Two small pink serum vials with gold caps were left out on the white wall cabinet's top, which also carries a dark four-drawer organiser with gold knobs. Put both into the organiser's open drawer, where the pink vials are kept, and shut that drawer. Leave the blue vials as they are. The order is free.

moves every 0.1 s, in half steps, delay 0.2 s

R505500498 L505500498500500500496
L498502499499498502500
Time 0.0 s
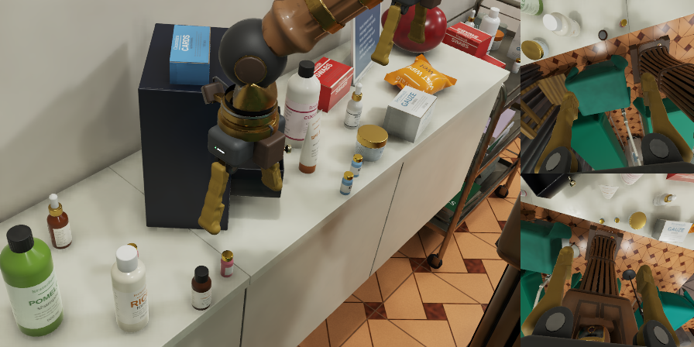C540 R570618479500600500568500573100e643544499 L506629390500600501568499573100e570527380

L491510505501494503486
L478526517502488505500
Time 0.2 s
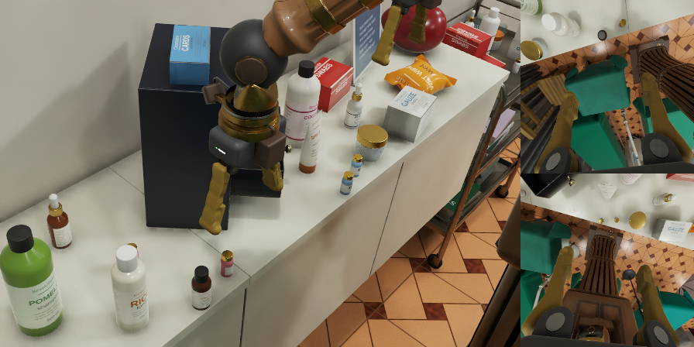C540 R570618479500600500568500573100e644544499 L506629390500600501568499573100e570527380

L465546529506480507485
L451562541507472509500
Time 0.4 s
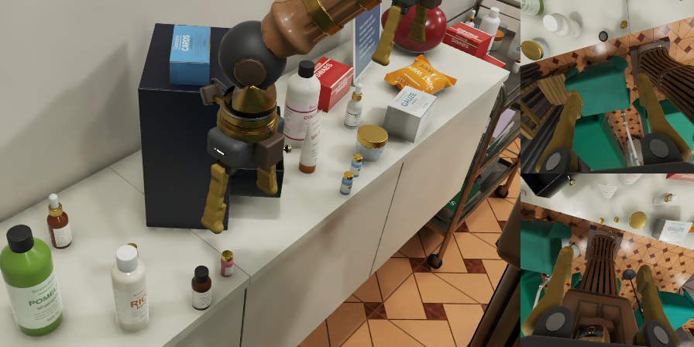C540 R570618479500600500568500573100e643544499 L505630390500600501567500574087e569528380

L442576548510464513483
L435582554509462515500
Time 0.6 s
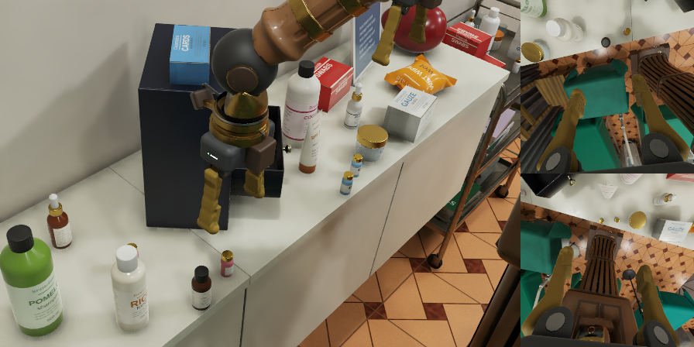C540 R571618479500600500568500573100e643544499 L503633393498600502563500577076e566530382

L433584553510460517484
L433582555510460519500
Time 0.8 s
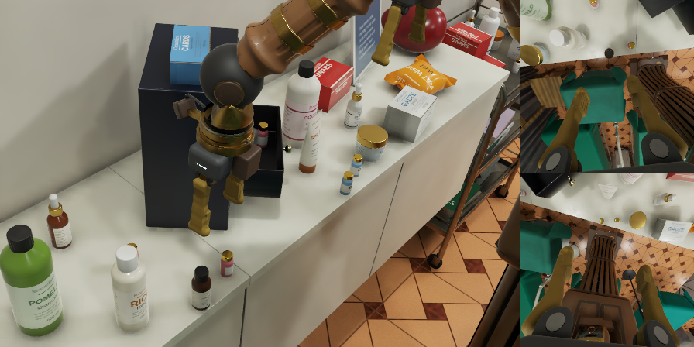C540 R570618479500600500568500573100e644544499 L496641398494600504553500585059e561534385

L433582553507460520500
L433582553507460520500
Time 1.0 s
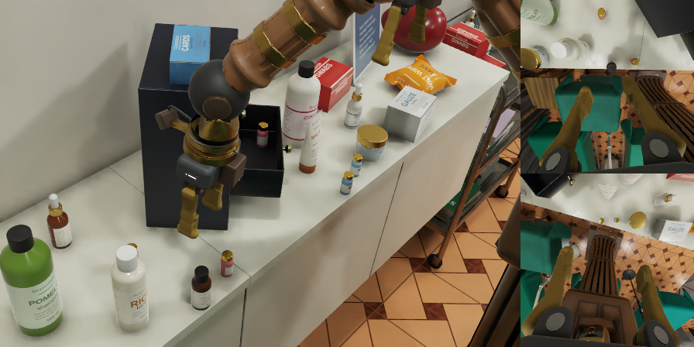C540 R570618479500600500568500573100e644544499 L490648403489599505543500590046e556539389

L433584555505460519500
L433582553505460519500
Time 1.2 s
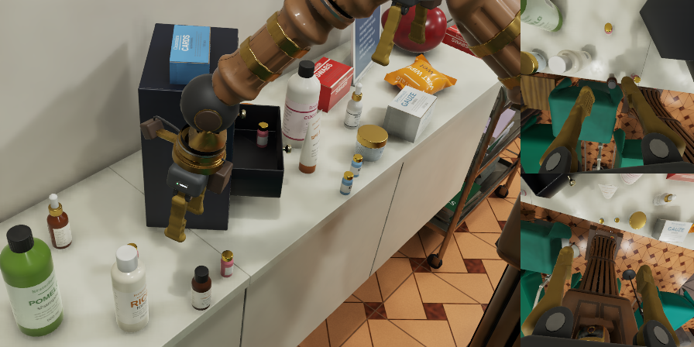C540 R570618479500600500568500573100e644544499 L486653406485599506535500594046e552545393

L436580552503462520500
L443572546503466519500
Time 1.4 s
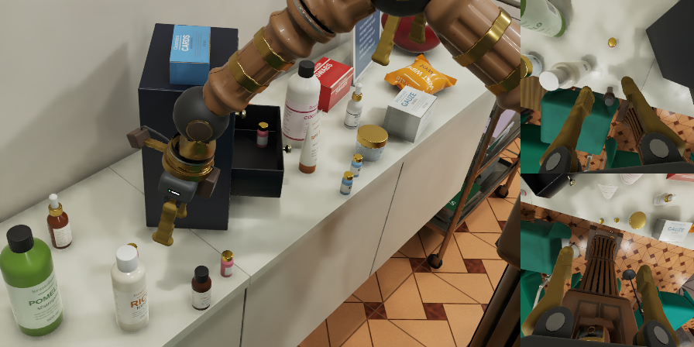C540 R570618479500600500568500573100e644544499 L480661411479598505524500597046e549552398

L452560539502470516500
L465546529502478512500
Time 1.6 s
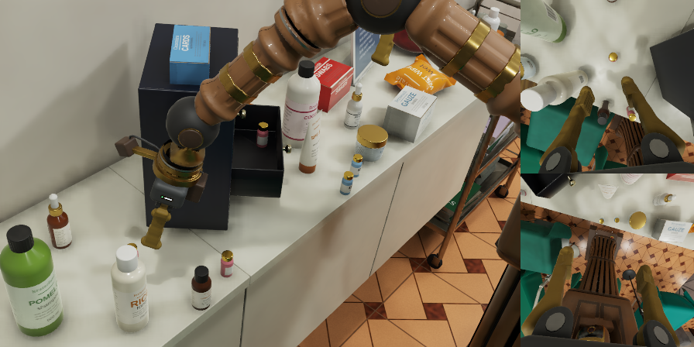C540 R570618479500600500568500573100e644544499 L473669416472596502510501600046e546561405

L477530519501484507500
L489516511
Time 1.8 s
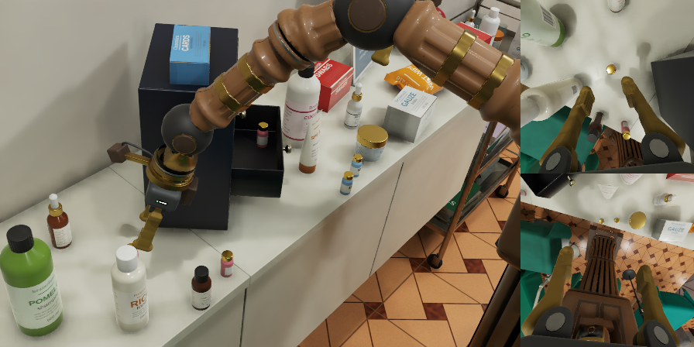C540 R570618479500600500568500573100e644544499 L468675420469595500501500600046e545569410

hold
L501500496501498503500
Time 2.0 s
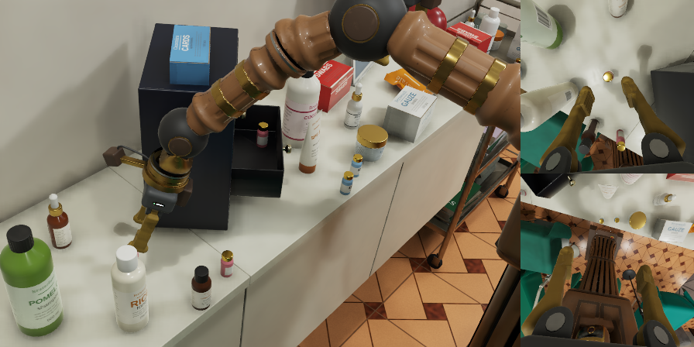C540 R570618479500600500568500573100e644544499 L467677421467595499498500600046e545574413

hold
hold
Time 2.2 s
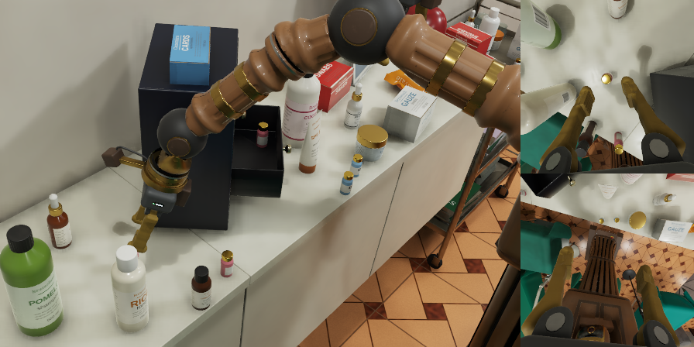C540 R570618479500600500568500573100e644544499 L466678422467594499496500600046e545576413

hold
hold
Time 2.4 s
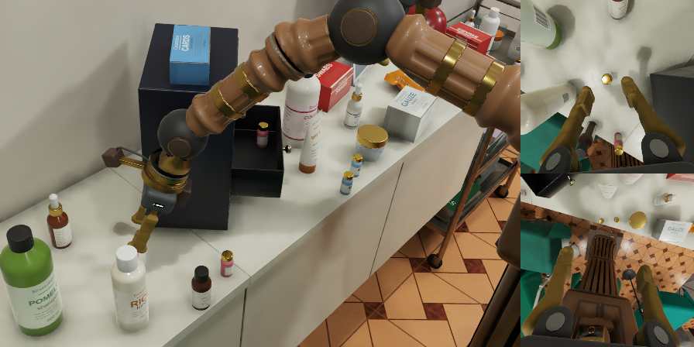C540 R570618479500600500568500573100e643544499 L466678422466594499496500600046e545576414

hold
L505494493
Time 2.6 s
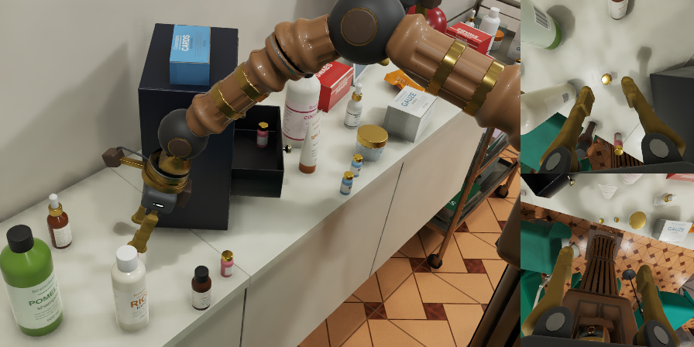C540 R570618479500600500568500573100e643544499 L466678422466594499496500600046e545576414

L506494491
hold
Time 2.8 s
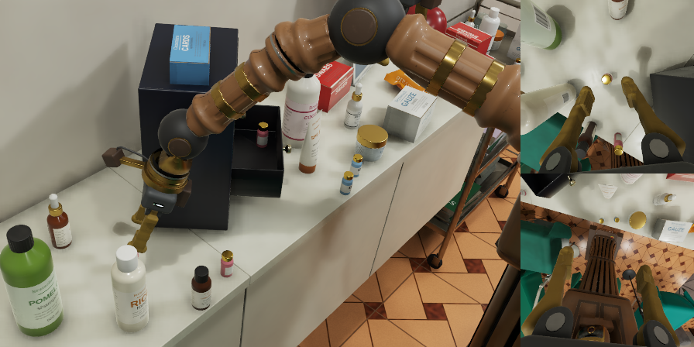C540 R570618479500600500568500573100e643544499 L466678422466594499496500600046e545575414

hold
hold
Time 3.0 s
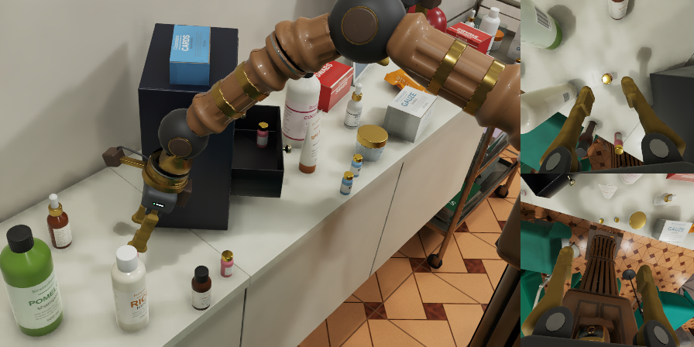C540 R570618479500600500568500573100e643544499 L466678422466594499496500600046e545575413

L502498494
L500508496
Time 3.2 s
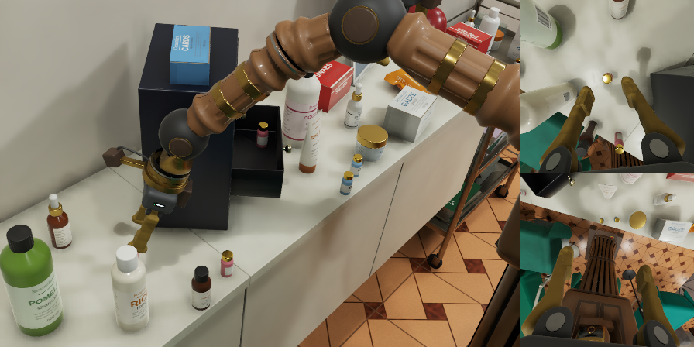C540 R570618479500600500568500573100e643544499 L466678422466594499496500600046e545575413

L496520494
L491540494
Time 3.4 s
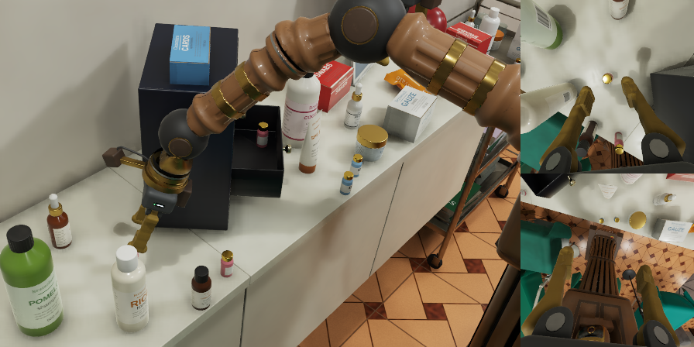C540 R570618479500600500568500573100e643544499 L466678422466594499496500600046e545575413

L487554495
L487558495
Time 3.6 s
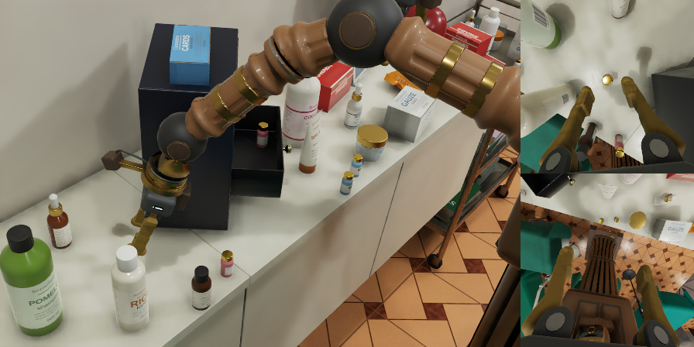C540 R570618479500600500568500573100e643544499 L465680422466594499496500600046e544577413

L489552496
L493536495
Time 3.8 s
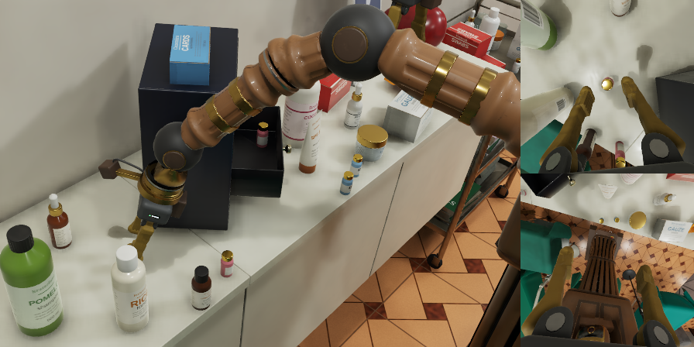C540 R570618479500600500568500573100e644544499 L464685422467594499496500600046e543581413

L498522495
L502510494
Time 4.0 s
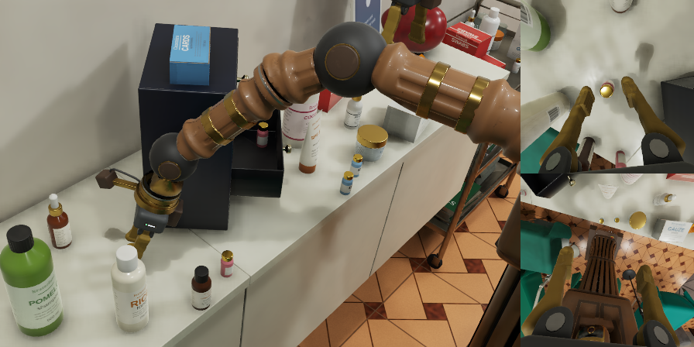C540 R570618479500600500568500573100e644544499 L462689422467594498496500600046e542587412

hold
hold
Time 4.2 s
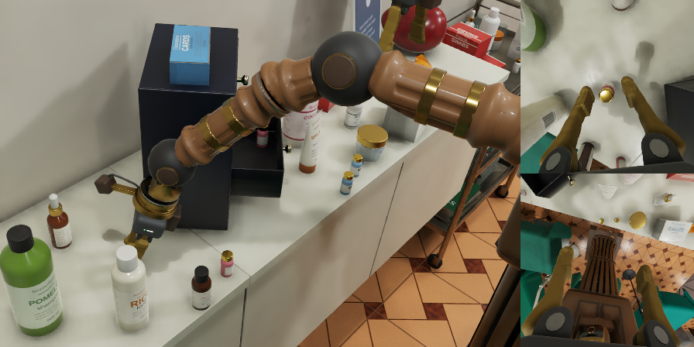C540 R570618479500600500568500573100e644544499 L462692422466594499496500600046e541590412

L505496493499500502460
L505494493499500502460
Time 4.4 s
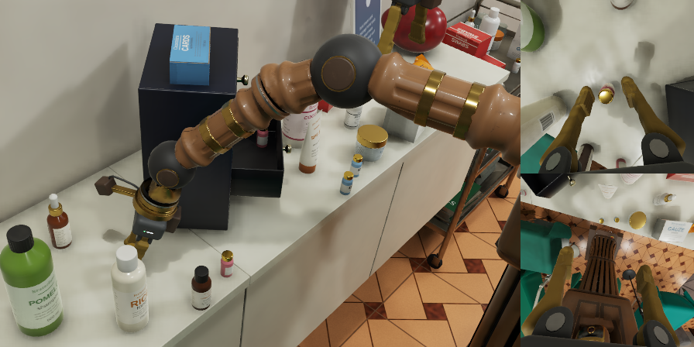C540 R570618479500600500568500573100e644544499 L462692422466594499496500600046e541591412

L505494493500500500460
hold
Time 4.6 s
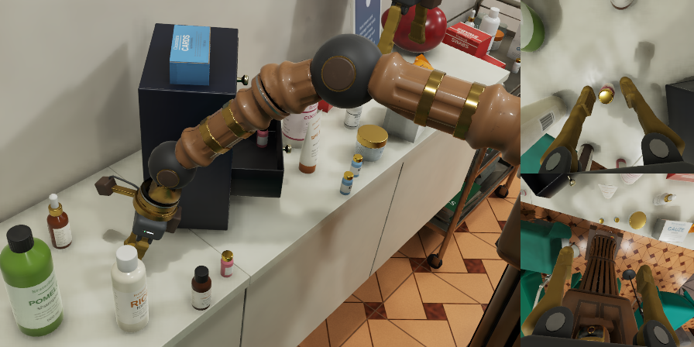C540 R570618479500600500568500573100e643544499 L462692422466594499496500600041e541591412

hold
hold
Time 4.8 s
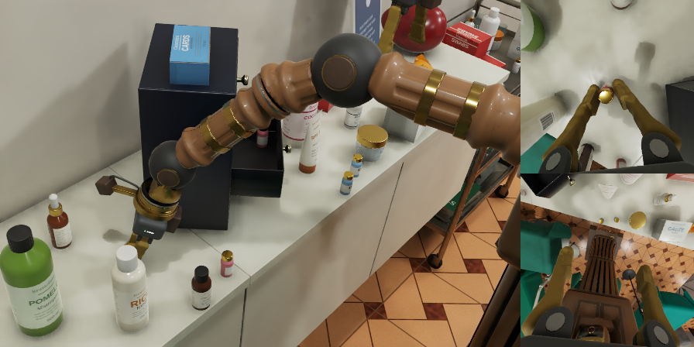C540 R570618479500600500568500573100e643544499 L462692422466594498496500600019e541591412

hold
hold
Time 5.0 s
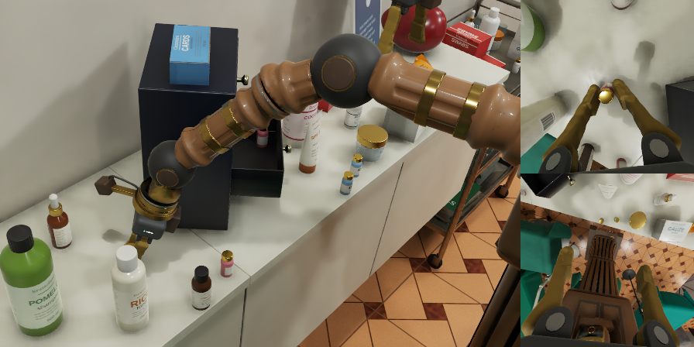C540 R570618479500600500568500573100e643544499 L462692422466594498496500600019e541591412

hold
Le491540490
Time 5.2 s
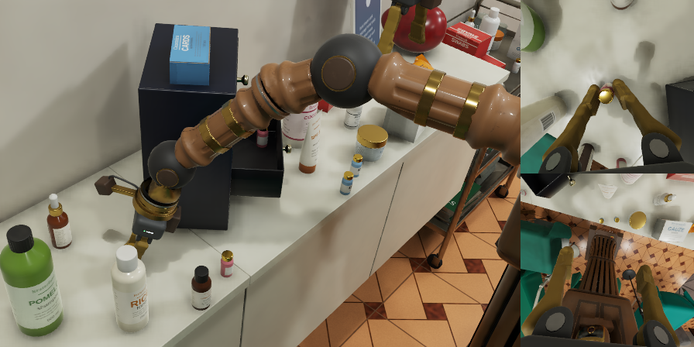C540 R570618479500600500568500573100e643544499 L462692422467594498496500600019e541591412

L504496495e487538480
L504496495e485534472
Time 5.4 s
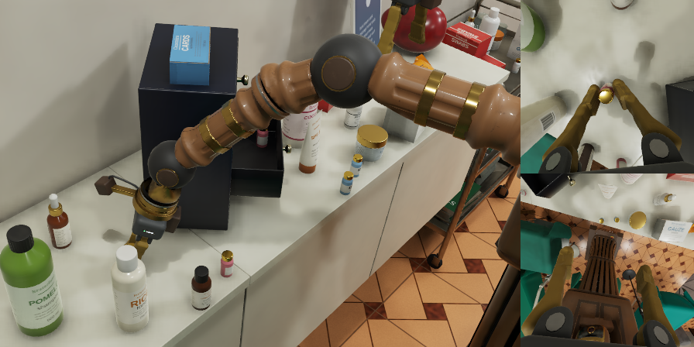C540 R570618479500600500568500573100e643544499 L462692422467594498496500600019e541591412

Re479522504 Le485536472
Le486538471
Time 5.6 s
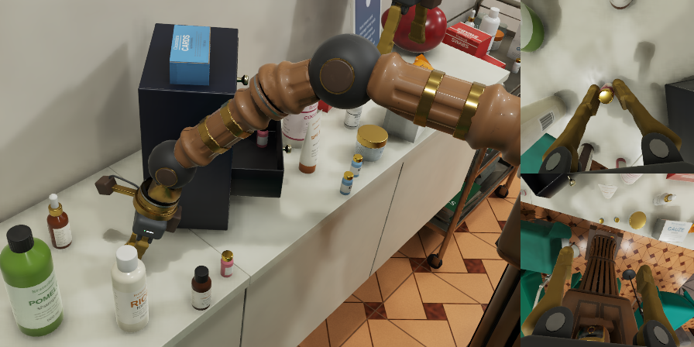C540 R570618479500600500568500573100e643544499 L462692422467594498496500600019e540590411

L506496496e483542472
Le485542472
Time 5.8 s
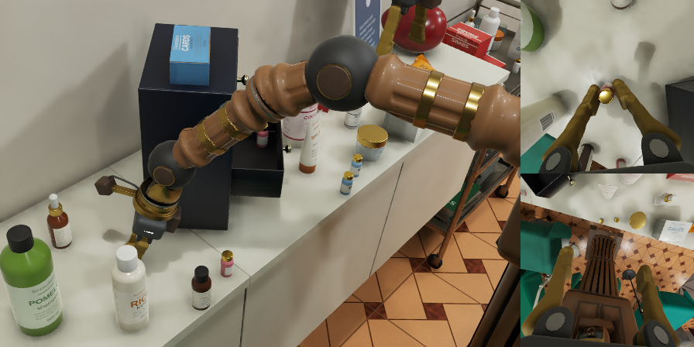C540 R570618479500600500568500573100e643544499 L462692422466594498496500600019e539589408

Le487542473
L505488498
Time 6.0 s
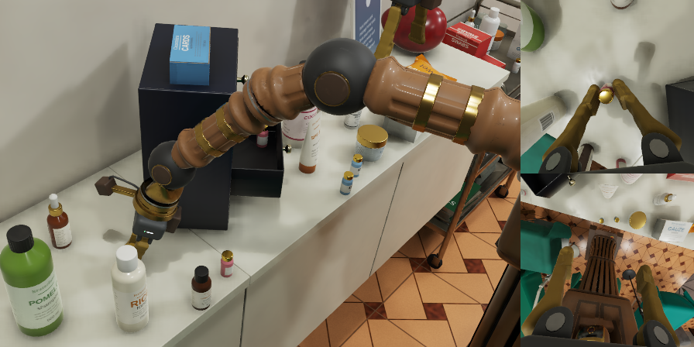C540 R570618479500600500568500573100e643544499 L462692422467594498496500600019e538589405

L506476496499502502500
L520460499
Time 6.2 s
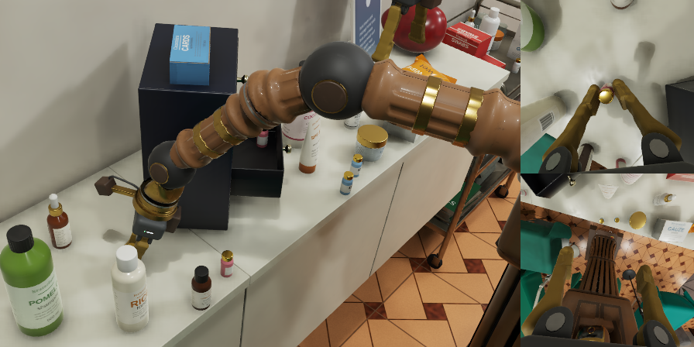C540 R570618479500600500568500573100e643544499 L462692422467594498495500600019e537588402

L539448500
L567438505500502500500
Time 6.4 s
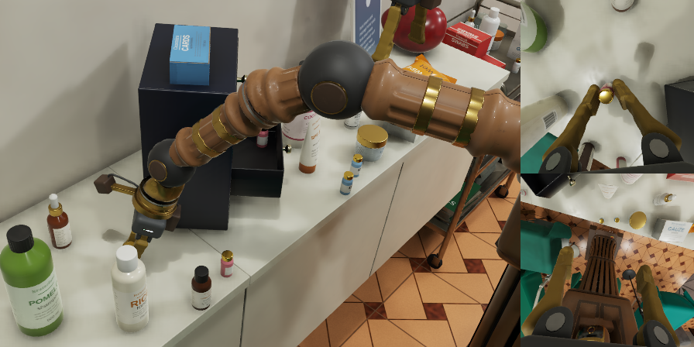C540 R570618479500600500568500573100e643544499 L462691422466594499496500600019e536587401

L592432507500502500500
L610428510500504500500
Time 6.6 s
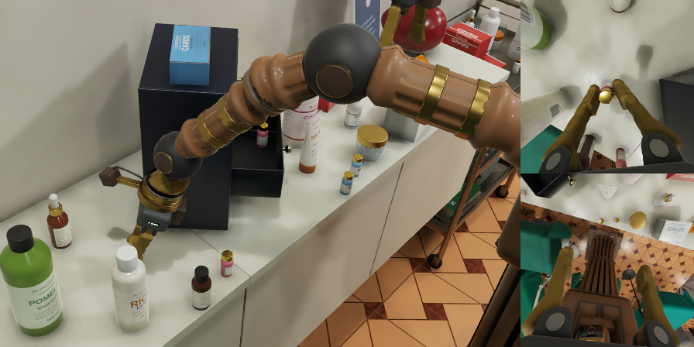C540 R570618479500600500568500573100e643544499 L465686422466594499496500600019e537582401

L620426514
L620424518
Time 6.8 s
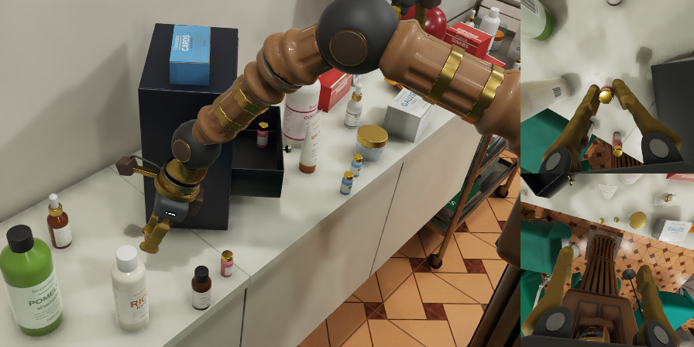C540 R570618479500600500568500573100e643544499 L472681423465594500497499600019e540573403

L620422523498502499500
L617422532
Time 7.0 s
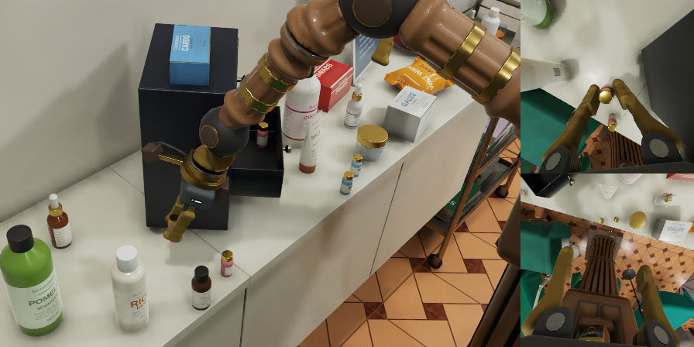C540 R570618479500600500568500573100e643544499 L482674424465594500498499600019e546563406

L613422541499502497500e574442536
L602424558499502497500e571454533
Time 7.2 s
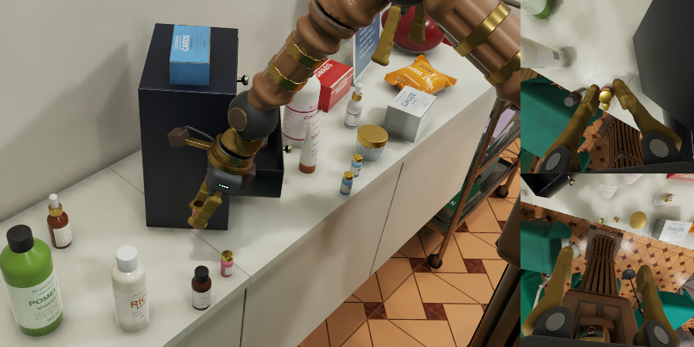C540 R570618479501600500568500573100e643544499 L489670426465594500498499600019e553554410

L590426575
L570440595
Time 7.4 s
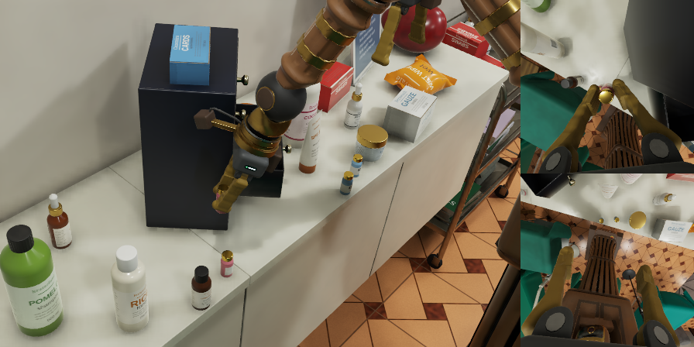C540 R570618479500600500568500573100e643544499 L501661430465594500499499600019e561547413

L548456612
L523478613
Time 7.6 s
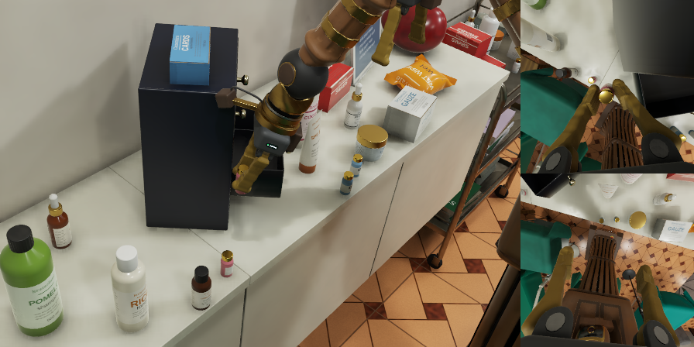C540 R570618479500600500568500573100e643544499 L508655437465594500499500600019e569542415

L506494602
L497504576
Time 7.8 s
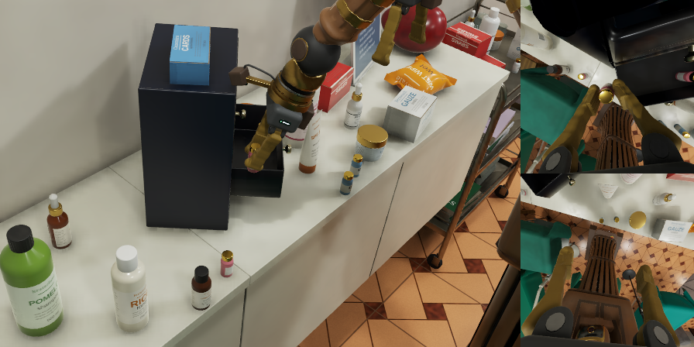C540 R571618479500600500568500573100e643544499 L511652446465594499499500600019e574540418

L496506552502502501500
L499504530
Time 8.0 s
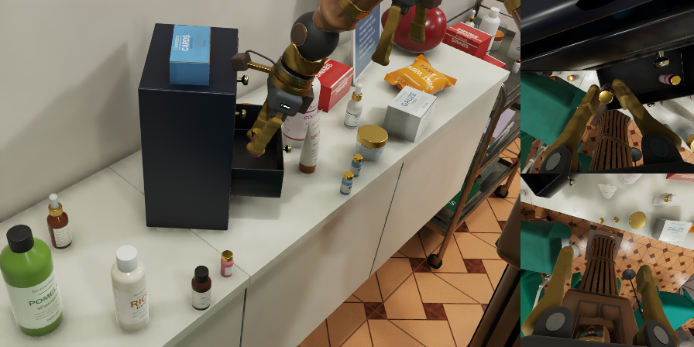C540 R570618479500600500568500573100e643544499 L511652453466594499499501600019e576542422

L501502513
hold
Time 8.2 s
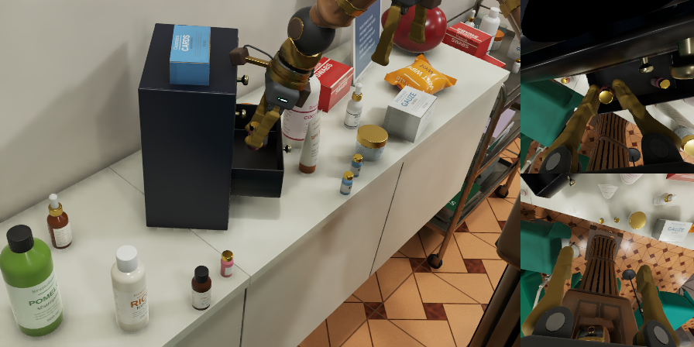C540 R570618479500600500568500573100e644544499 L511652459466594500500500600019e576544425

hold
hold
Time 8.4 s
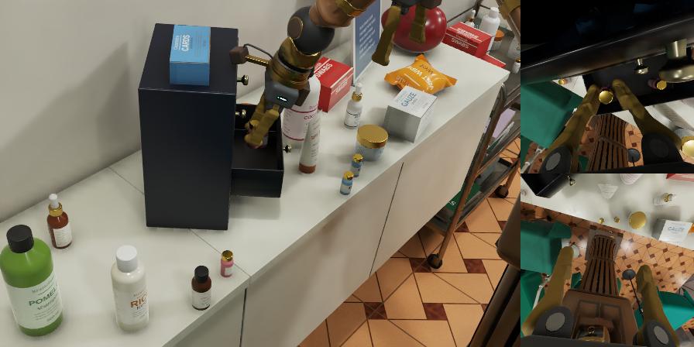C540 R570618479500600500568500573100e644544499 L511653460466594500500500600019e576545425

L499512497
L497530497
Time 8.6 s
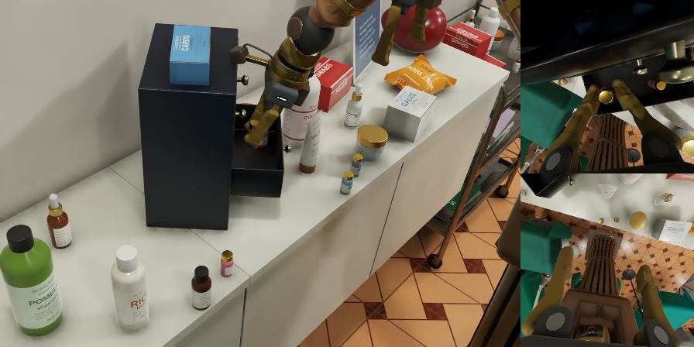C540 R570618479500600500568500573100e644544499 L510653460466594500500500600019e576545425

L496554499
L497568497
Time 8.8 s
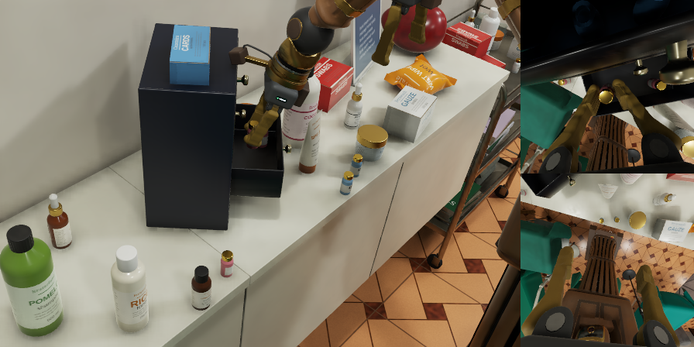C540 R570618479500600500568500573100e644544499 L510653460466594500500500600019e575546426

L499572497
L501564498
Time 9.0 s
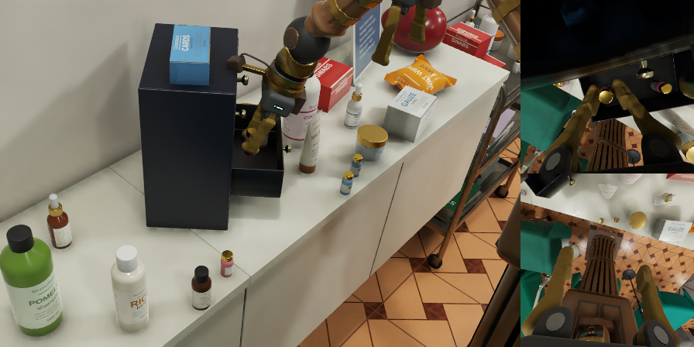C540 R570618479500600500568500573100e644544499 L510659460466594500500500600019e574548427

L503550499
L505534498
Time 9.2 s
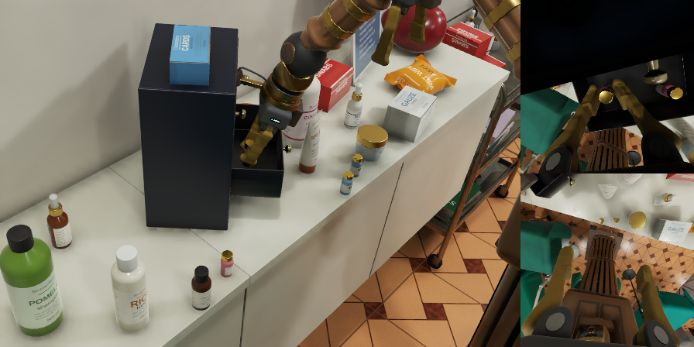C540 R570618479500600500568500573100e644544499 L509665460466594500500500600019e572553429

L503518497
L503510497500500500512
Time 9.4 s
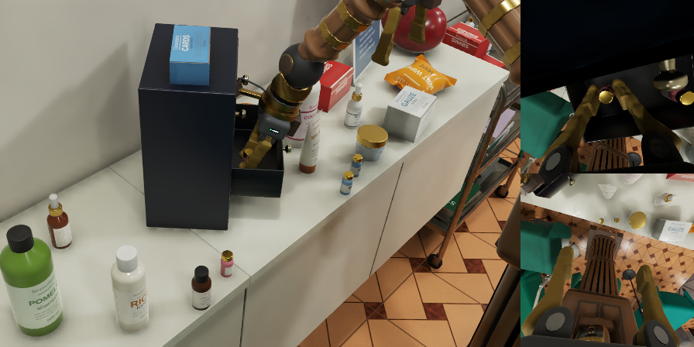C540 R570618479500600500568500573100e644544499 L509669460466594500500500600019e571556431

hold
hold
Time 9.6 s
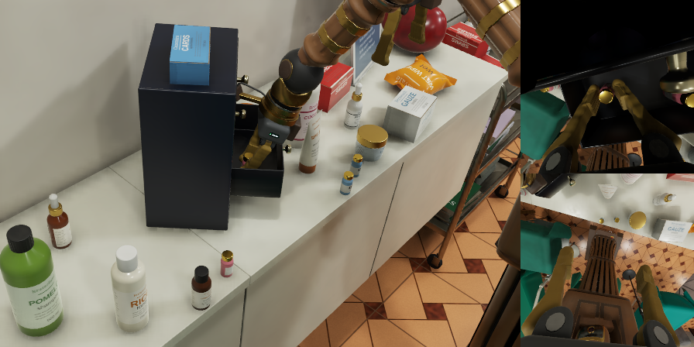C540 R570618479500600500568500573100e644544499 L509671460466594500500500600020e571558432

hold
hold
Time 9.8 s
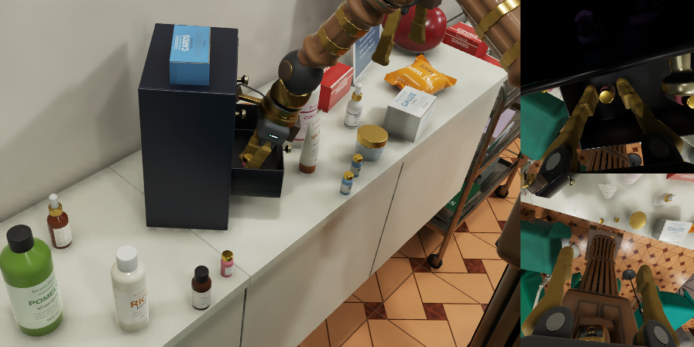C540 R570618479500600500568500573100e644544499 L509671460466594500500500600031e570558432

hold
hold
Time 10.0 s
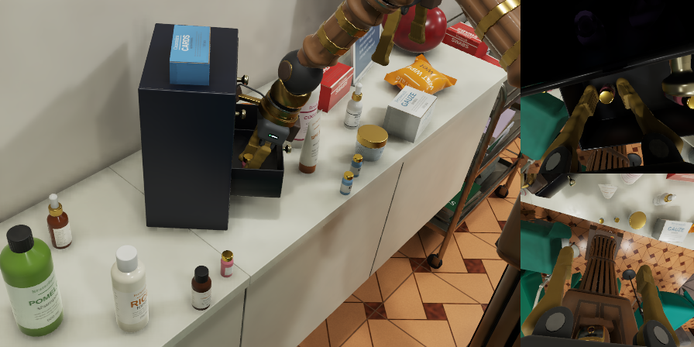C540 R570618479500600500568500573100e644544499 L509671460466594500500500600031e570559432

hold
L505498498
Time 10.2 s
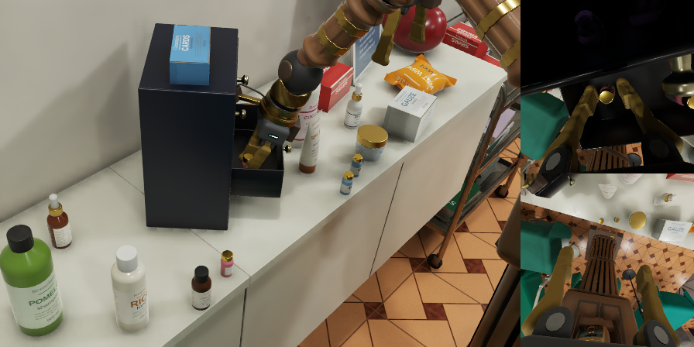C540 R570618479500600500568500573100e644544499 L509671460466594500500500600031e570559432

hold
hold
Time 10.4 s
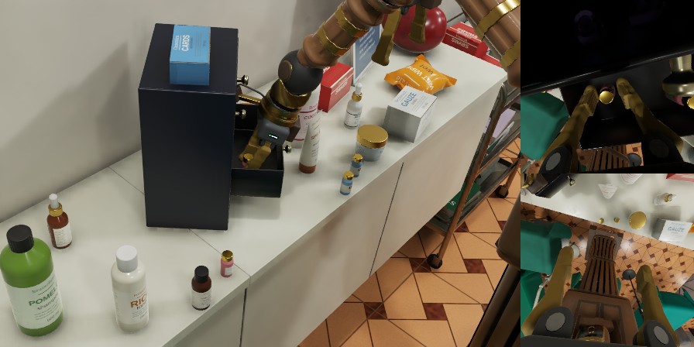C540 R570618479500600500568500573100e644544499 L509671460466594500500500600031e570559432

hold
L505486498e476518495
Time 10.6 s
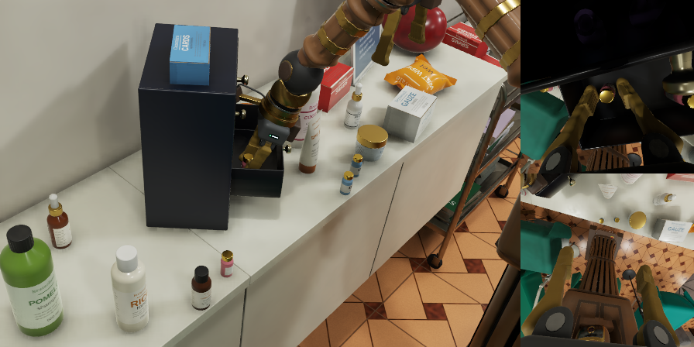C540 R570618479500600500568500573100e644544499 L509671460466594500500500600031e571558432

L505470498e480506490
L507446499
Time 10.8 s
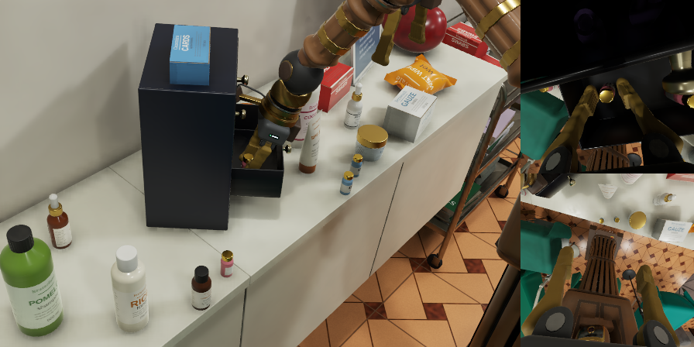C540 R570618479500600500568500573100e644544499 L509671460466594500500500600031e571558432

L509430493
L515424474501496503500
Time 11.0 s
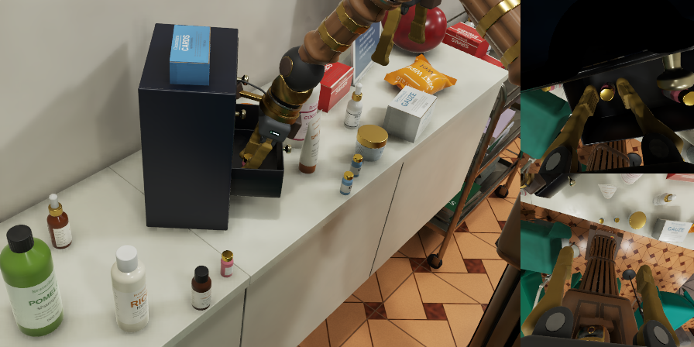C540 R570618479500600500568500573100e643544499 L509669460466594500500500600031e570557431

L517430447501494503500
L517450414500492504500
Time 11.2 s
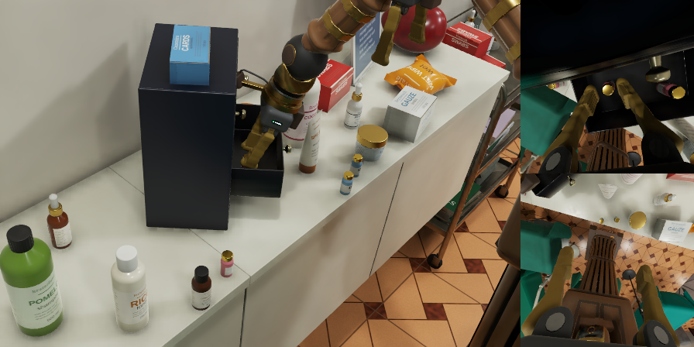C540 R570618479500600500568500573100e643544499 L510663460466594500500500600031e572553429

L513474389500490504507
L502510378500488506500
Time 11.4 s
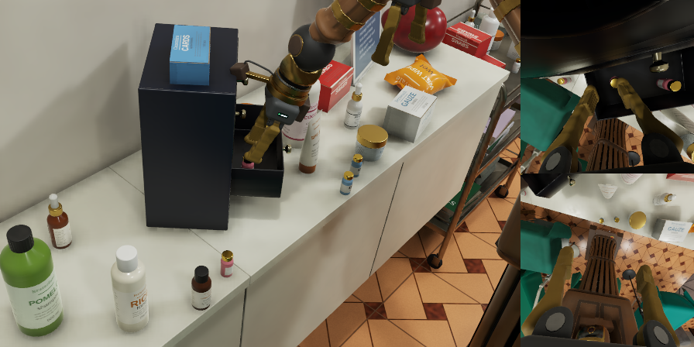C540 R570618479500600500568500573100e643544499 L511657455465593500498499600031e574547427

L493544379498488506512
L483574392497488507500
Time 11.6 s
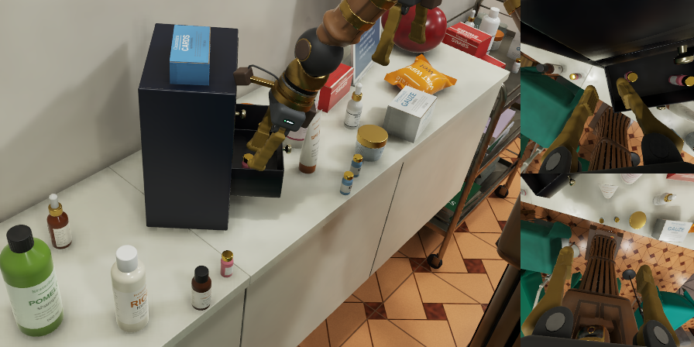C540 R571618479500600500568500573100e643544499 L512655446463593499495499600036e576543423

L480590406497488507500
L479590425500490506500
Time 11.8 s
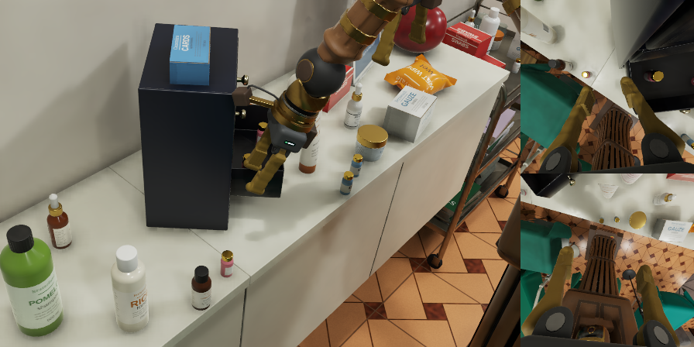C540 R571618479500600500568500573100e643544499 L511659436462592497491499600043e575543422

L483578441500492506500
L489558459499494504500
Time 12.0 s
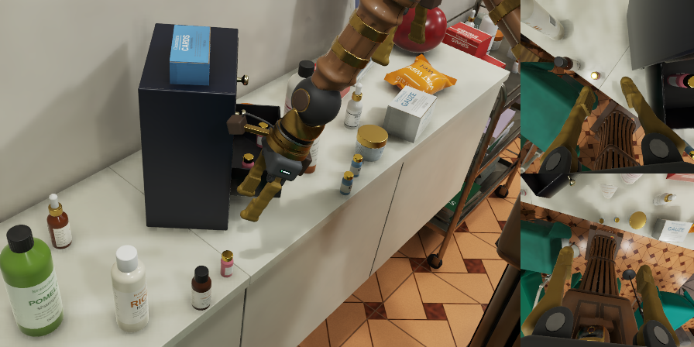C540 R570618479500600500568500573100e643544499 L509667428460592495488500599043e571548425

L493538474499496504503
L499520487
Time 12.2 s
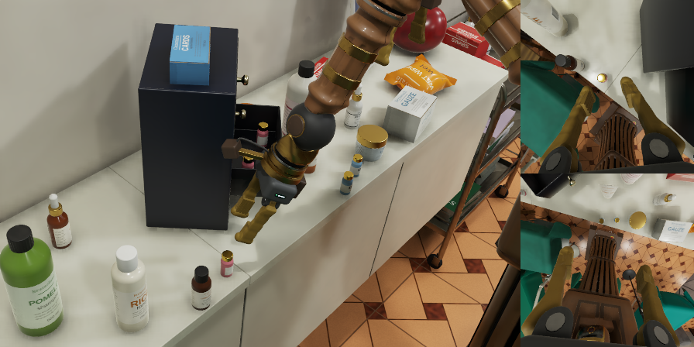C540 R570618479500600500568500573100e643544499 L507673425459591495486499599043e567554427

hold
hold
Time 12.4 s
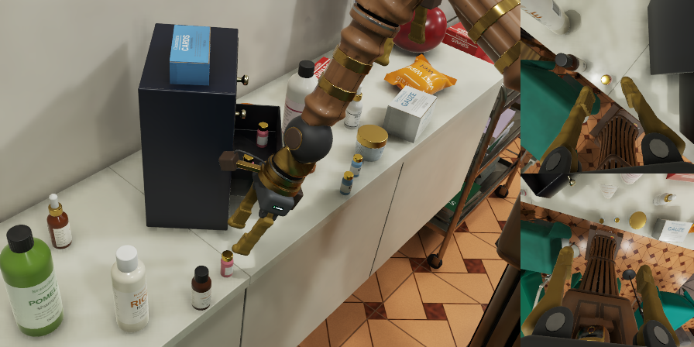C540 R570618479500600500568500573100e643544499 L506677422458591494485500599046e566558428

hold
hold
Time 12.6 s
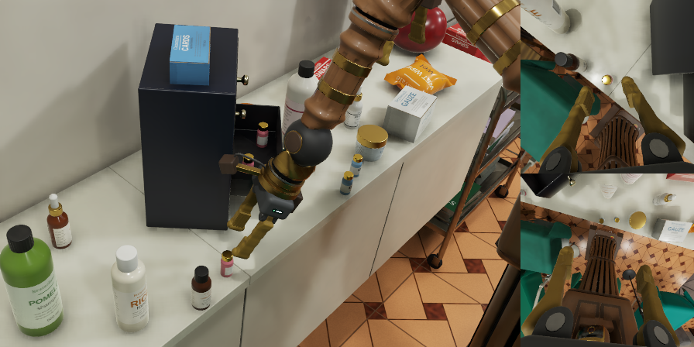C540 R570618479500600500568500573100e643544499 L506678421458591493484500599046e565559429

hold
L499510497
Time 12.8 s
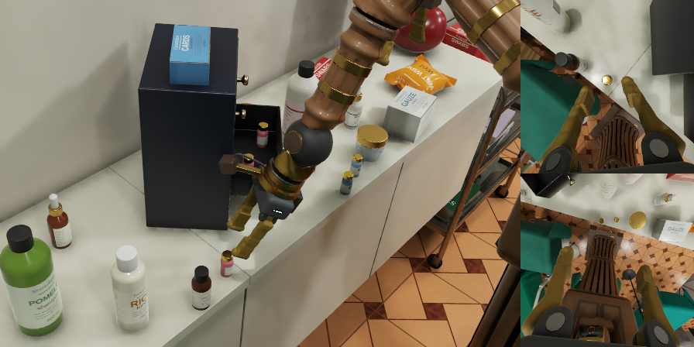C540 R570618479500600500568500573100e643544499 L506678421458590493484500599046e565559429

L495522496
L489542496
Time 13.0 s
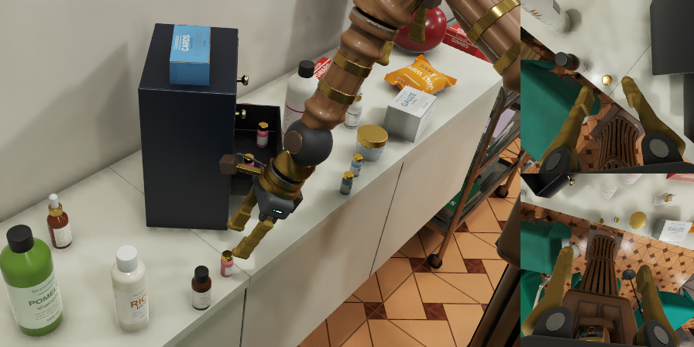C540 R570618479500600500568500573100e643544499 L506678421458590493484500599046e565559429

L485556494
L483558493
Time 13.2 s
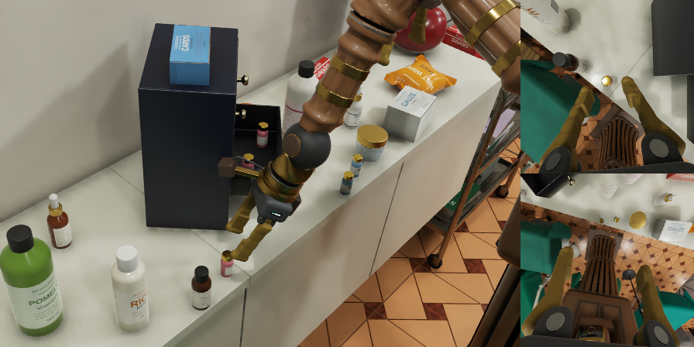C540 R570618479500600500568500573100e643544499 L506680421458590493484500599046e565560429

L485552494
L491538496
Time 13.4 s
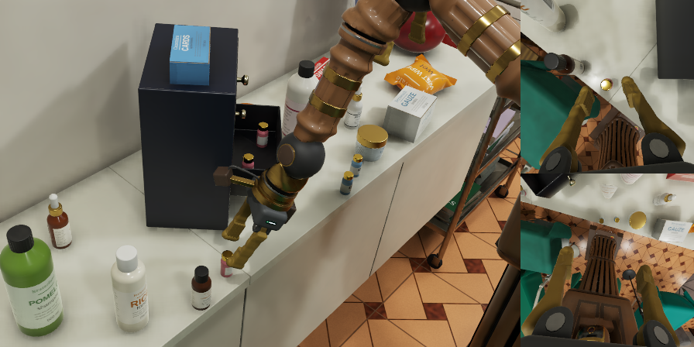C540 R570618479500600500568500573100e643544499 L504685421458591493484500599046e562565430

L494526498
hold
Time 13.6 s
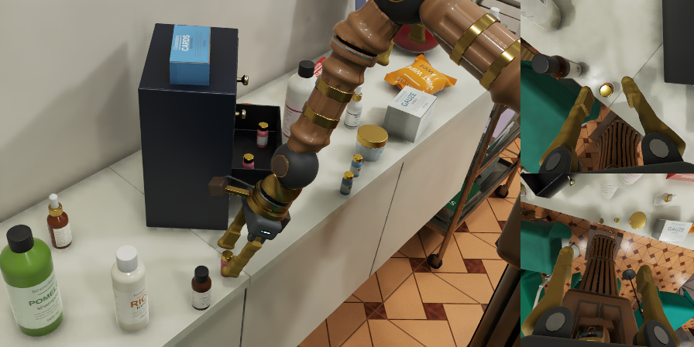C540 R570618479500600500568500573100e643544499 L502690421458591493484500599046e560569430

hold
L503500497
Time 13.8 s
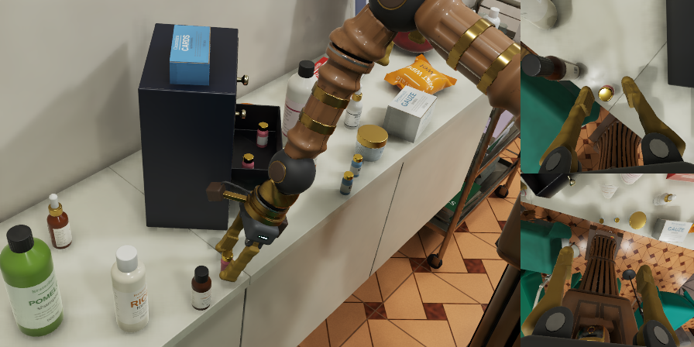C540 R570618479500600500568500573100e643544499 L502692421458590493484500599046e559572430

L503498497500500500460
L503498497500500500460
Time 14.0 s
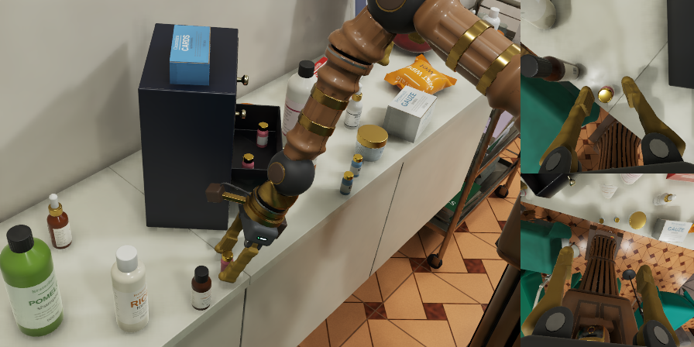C540 R570618479500600500568500573100e643544499 L502692421458590493484500599046e559573430

L503498497500500500460
L503500499500500500474
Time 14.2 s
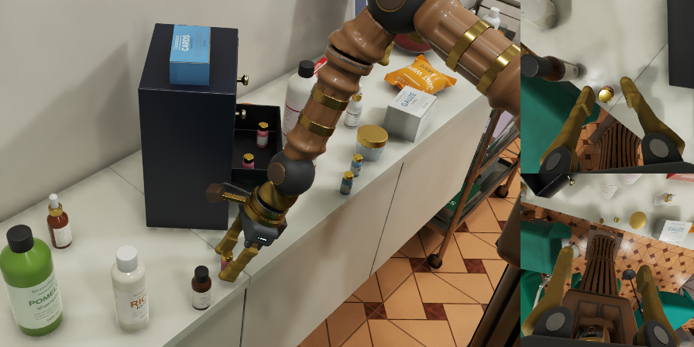C540 R570618479500600500568500573100e643544499 L502692420458590493484500599035e559573430

hold
hold
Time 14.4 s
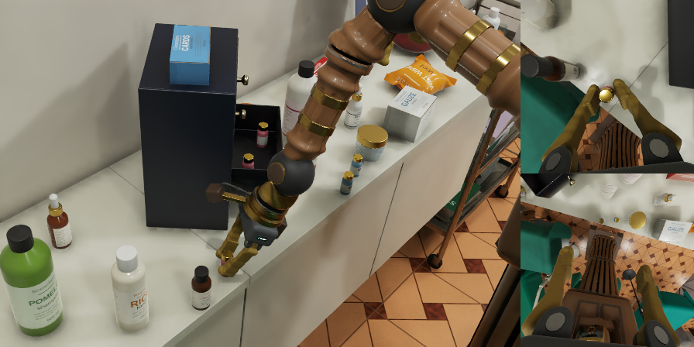C540 R570618479500600500568500573100e643544499 L502692420458590493484500599020e559573430

hold
hold
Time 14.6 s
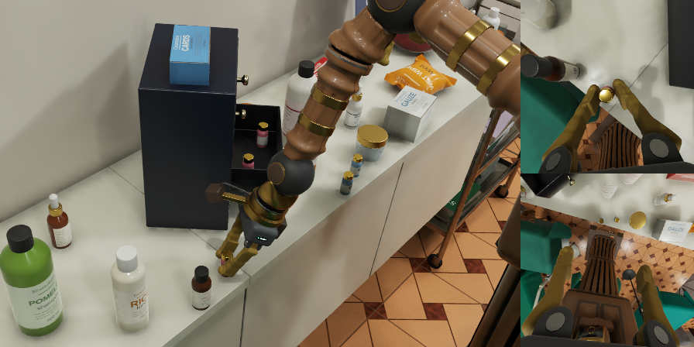C540 R570618479500600500568500573100e643544499 L502692421458590493484500599020e559573430

hold
hold
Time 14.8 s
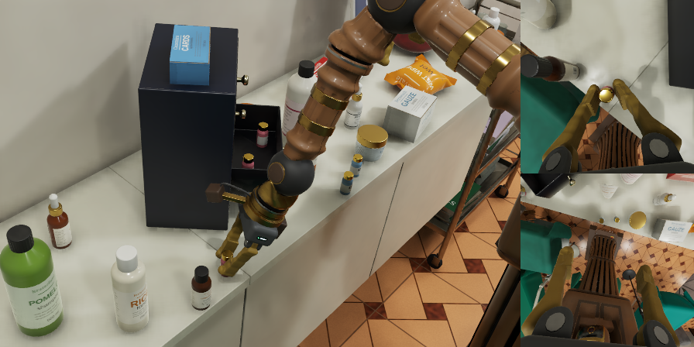C540 R570618479500600500568500573100e643544499 L502692421458590493484500599020e559573430

L505486498
L504470500
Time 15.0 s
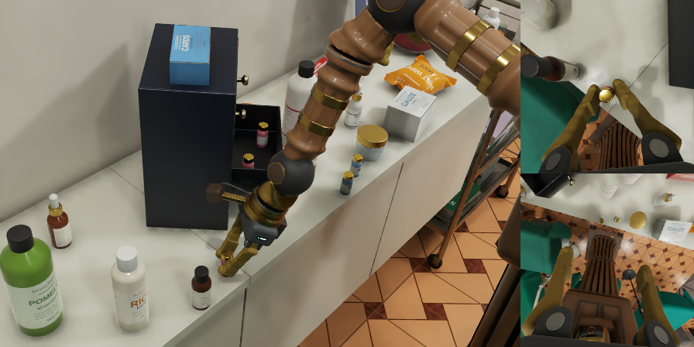C540 R570618479500600500568500573100e643544499 L502692421458590493484500599020e559573430

L508442507500502500500
L513418516500504500500
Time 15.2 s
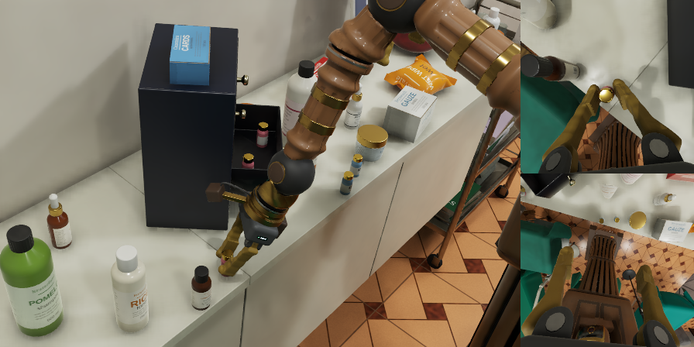C540 R570618479500600500568500573100e643544499 L502691421458590493484500599020e559572430

L522396531500506500500
L530386544500508500500
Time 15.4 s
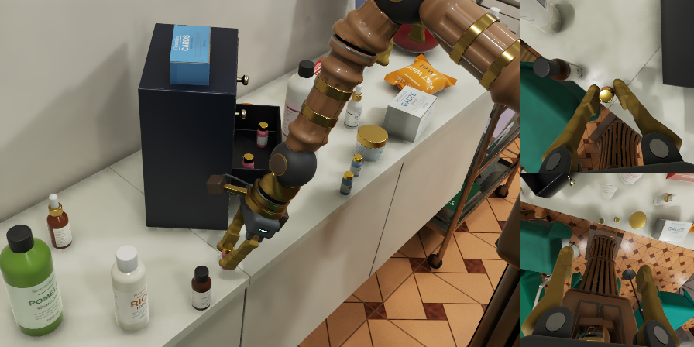C540 R570618479500600500568500573100e643544499 L502688421458590493484500599020e560569429

L535384557500508500500
L538386567501510498500
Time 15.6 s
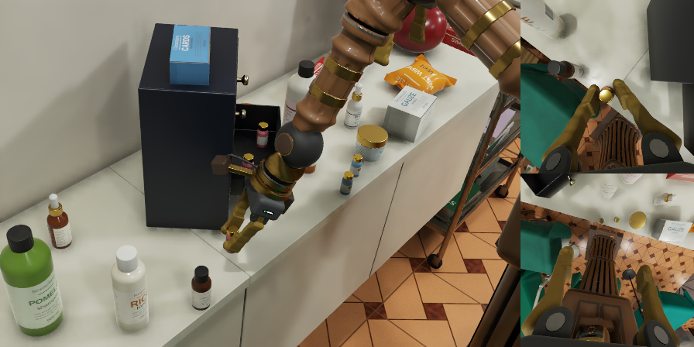C540 R570618479500600500568500573100e643544499 L504677424458590494487500599020e563561428

L540394577501510498500
L540404587501510498500
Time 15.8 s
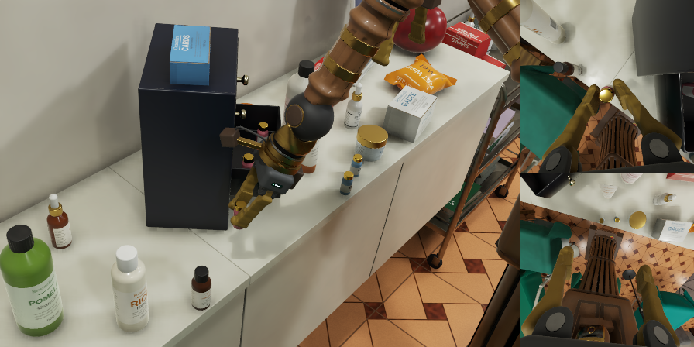C540 R570618479500600500568500573100e643544499 L506670428457590495488500599020e569553427

L536422603500508500500e536484508
L532442614500508500500
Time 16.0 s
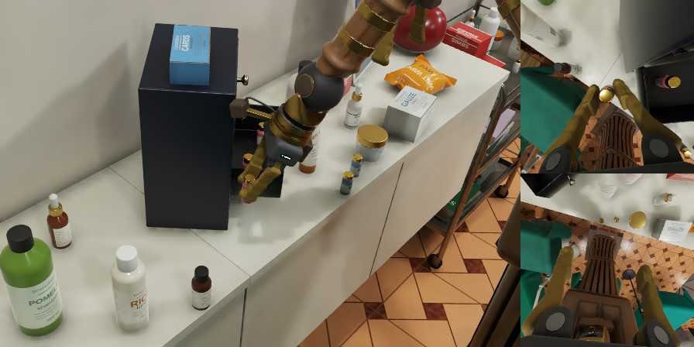C540 R570618479500600500568500573100e643544499 L510659436458591497492500600020e575546426

L523466624500508500500
L515488623500508500500
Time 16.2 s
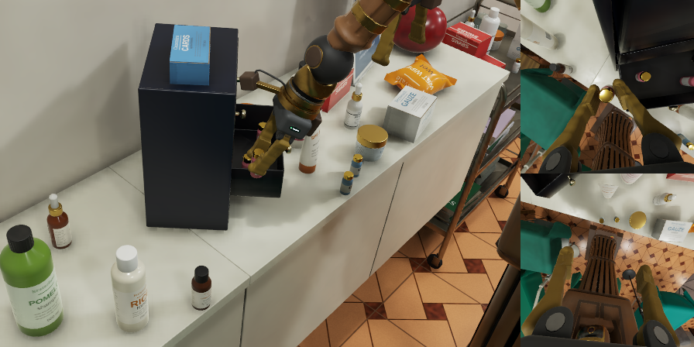C540 R570618479500600500568500573100e643544499 L512654442458591498494500600020e581542425

L508506609e463562537
L504514592502506501500e450564527
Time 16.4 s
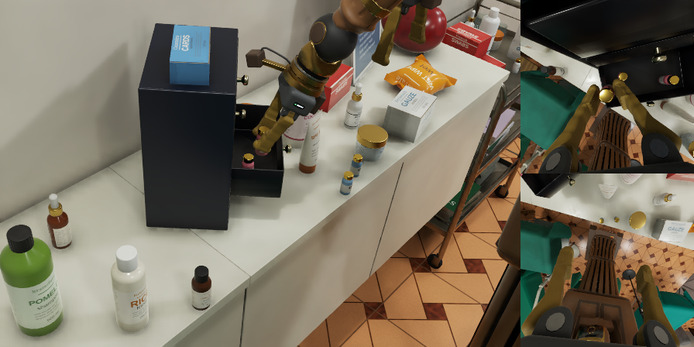C540 R570618479500600500568500573100e643544499 L514650455458591498496500600020e584541427

L501512563
L499508540
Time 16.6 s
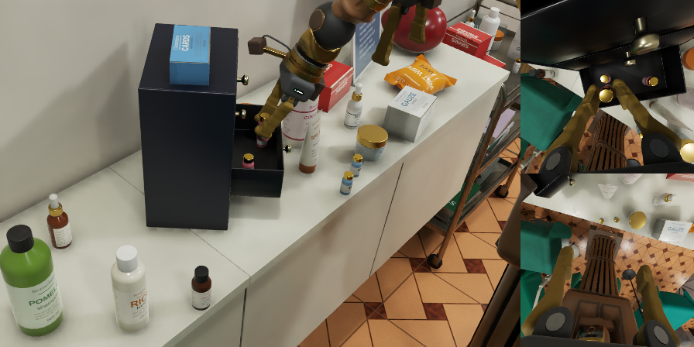C540 R570618479500600500568500573100e643544499 L515651465458591498498501600020e585545430

L501504520
hold
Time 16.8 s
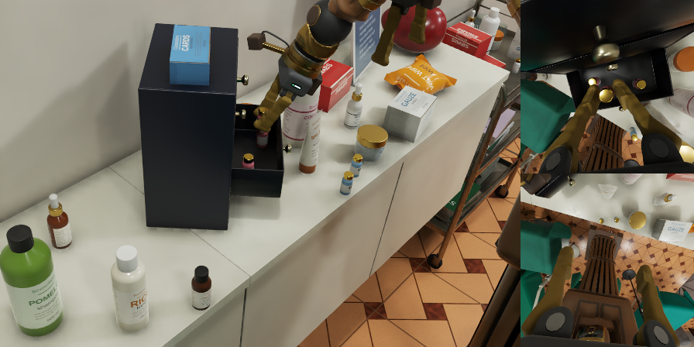C540 R570618479500600500568500573100e644544499 L514652470458591499499500600020e583547431

hold
hold
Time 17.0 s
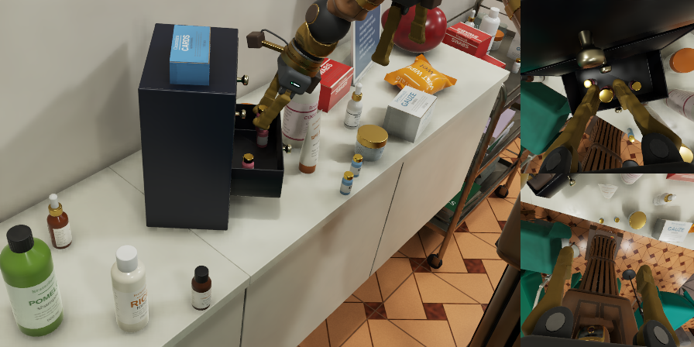C540 R570618479500600500568500573100e644544499 L514652472457590500499500600020e582549432

hold
L501512498500502500500
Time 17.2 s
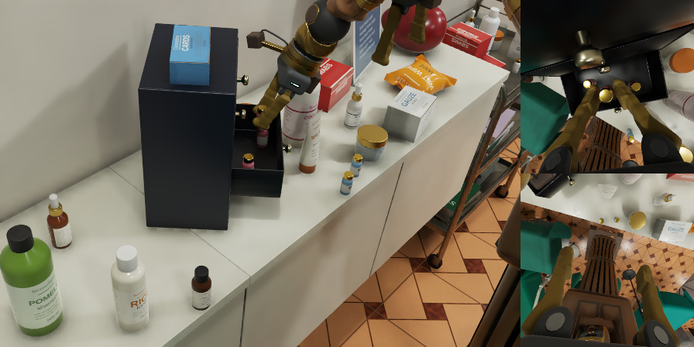C540 R570618479500600500568500573100e644544499 L514652472457590500499500600020e582549432

L500528500
L498552499
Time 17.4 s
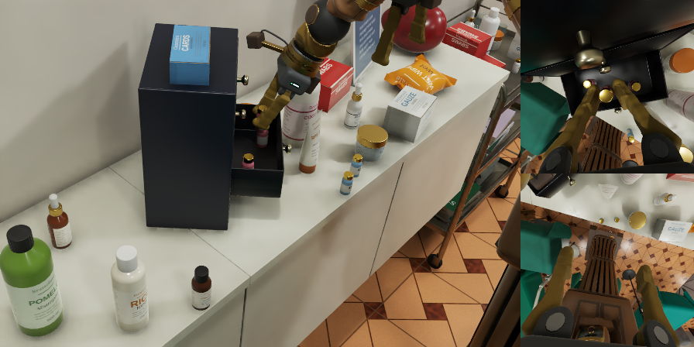C540 R570618479500600500568500573100e644544499 L514652472457590500499500600020e582549432

L499568497
L501572498
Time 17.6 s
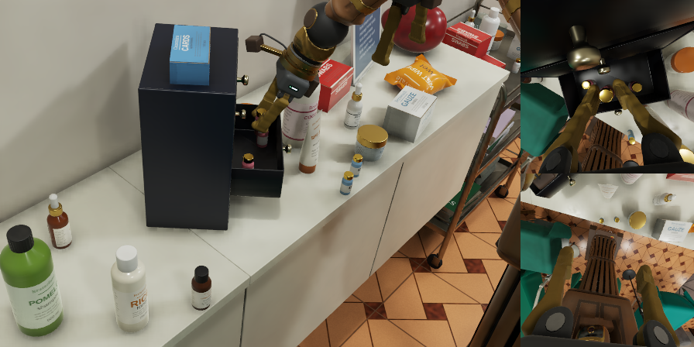C540 R570618479500600500568500573100e644544499 L513655472458591500500500600020e581550433

L503566497
L503550497
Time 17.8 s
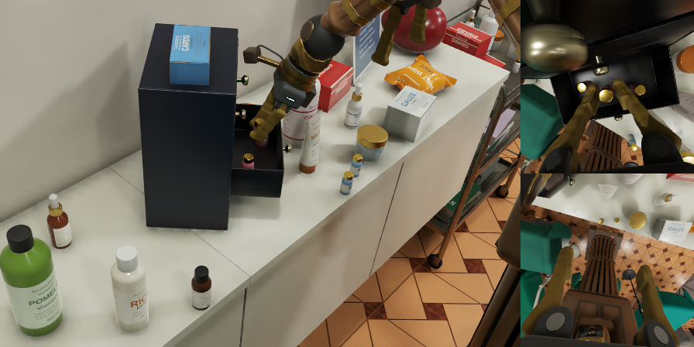C540 R570618479500600500568500573100e644544499 L513661472458591500500500600020e580554435

L505534498
L504518500
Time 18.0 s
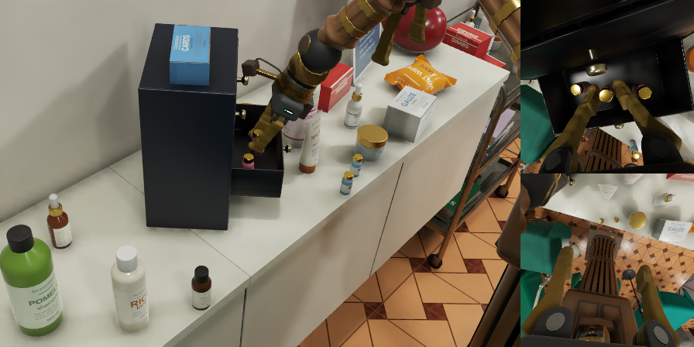C540 R570618479500600500568500573100e644544499 L513667472458591500500500600020e579558437

L505510498500500500511
hold
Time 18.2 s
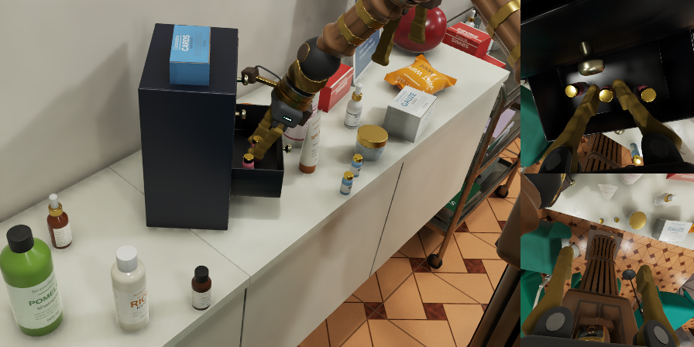C540 R570618479500600500568500573100e644544499 L513669472457590500500500600020e579561439

hold
hold
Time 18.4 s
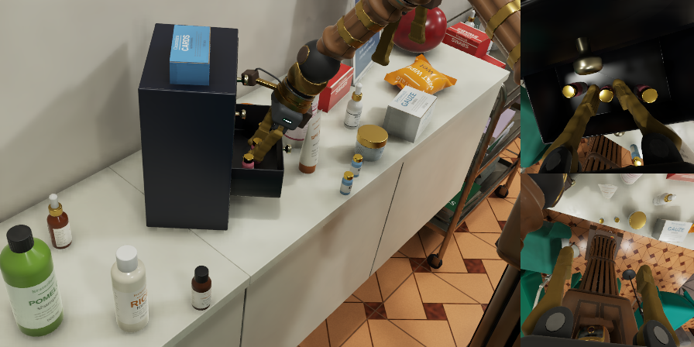C540 R570618479500600500568500573100e644544499 L513671472457590500500500600024e579562439

hold
hold
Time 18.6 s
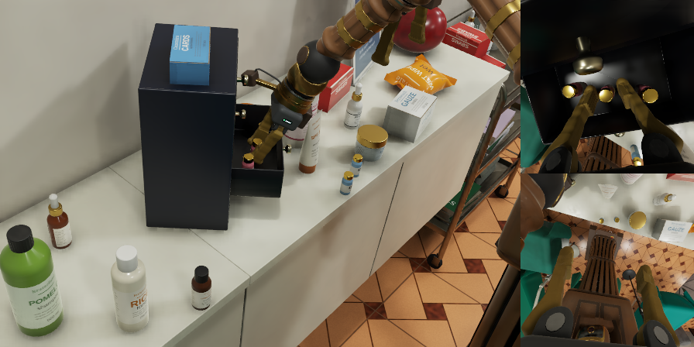C540 R570618479500600500568500573100e644544499 L513671472457590500500500600031e579562439

L505488498
L505474498
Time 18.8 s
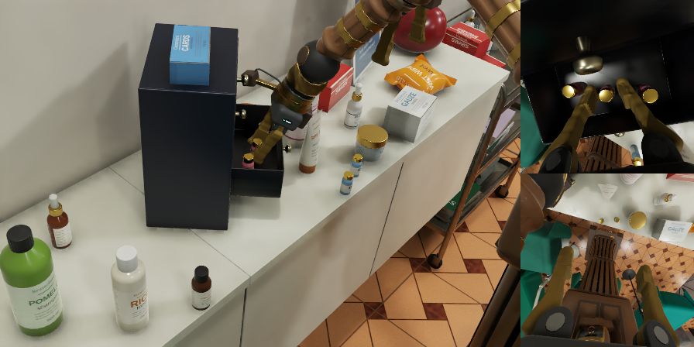C540 R570618479500600500568500573100e644544499 L513671472457590500500500600031e579562439

L507454499
L507442499
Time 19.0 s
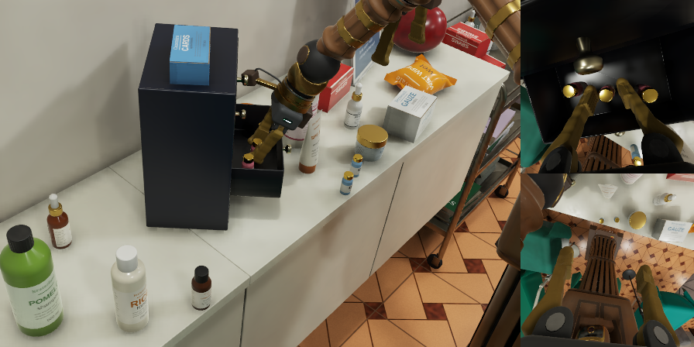C540 R570618479500600500568500573100e644544499 L513670472457591500500500600031e579562439

L507454499e464494477
L505474498e448506475
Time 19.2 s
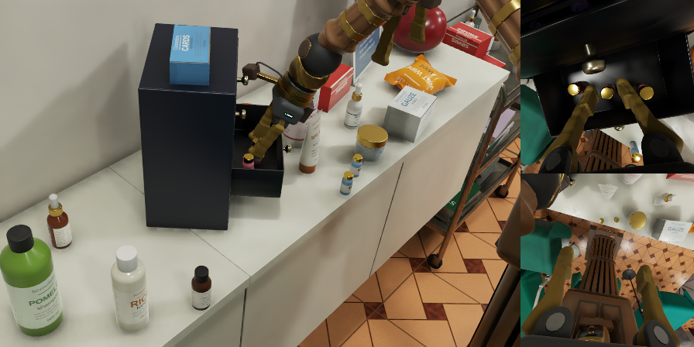C540 R570618479500600500568500573100e644544499 L513666472457590500500500600031e579560438

Le436518472
Le433524473
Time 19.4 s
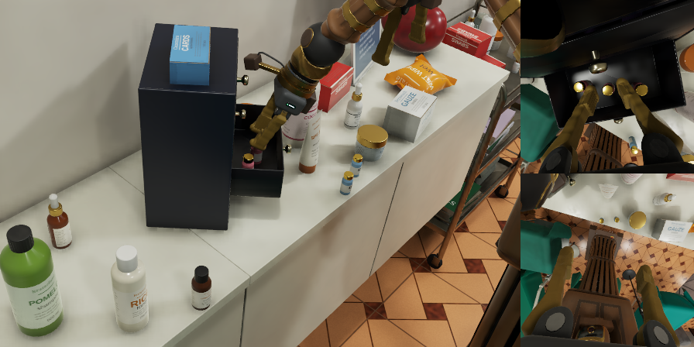C540 R571618479500600500568500573100e644544499 L513663472457590500500500600031e580556436

Le432526470
L505496498500500500497e430530470
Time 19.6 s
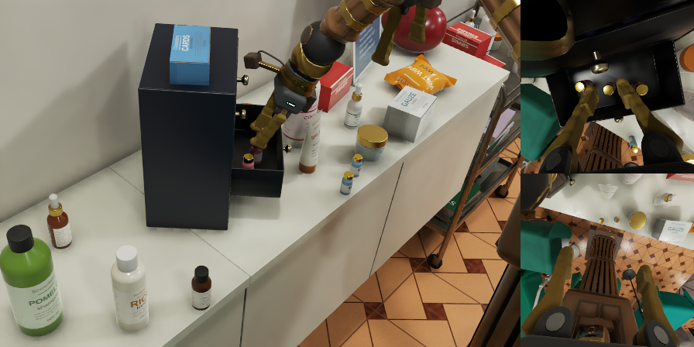C540 R570618479500600500568500573100e643544499 L513662472458591500500500600031e577555434

L508490490501504503500e446520474
L510476476501510507500e477500482
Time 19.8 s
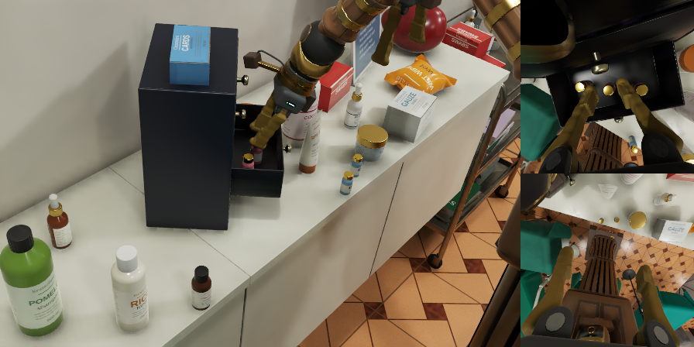C540 R570618479500600500568500573100e643544499 L513662472458591500500500600031e573554431

L512472470501512509500e488494487
Le474506483
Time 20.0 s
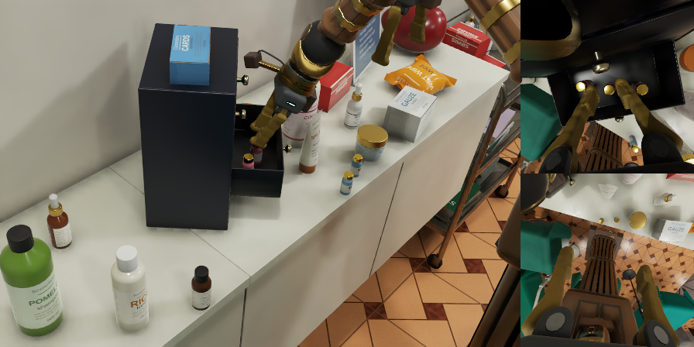C540 R570618479500600500568500573100e644544499 L513661471457590500501500600028e570554428

L510492491e448524475
Le431534468
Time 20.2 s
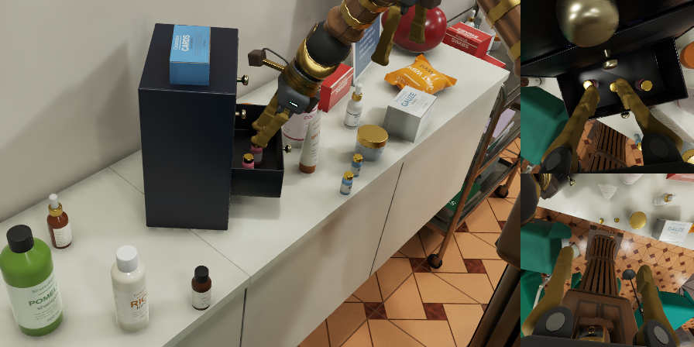C540 R570618479500600500568500573100e643544499 L514659469455589502504500600028e572550427

L512494481501504507488e455518478
L530484452502512516500e513488501
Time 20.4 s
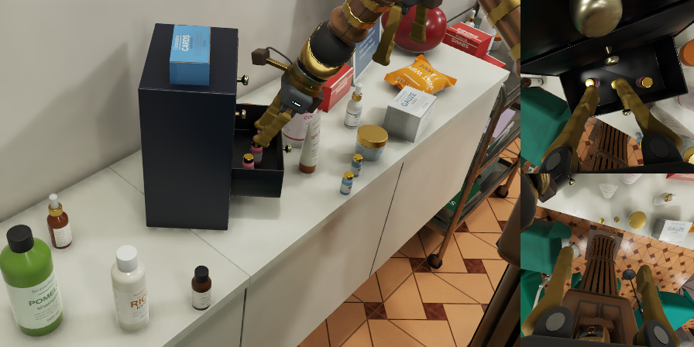C540 R571618479500600500568500573100e643544499 L515658468454589502505500600028e571549425

L553480428503516525484e553474519
L571488425502516527500e550480520
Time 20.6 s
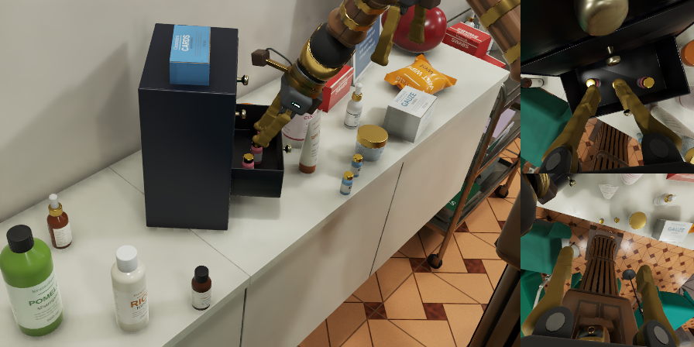C540 R570618479500600500568500573100e643544499 L515658467453588503506500600017e567549422

L575506448502512527493e506506511
L568528476505510524500e462536508
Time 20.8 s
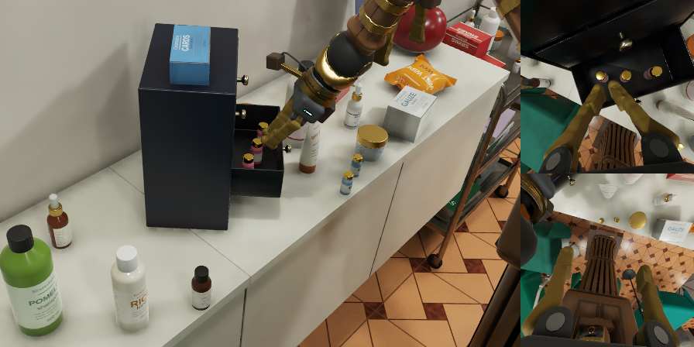C540 R571618479500600500568500573100e643544499 L519656461446584506511500599005e574545423

L553546498504506521500e442566520
L534558512504504521500e443588535
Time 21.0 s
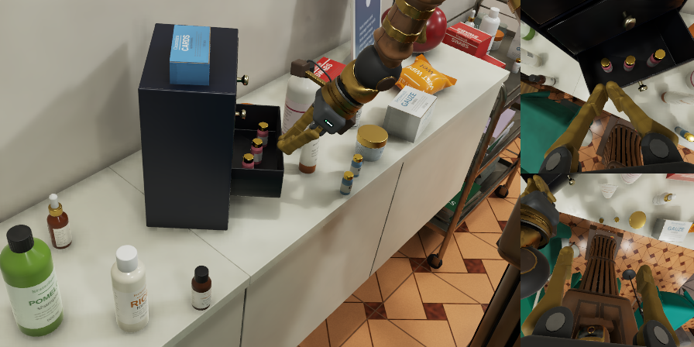C540 R571618479500600500568500573100e643544499 L526656457440580509515500599000e577542423

L517554516503502519500e449590535
L504544512e459576527
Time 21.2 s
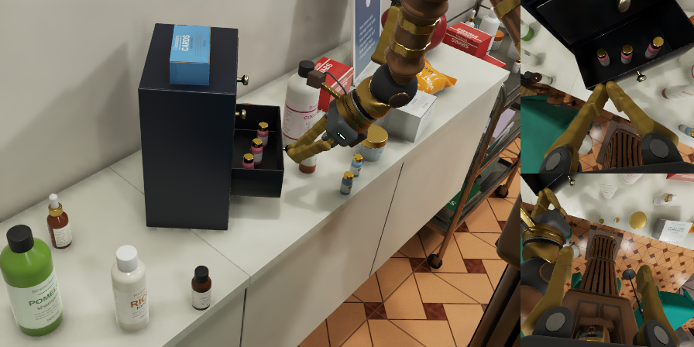C540 R570618479500600500568500573100e643544499 L530661457436576511517500599000e573545423

L500526506501500507500e468554515
hold
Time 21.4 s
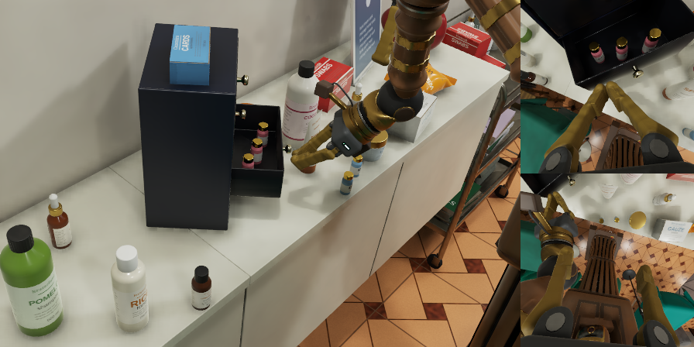C540 R571618479500600500568500573100e644544499 L531666459432572512517500598000e569552426

hold
L503500497
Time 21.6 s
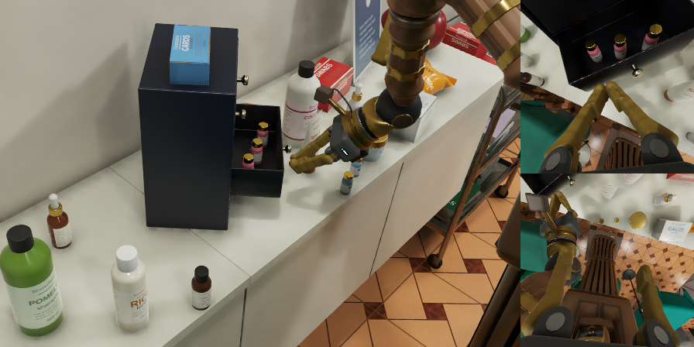C540 R570618479500600500568500573100e644544499 L530668460431571512517500598000e567556427

hold
hold
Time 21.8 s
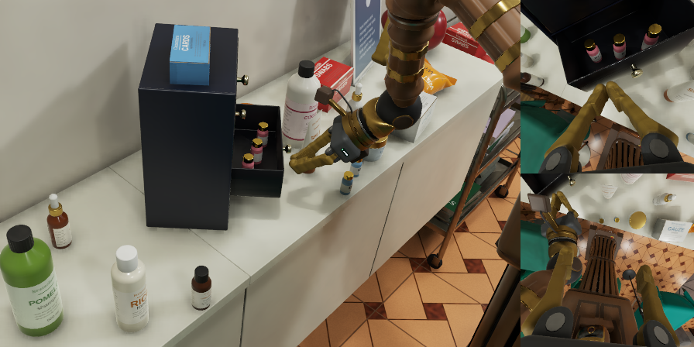C540 R570618479500600500568500573100e644544499 L530668460431571512517500598000e566556427

hold
L495500496
L484500496
L467500495
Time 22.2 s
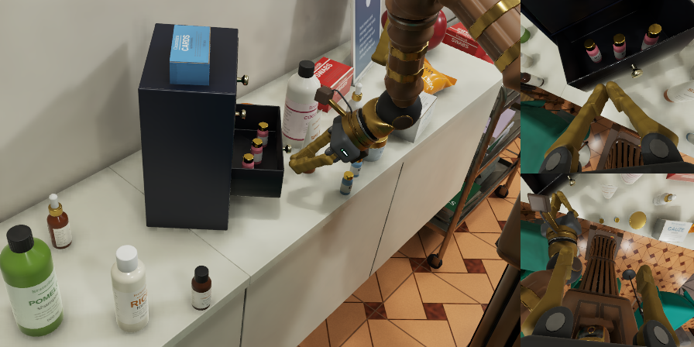C540 R570618479500600500568500573100e643544499 L530668460431571512517500598000e566556427

L452498496
L439498497
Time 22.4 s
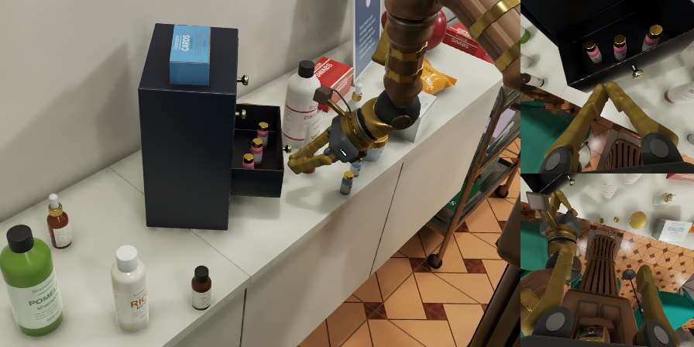C540 R570618479500600500568500573100e643544499 L529668460431571512517500598000e565557427

L429498495
L427498494
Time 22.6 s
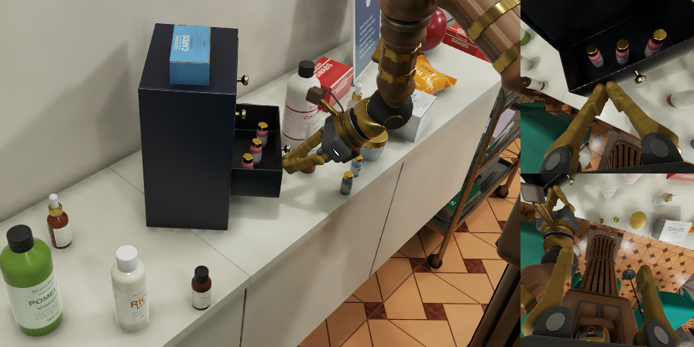C540 R570618479500600500568500573100e643544499 L526668460431571513518500598000e564557426

L429498493
L442498494
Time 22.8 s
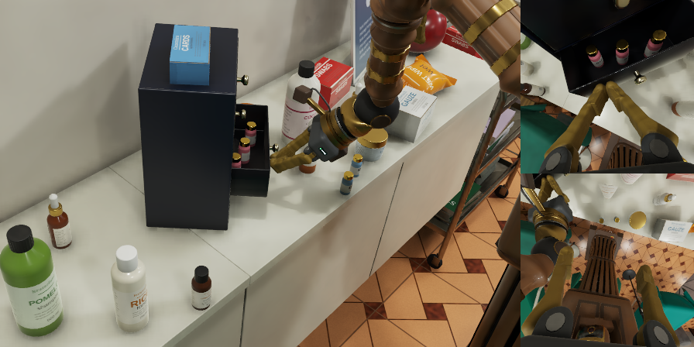C540 R570618479500600500568500573100e643544499 L520668460431571512517500598000e561557424

L455500495
L469500496
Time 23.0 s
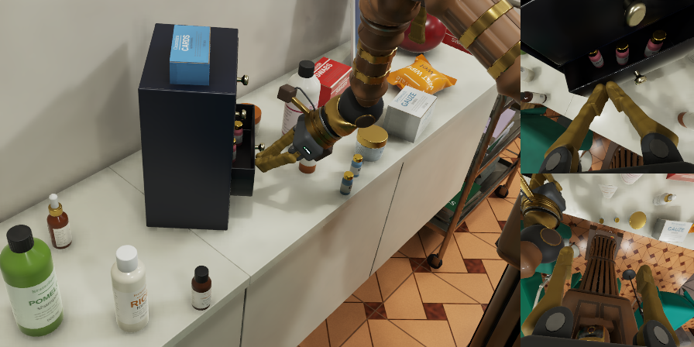C540 R570618479500600500568500573100e643544499 L513668460431571513517500598000e559558422

L478500495
L489498496
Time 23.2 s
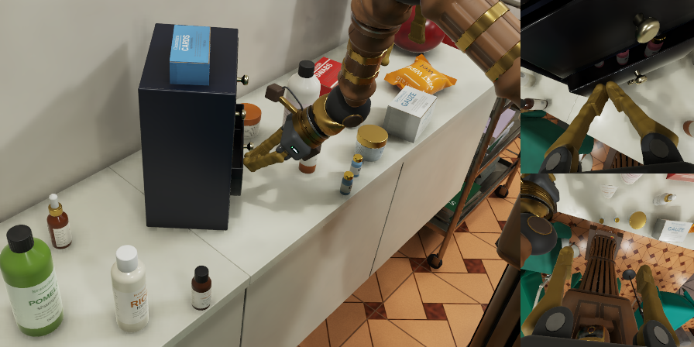C540 R570618479500600500568500573100e643544499 L509668460431571513517500598000e558559420

L493498495
hold
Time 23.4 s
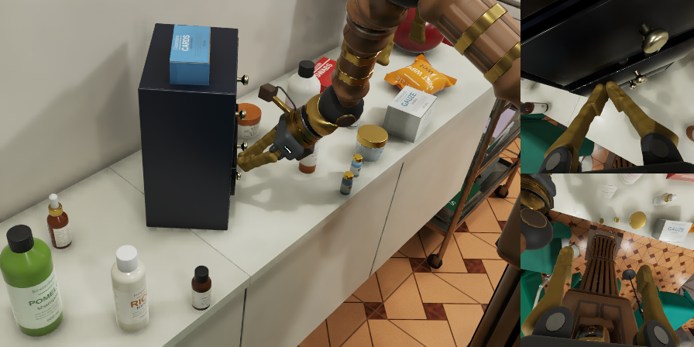C540 R570618479500600500568500573100e643544499 L506668460431571513517500598000e557559420

L498498495
hold
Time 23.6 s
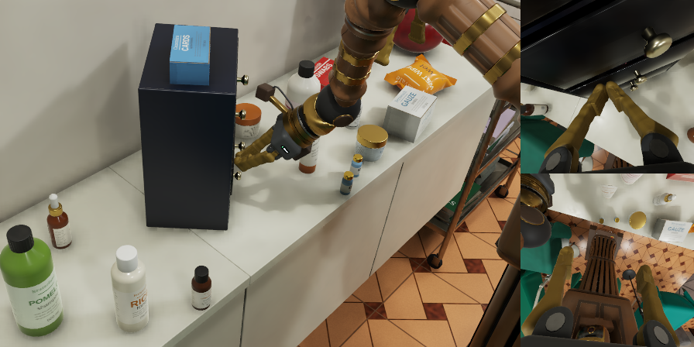C540 R570618479500600500568500573100e643544499 L505668460431571513518500598000e556559420

L498500495
hold
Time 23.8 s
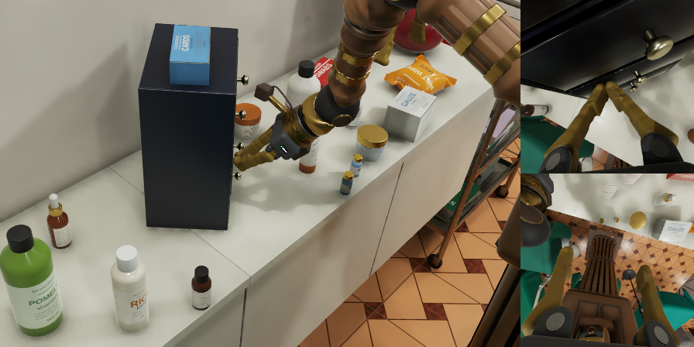C540 R570618479500600500568500573100e643544499 L505668460431571513518500598000e556559420

L498500495
hold
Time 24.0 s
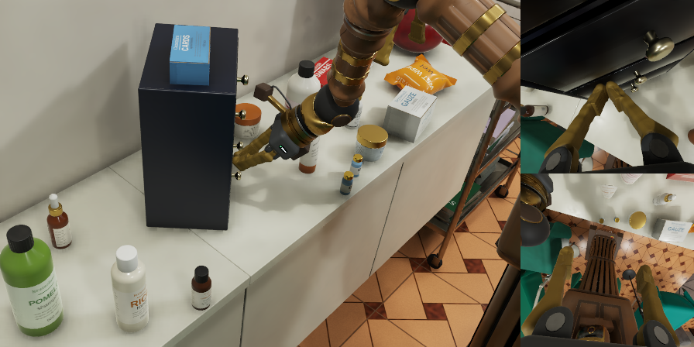C540 R570618479500600500568500573100e643544499 L505668460431571513518500598000e556559419

hold
L507500494
L518498492499500502510
L539488483499500502508
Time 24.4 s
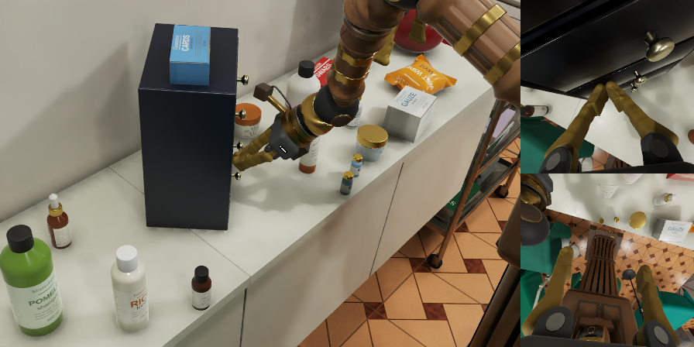C540 R571618479500600500568500573100e643544499 L505668460431571513518500598000e556559419

L558476474500500500540
L569464463500500500540
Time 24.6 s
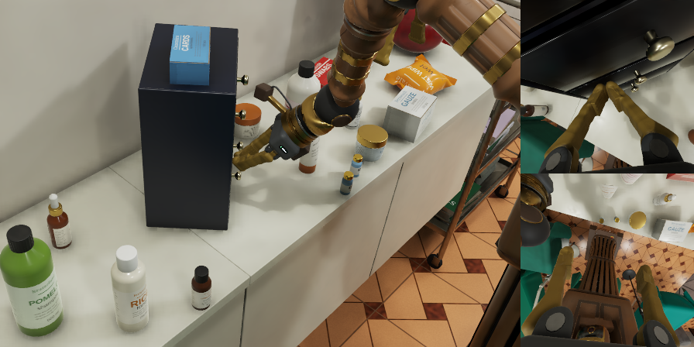C540 R570618479500600500568500573100e643544499 L505668460431571513517500598000e556559420

L569460457500498500540
L564462459500498500540e522470498
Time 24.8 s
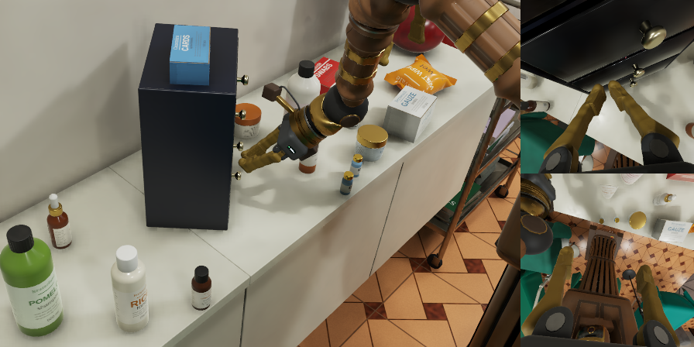C540 R570618479500600500568500573100e643544499 L509667458430571513518500598010e558557419

L555468464498500499540
L541476473498500499534
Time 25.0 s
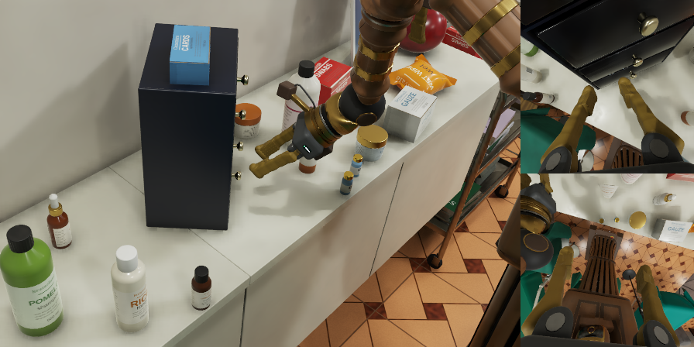C540 R570618479500600500568500573100e643544499 L515663455430571513518499598047e559553417

L527484481
L513490488
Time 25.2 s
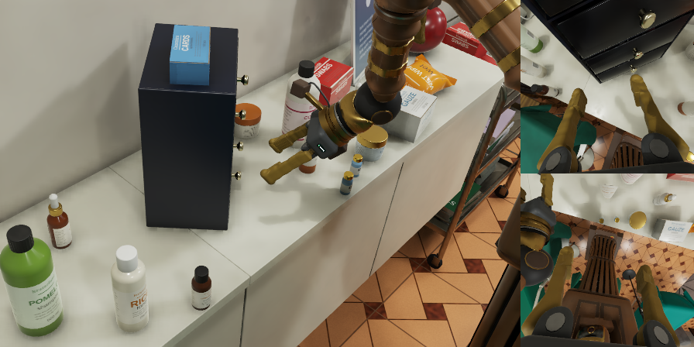C540 R570618479500600500568500573100e643544499 L519661453430571513517499598072e562549416

L507496492
hold
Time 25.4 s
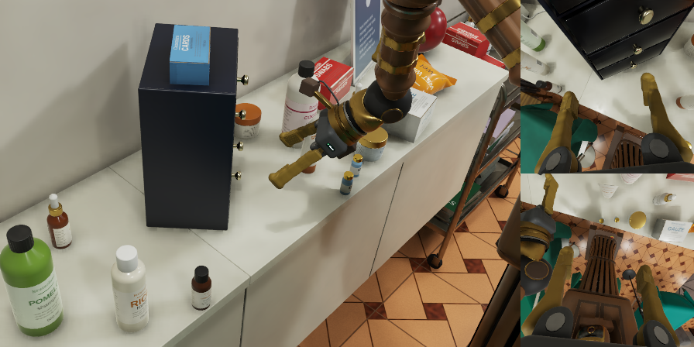C540 R571618479500600500568500573100e643544499 L522659451431571513518500598100e563547416

hold
hold
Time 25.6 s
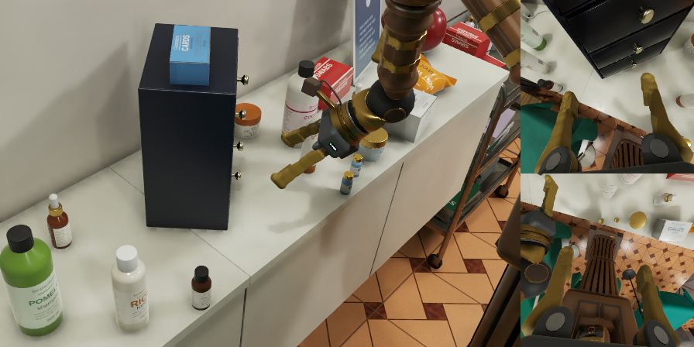C540 R570618479500600500568500573100e643544499 L523658450431571513518500598100e563547416

hold
hold
L504502495
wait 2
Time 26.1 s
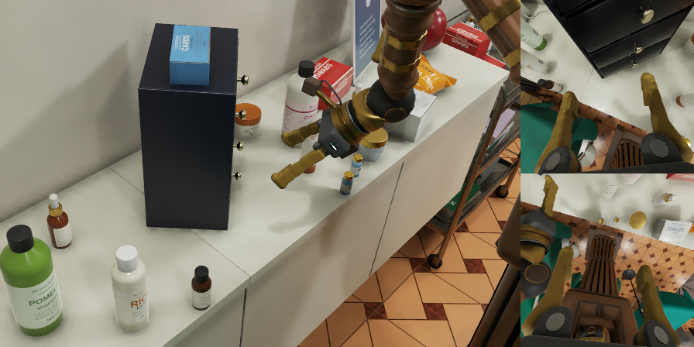C540 R570618479500600500568500573100e643544499 L523658450431571513518500598100e563547416

L501500496
hold
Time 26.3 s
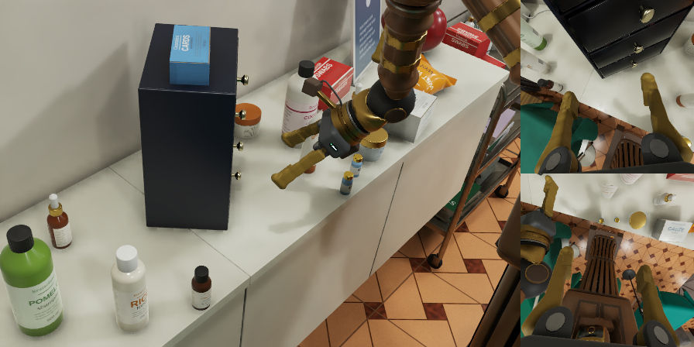C540 R570618479500600500568500573100e643544499 L523658450431571513518500598100e563547416

hold
hold
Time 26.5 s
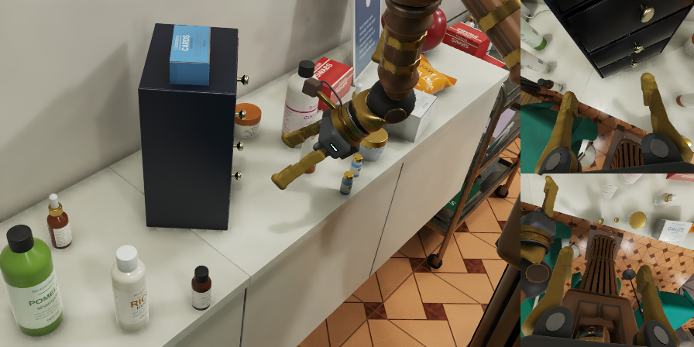C540 R570618479500600500568500573100e643544499 L523658450431571513518500598100e563547416

hold
hold
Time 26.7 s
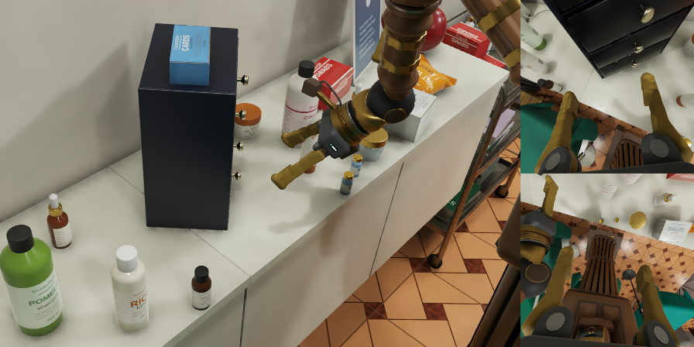C540 R570618479500600500568500573100e643544499 L523658450431571513518500598100e563547416

hold
hold
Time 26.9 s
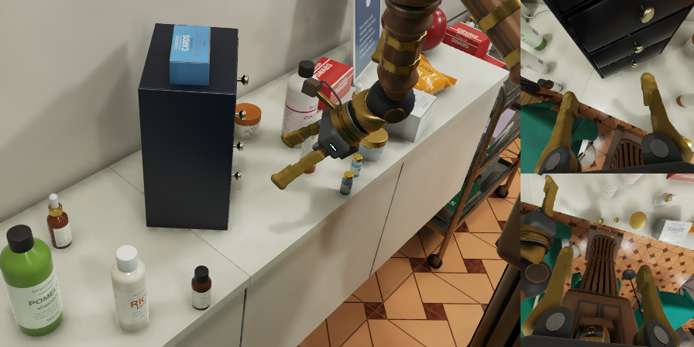C540 R570618479500600500568500573100e643544499 L523658450431571513518500598100e563547416

hold
hold
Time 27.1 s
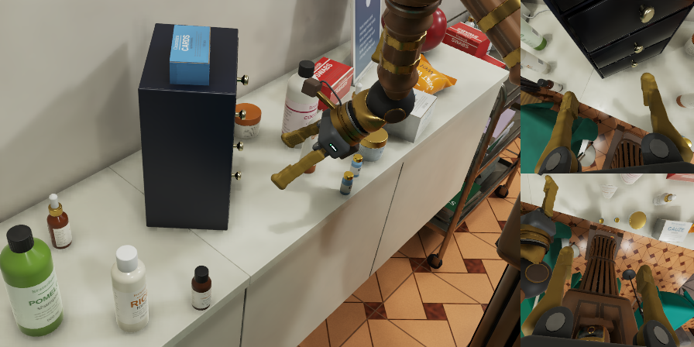C540 R570618479500600500568500573100e643544499 L523658450431571513518500598100e563547416

done
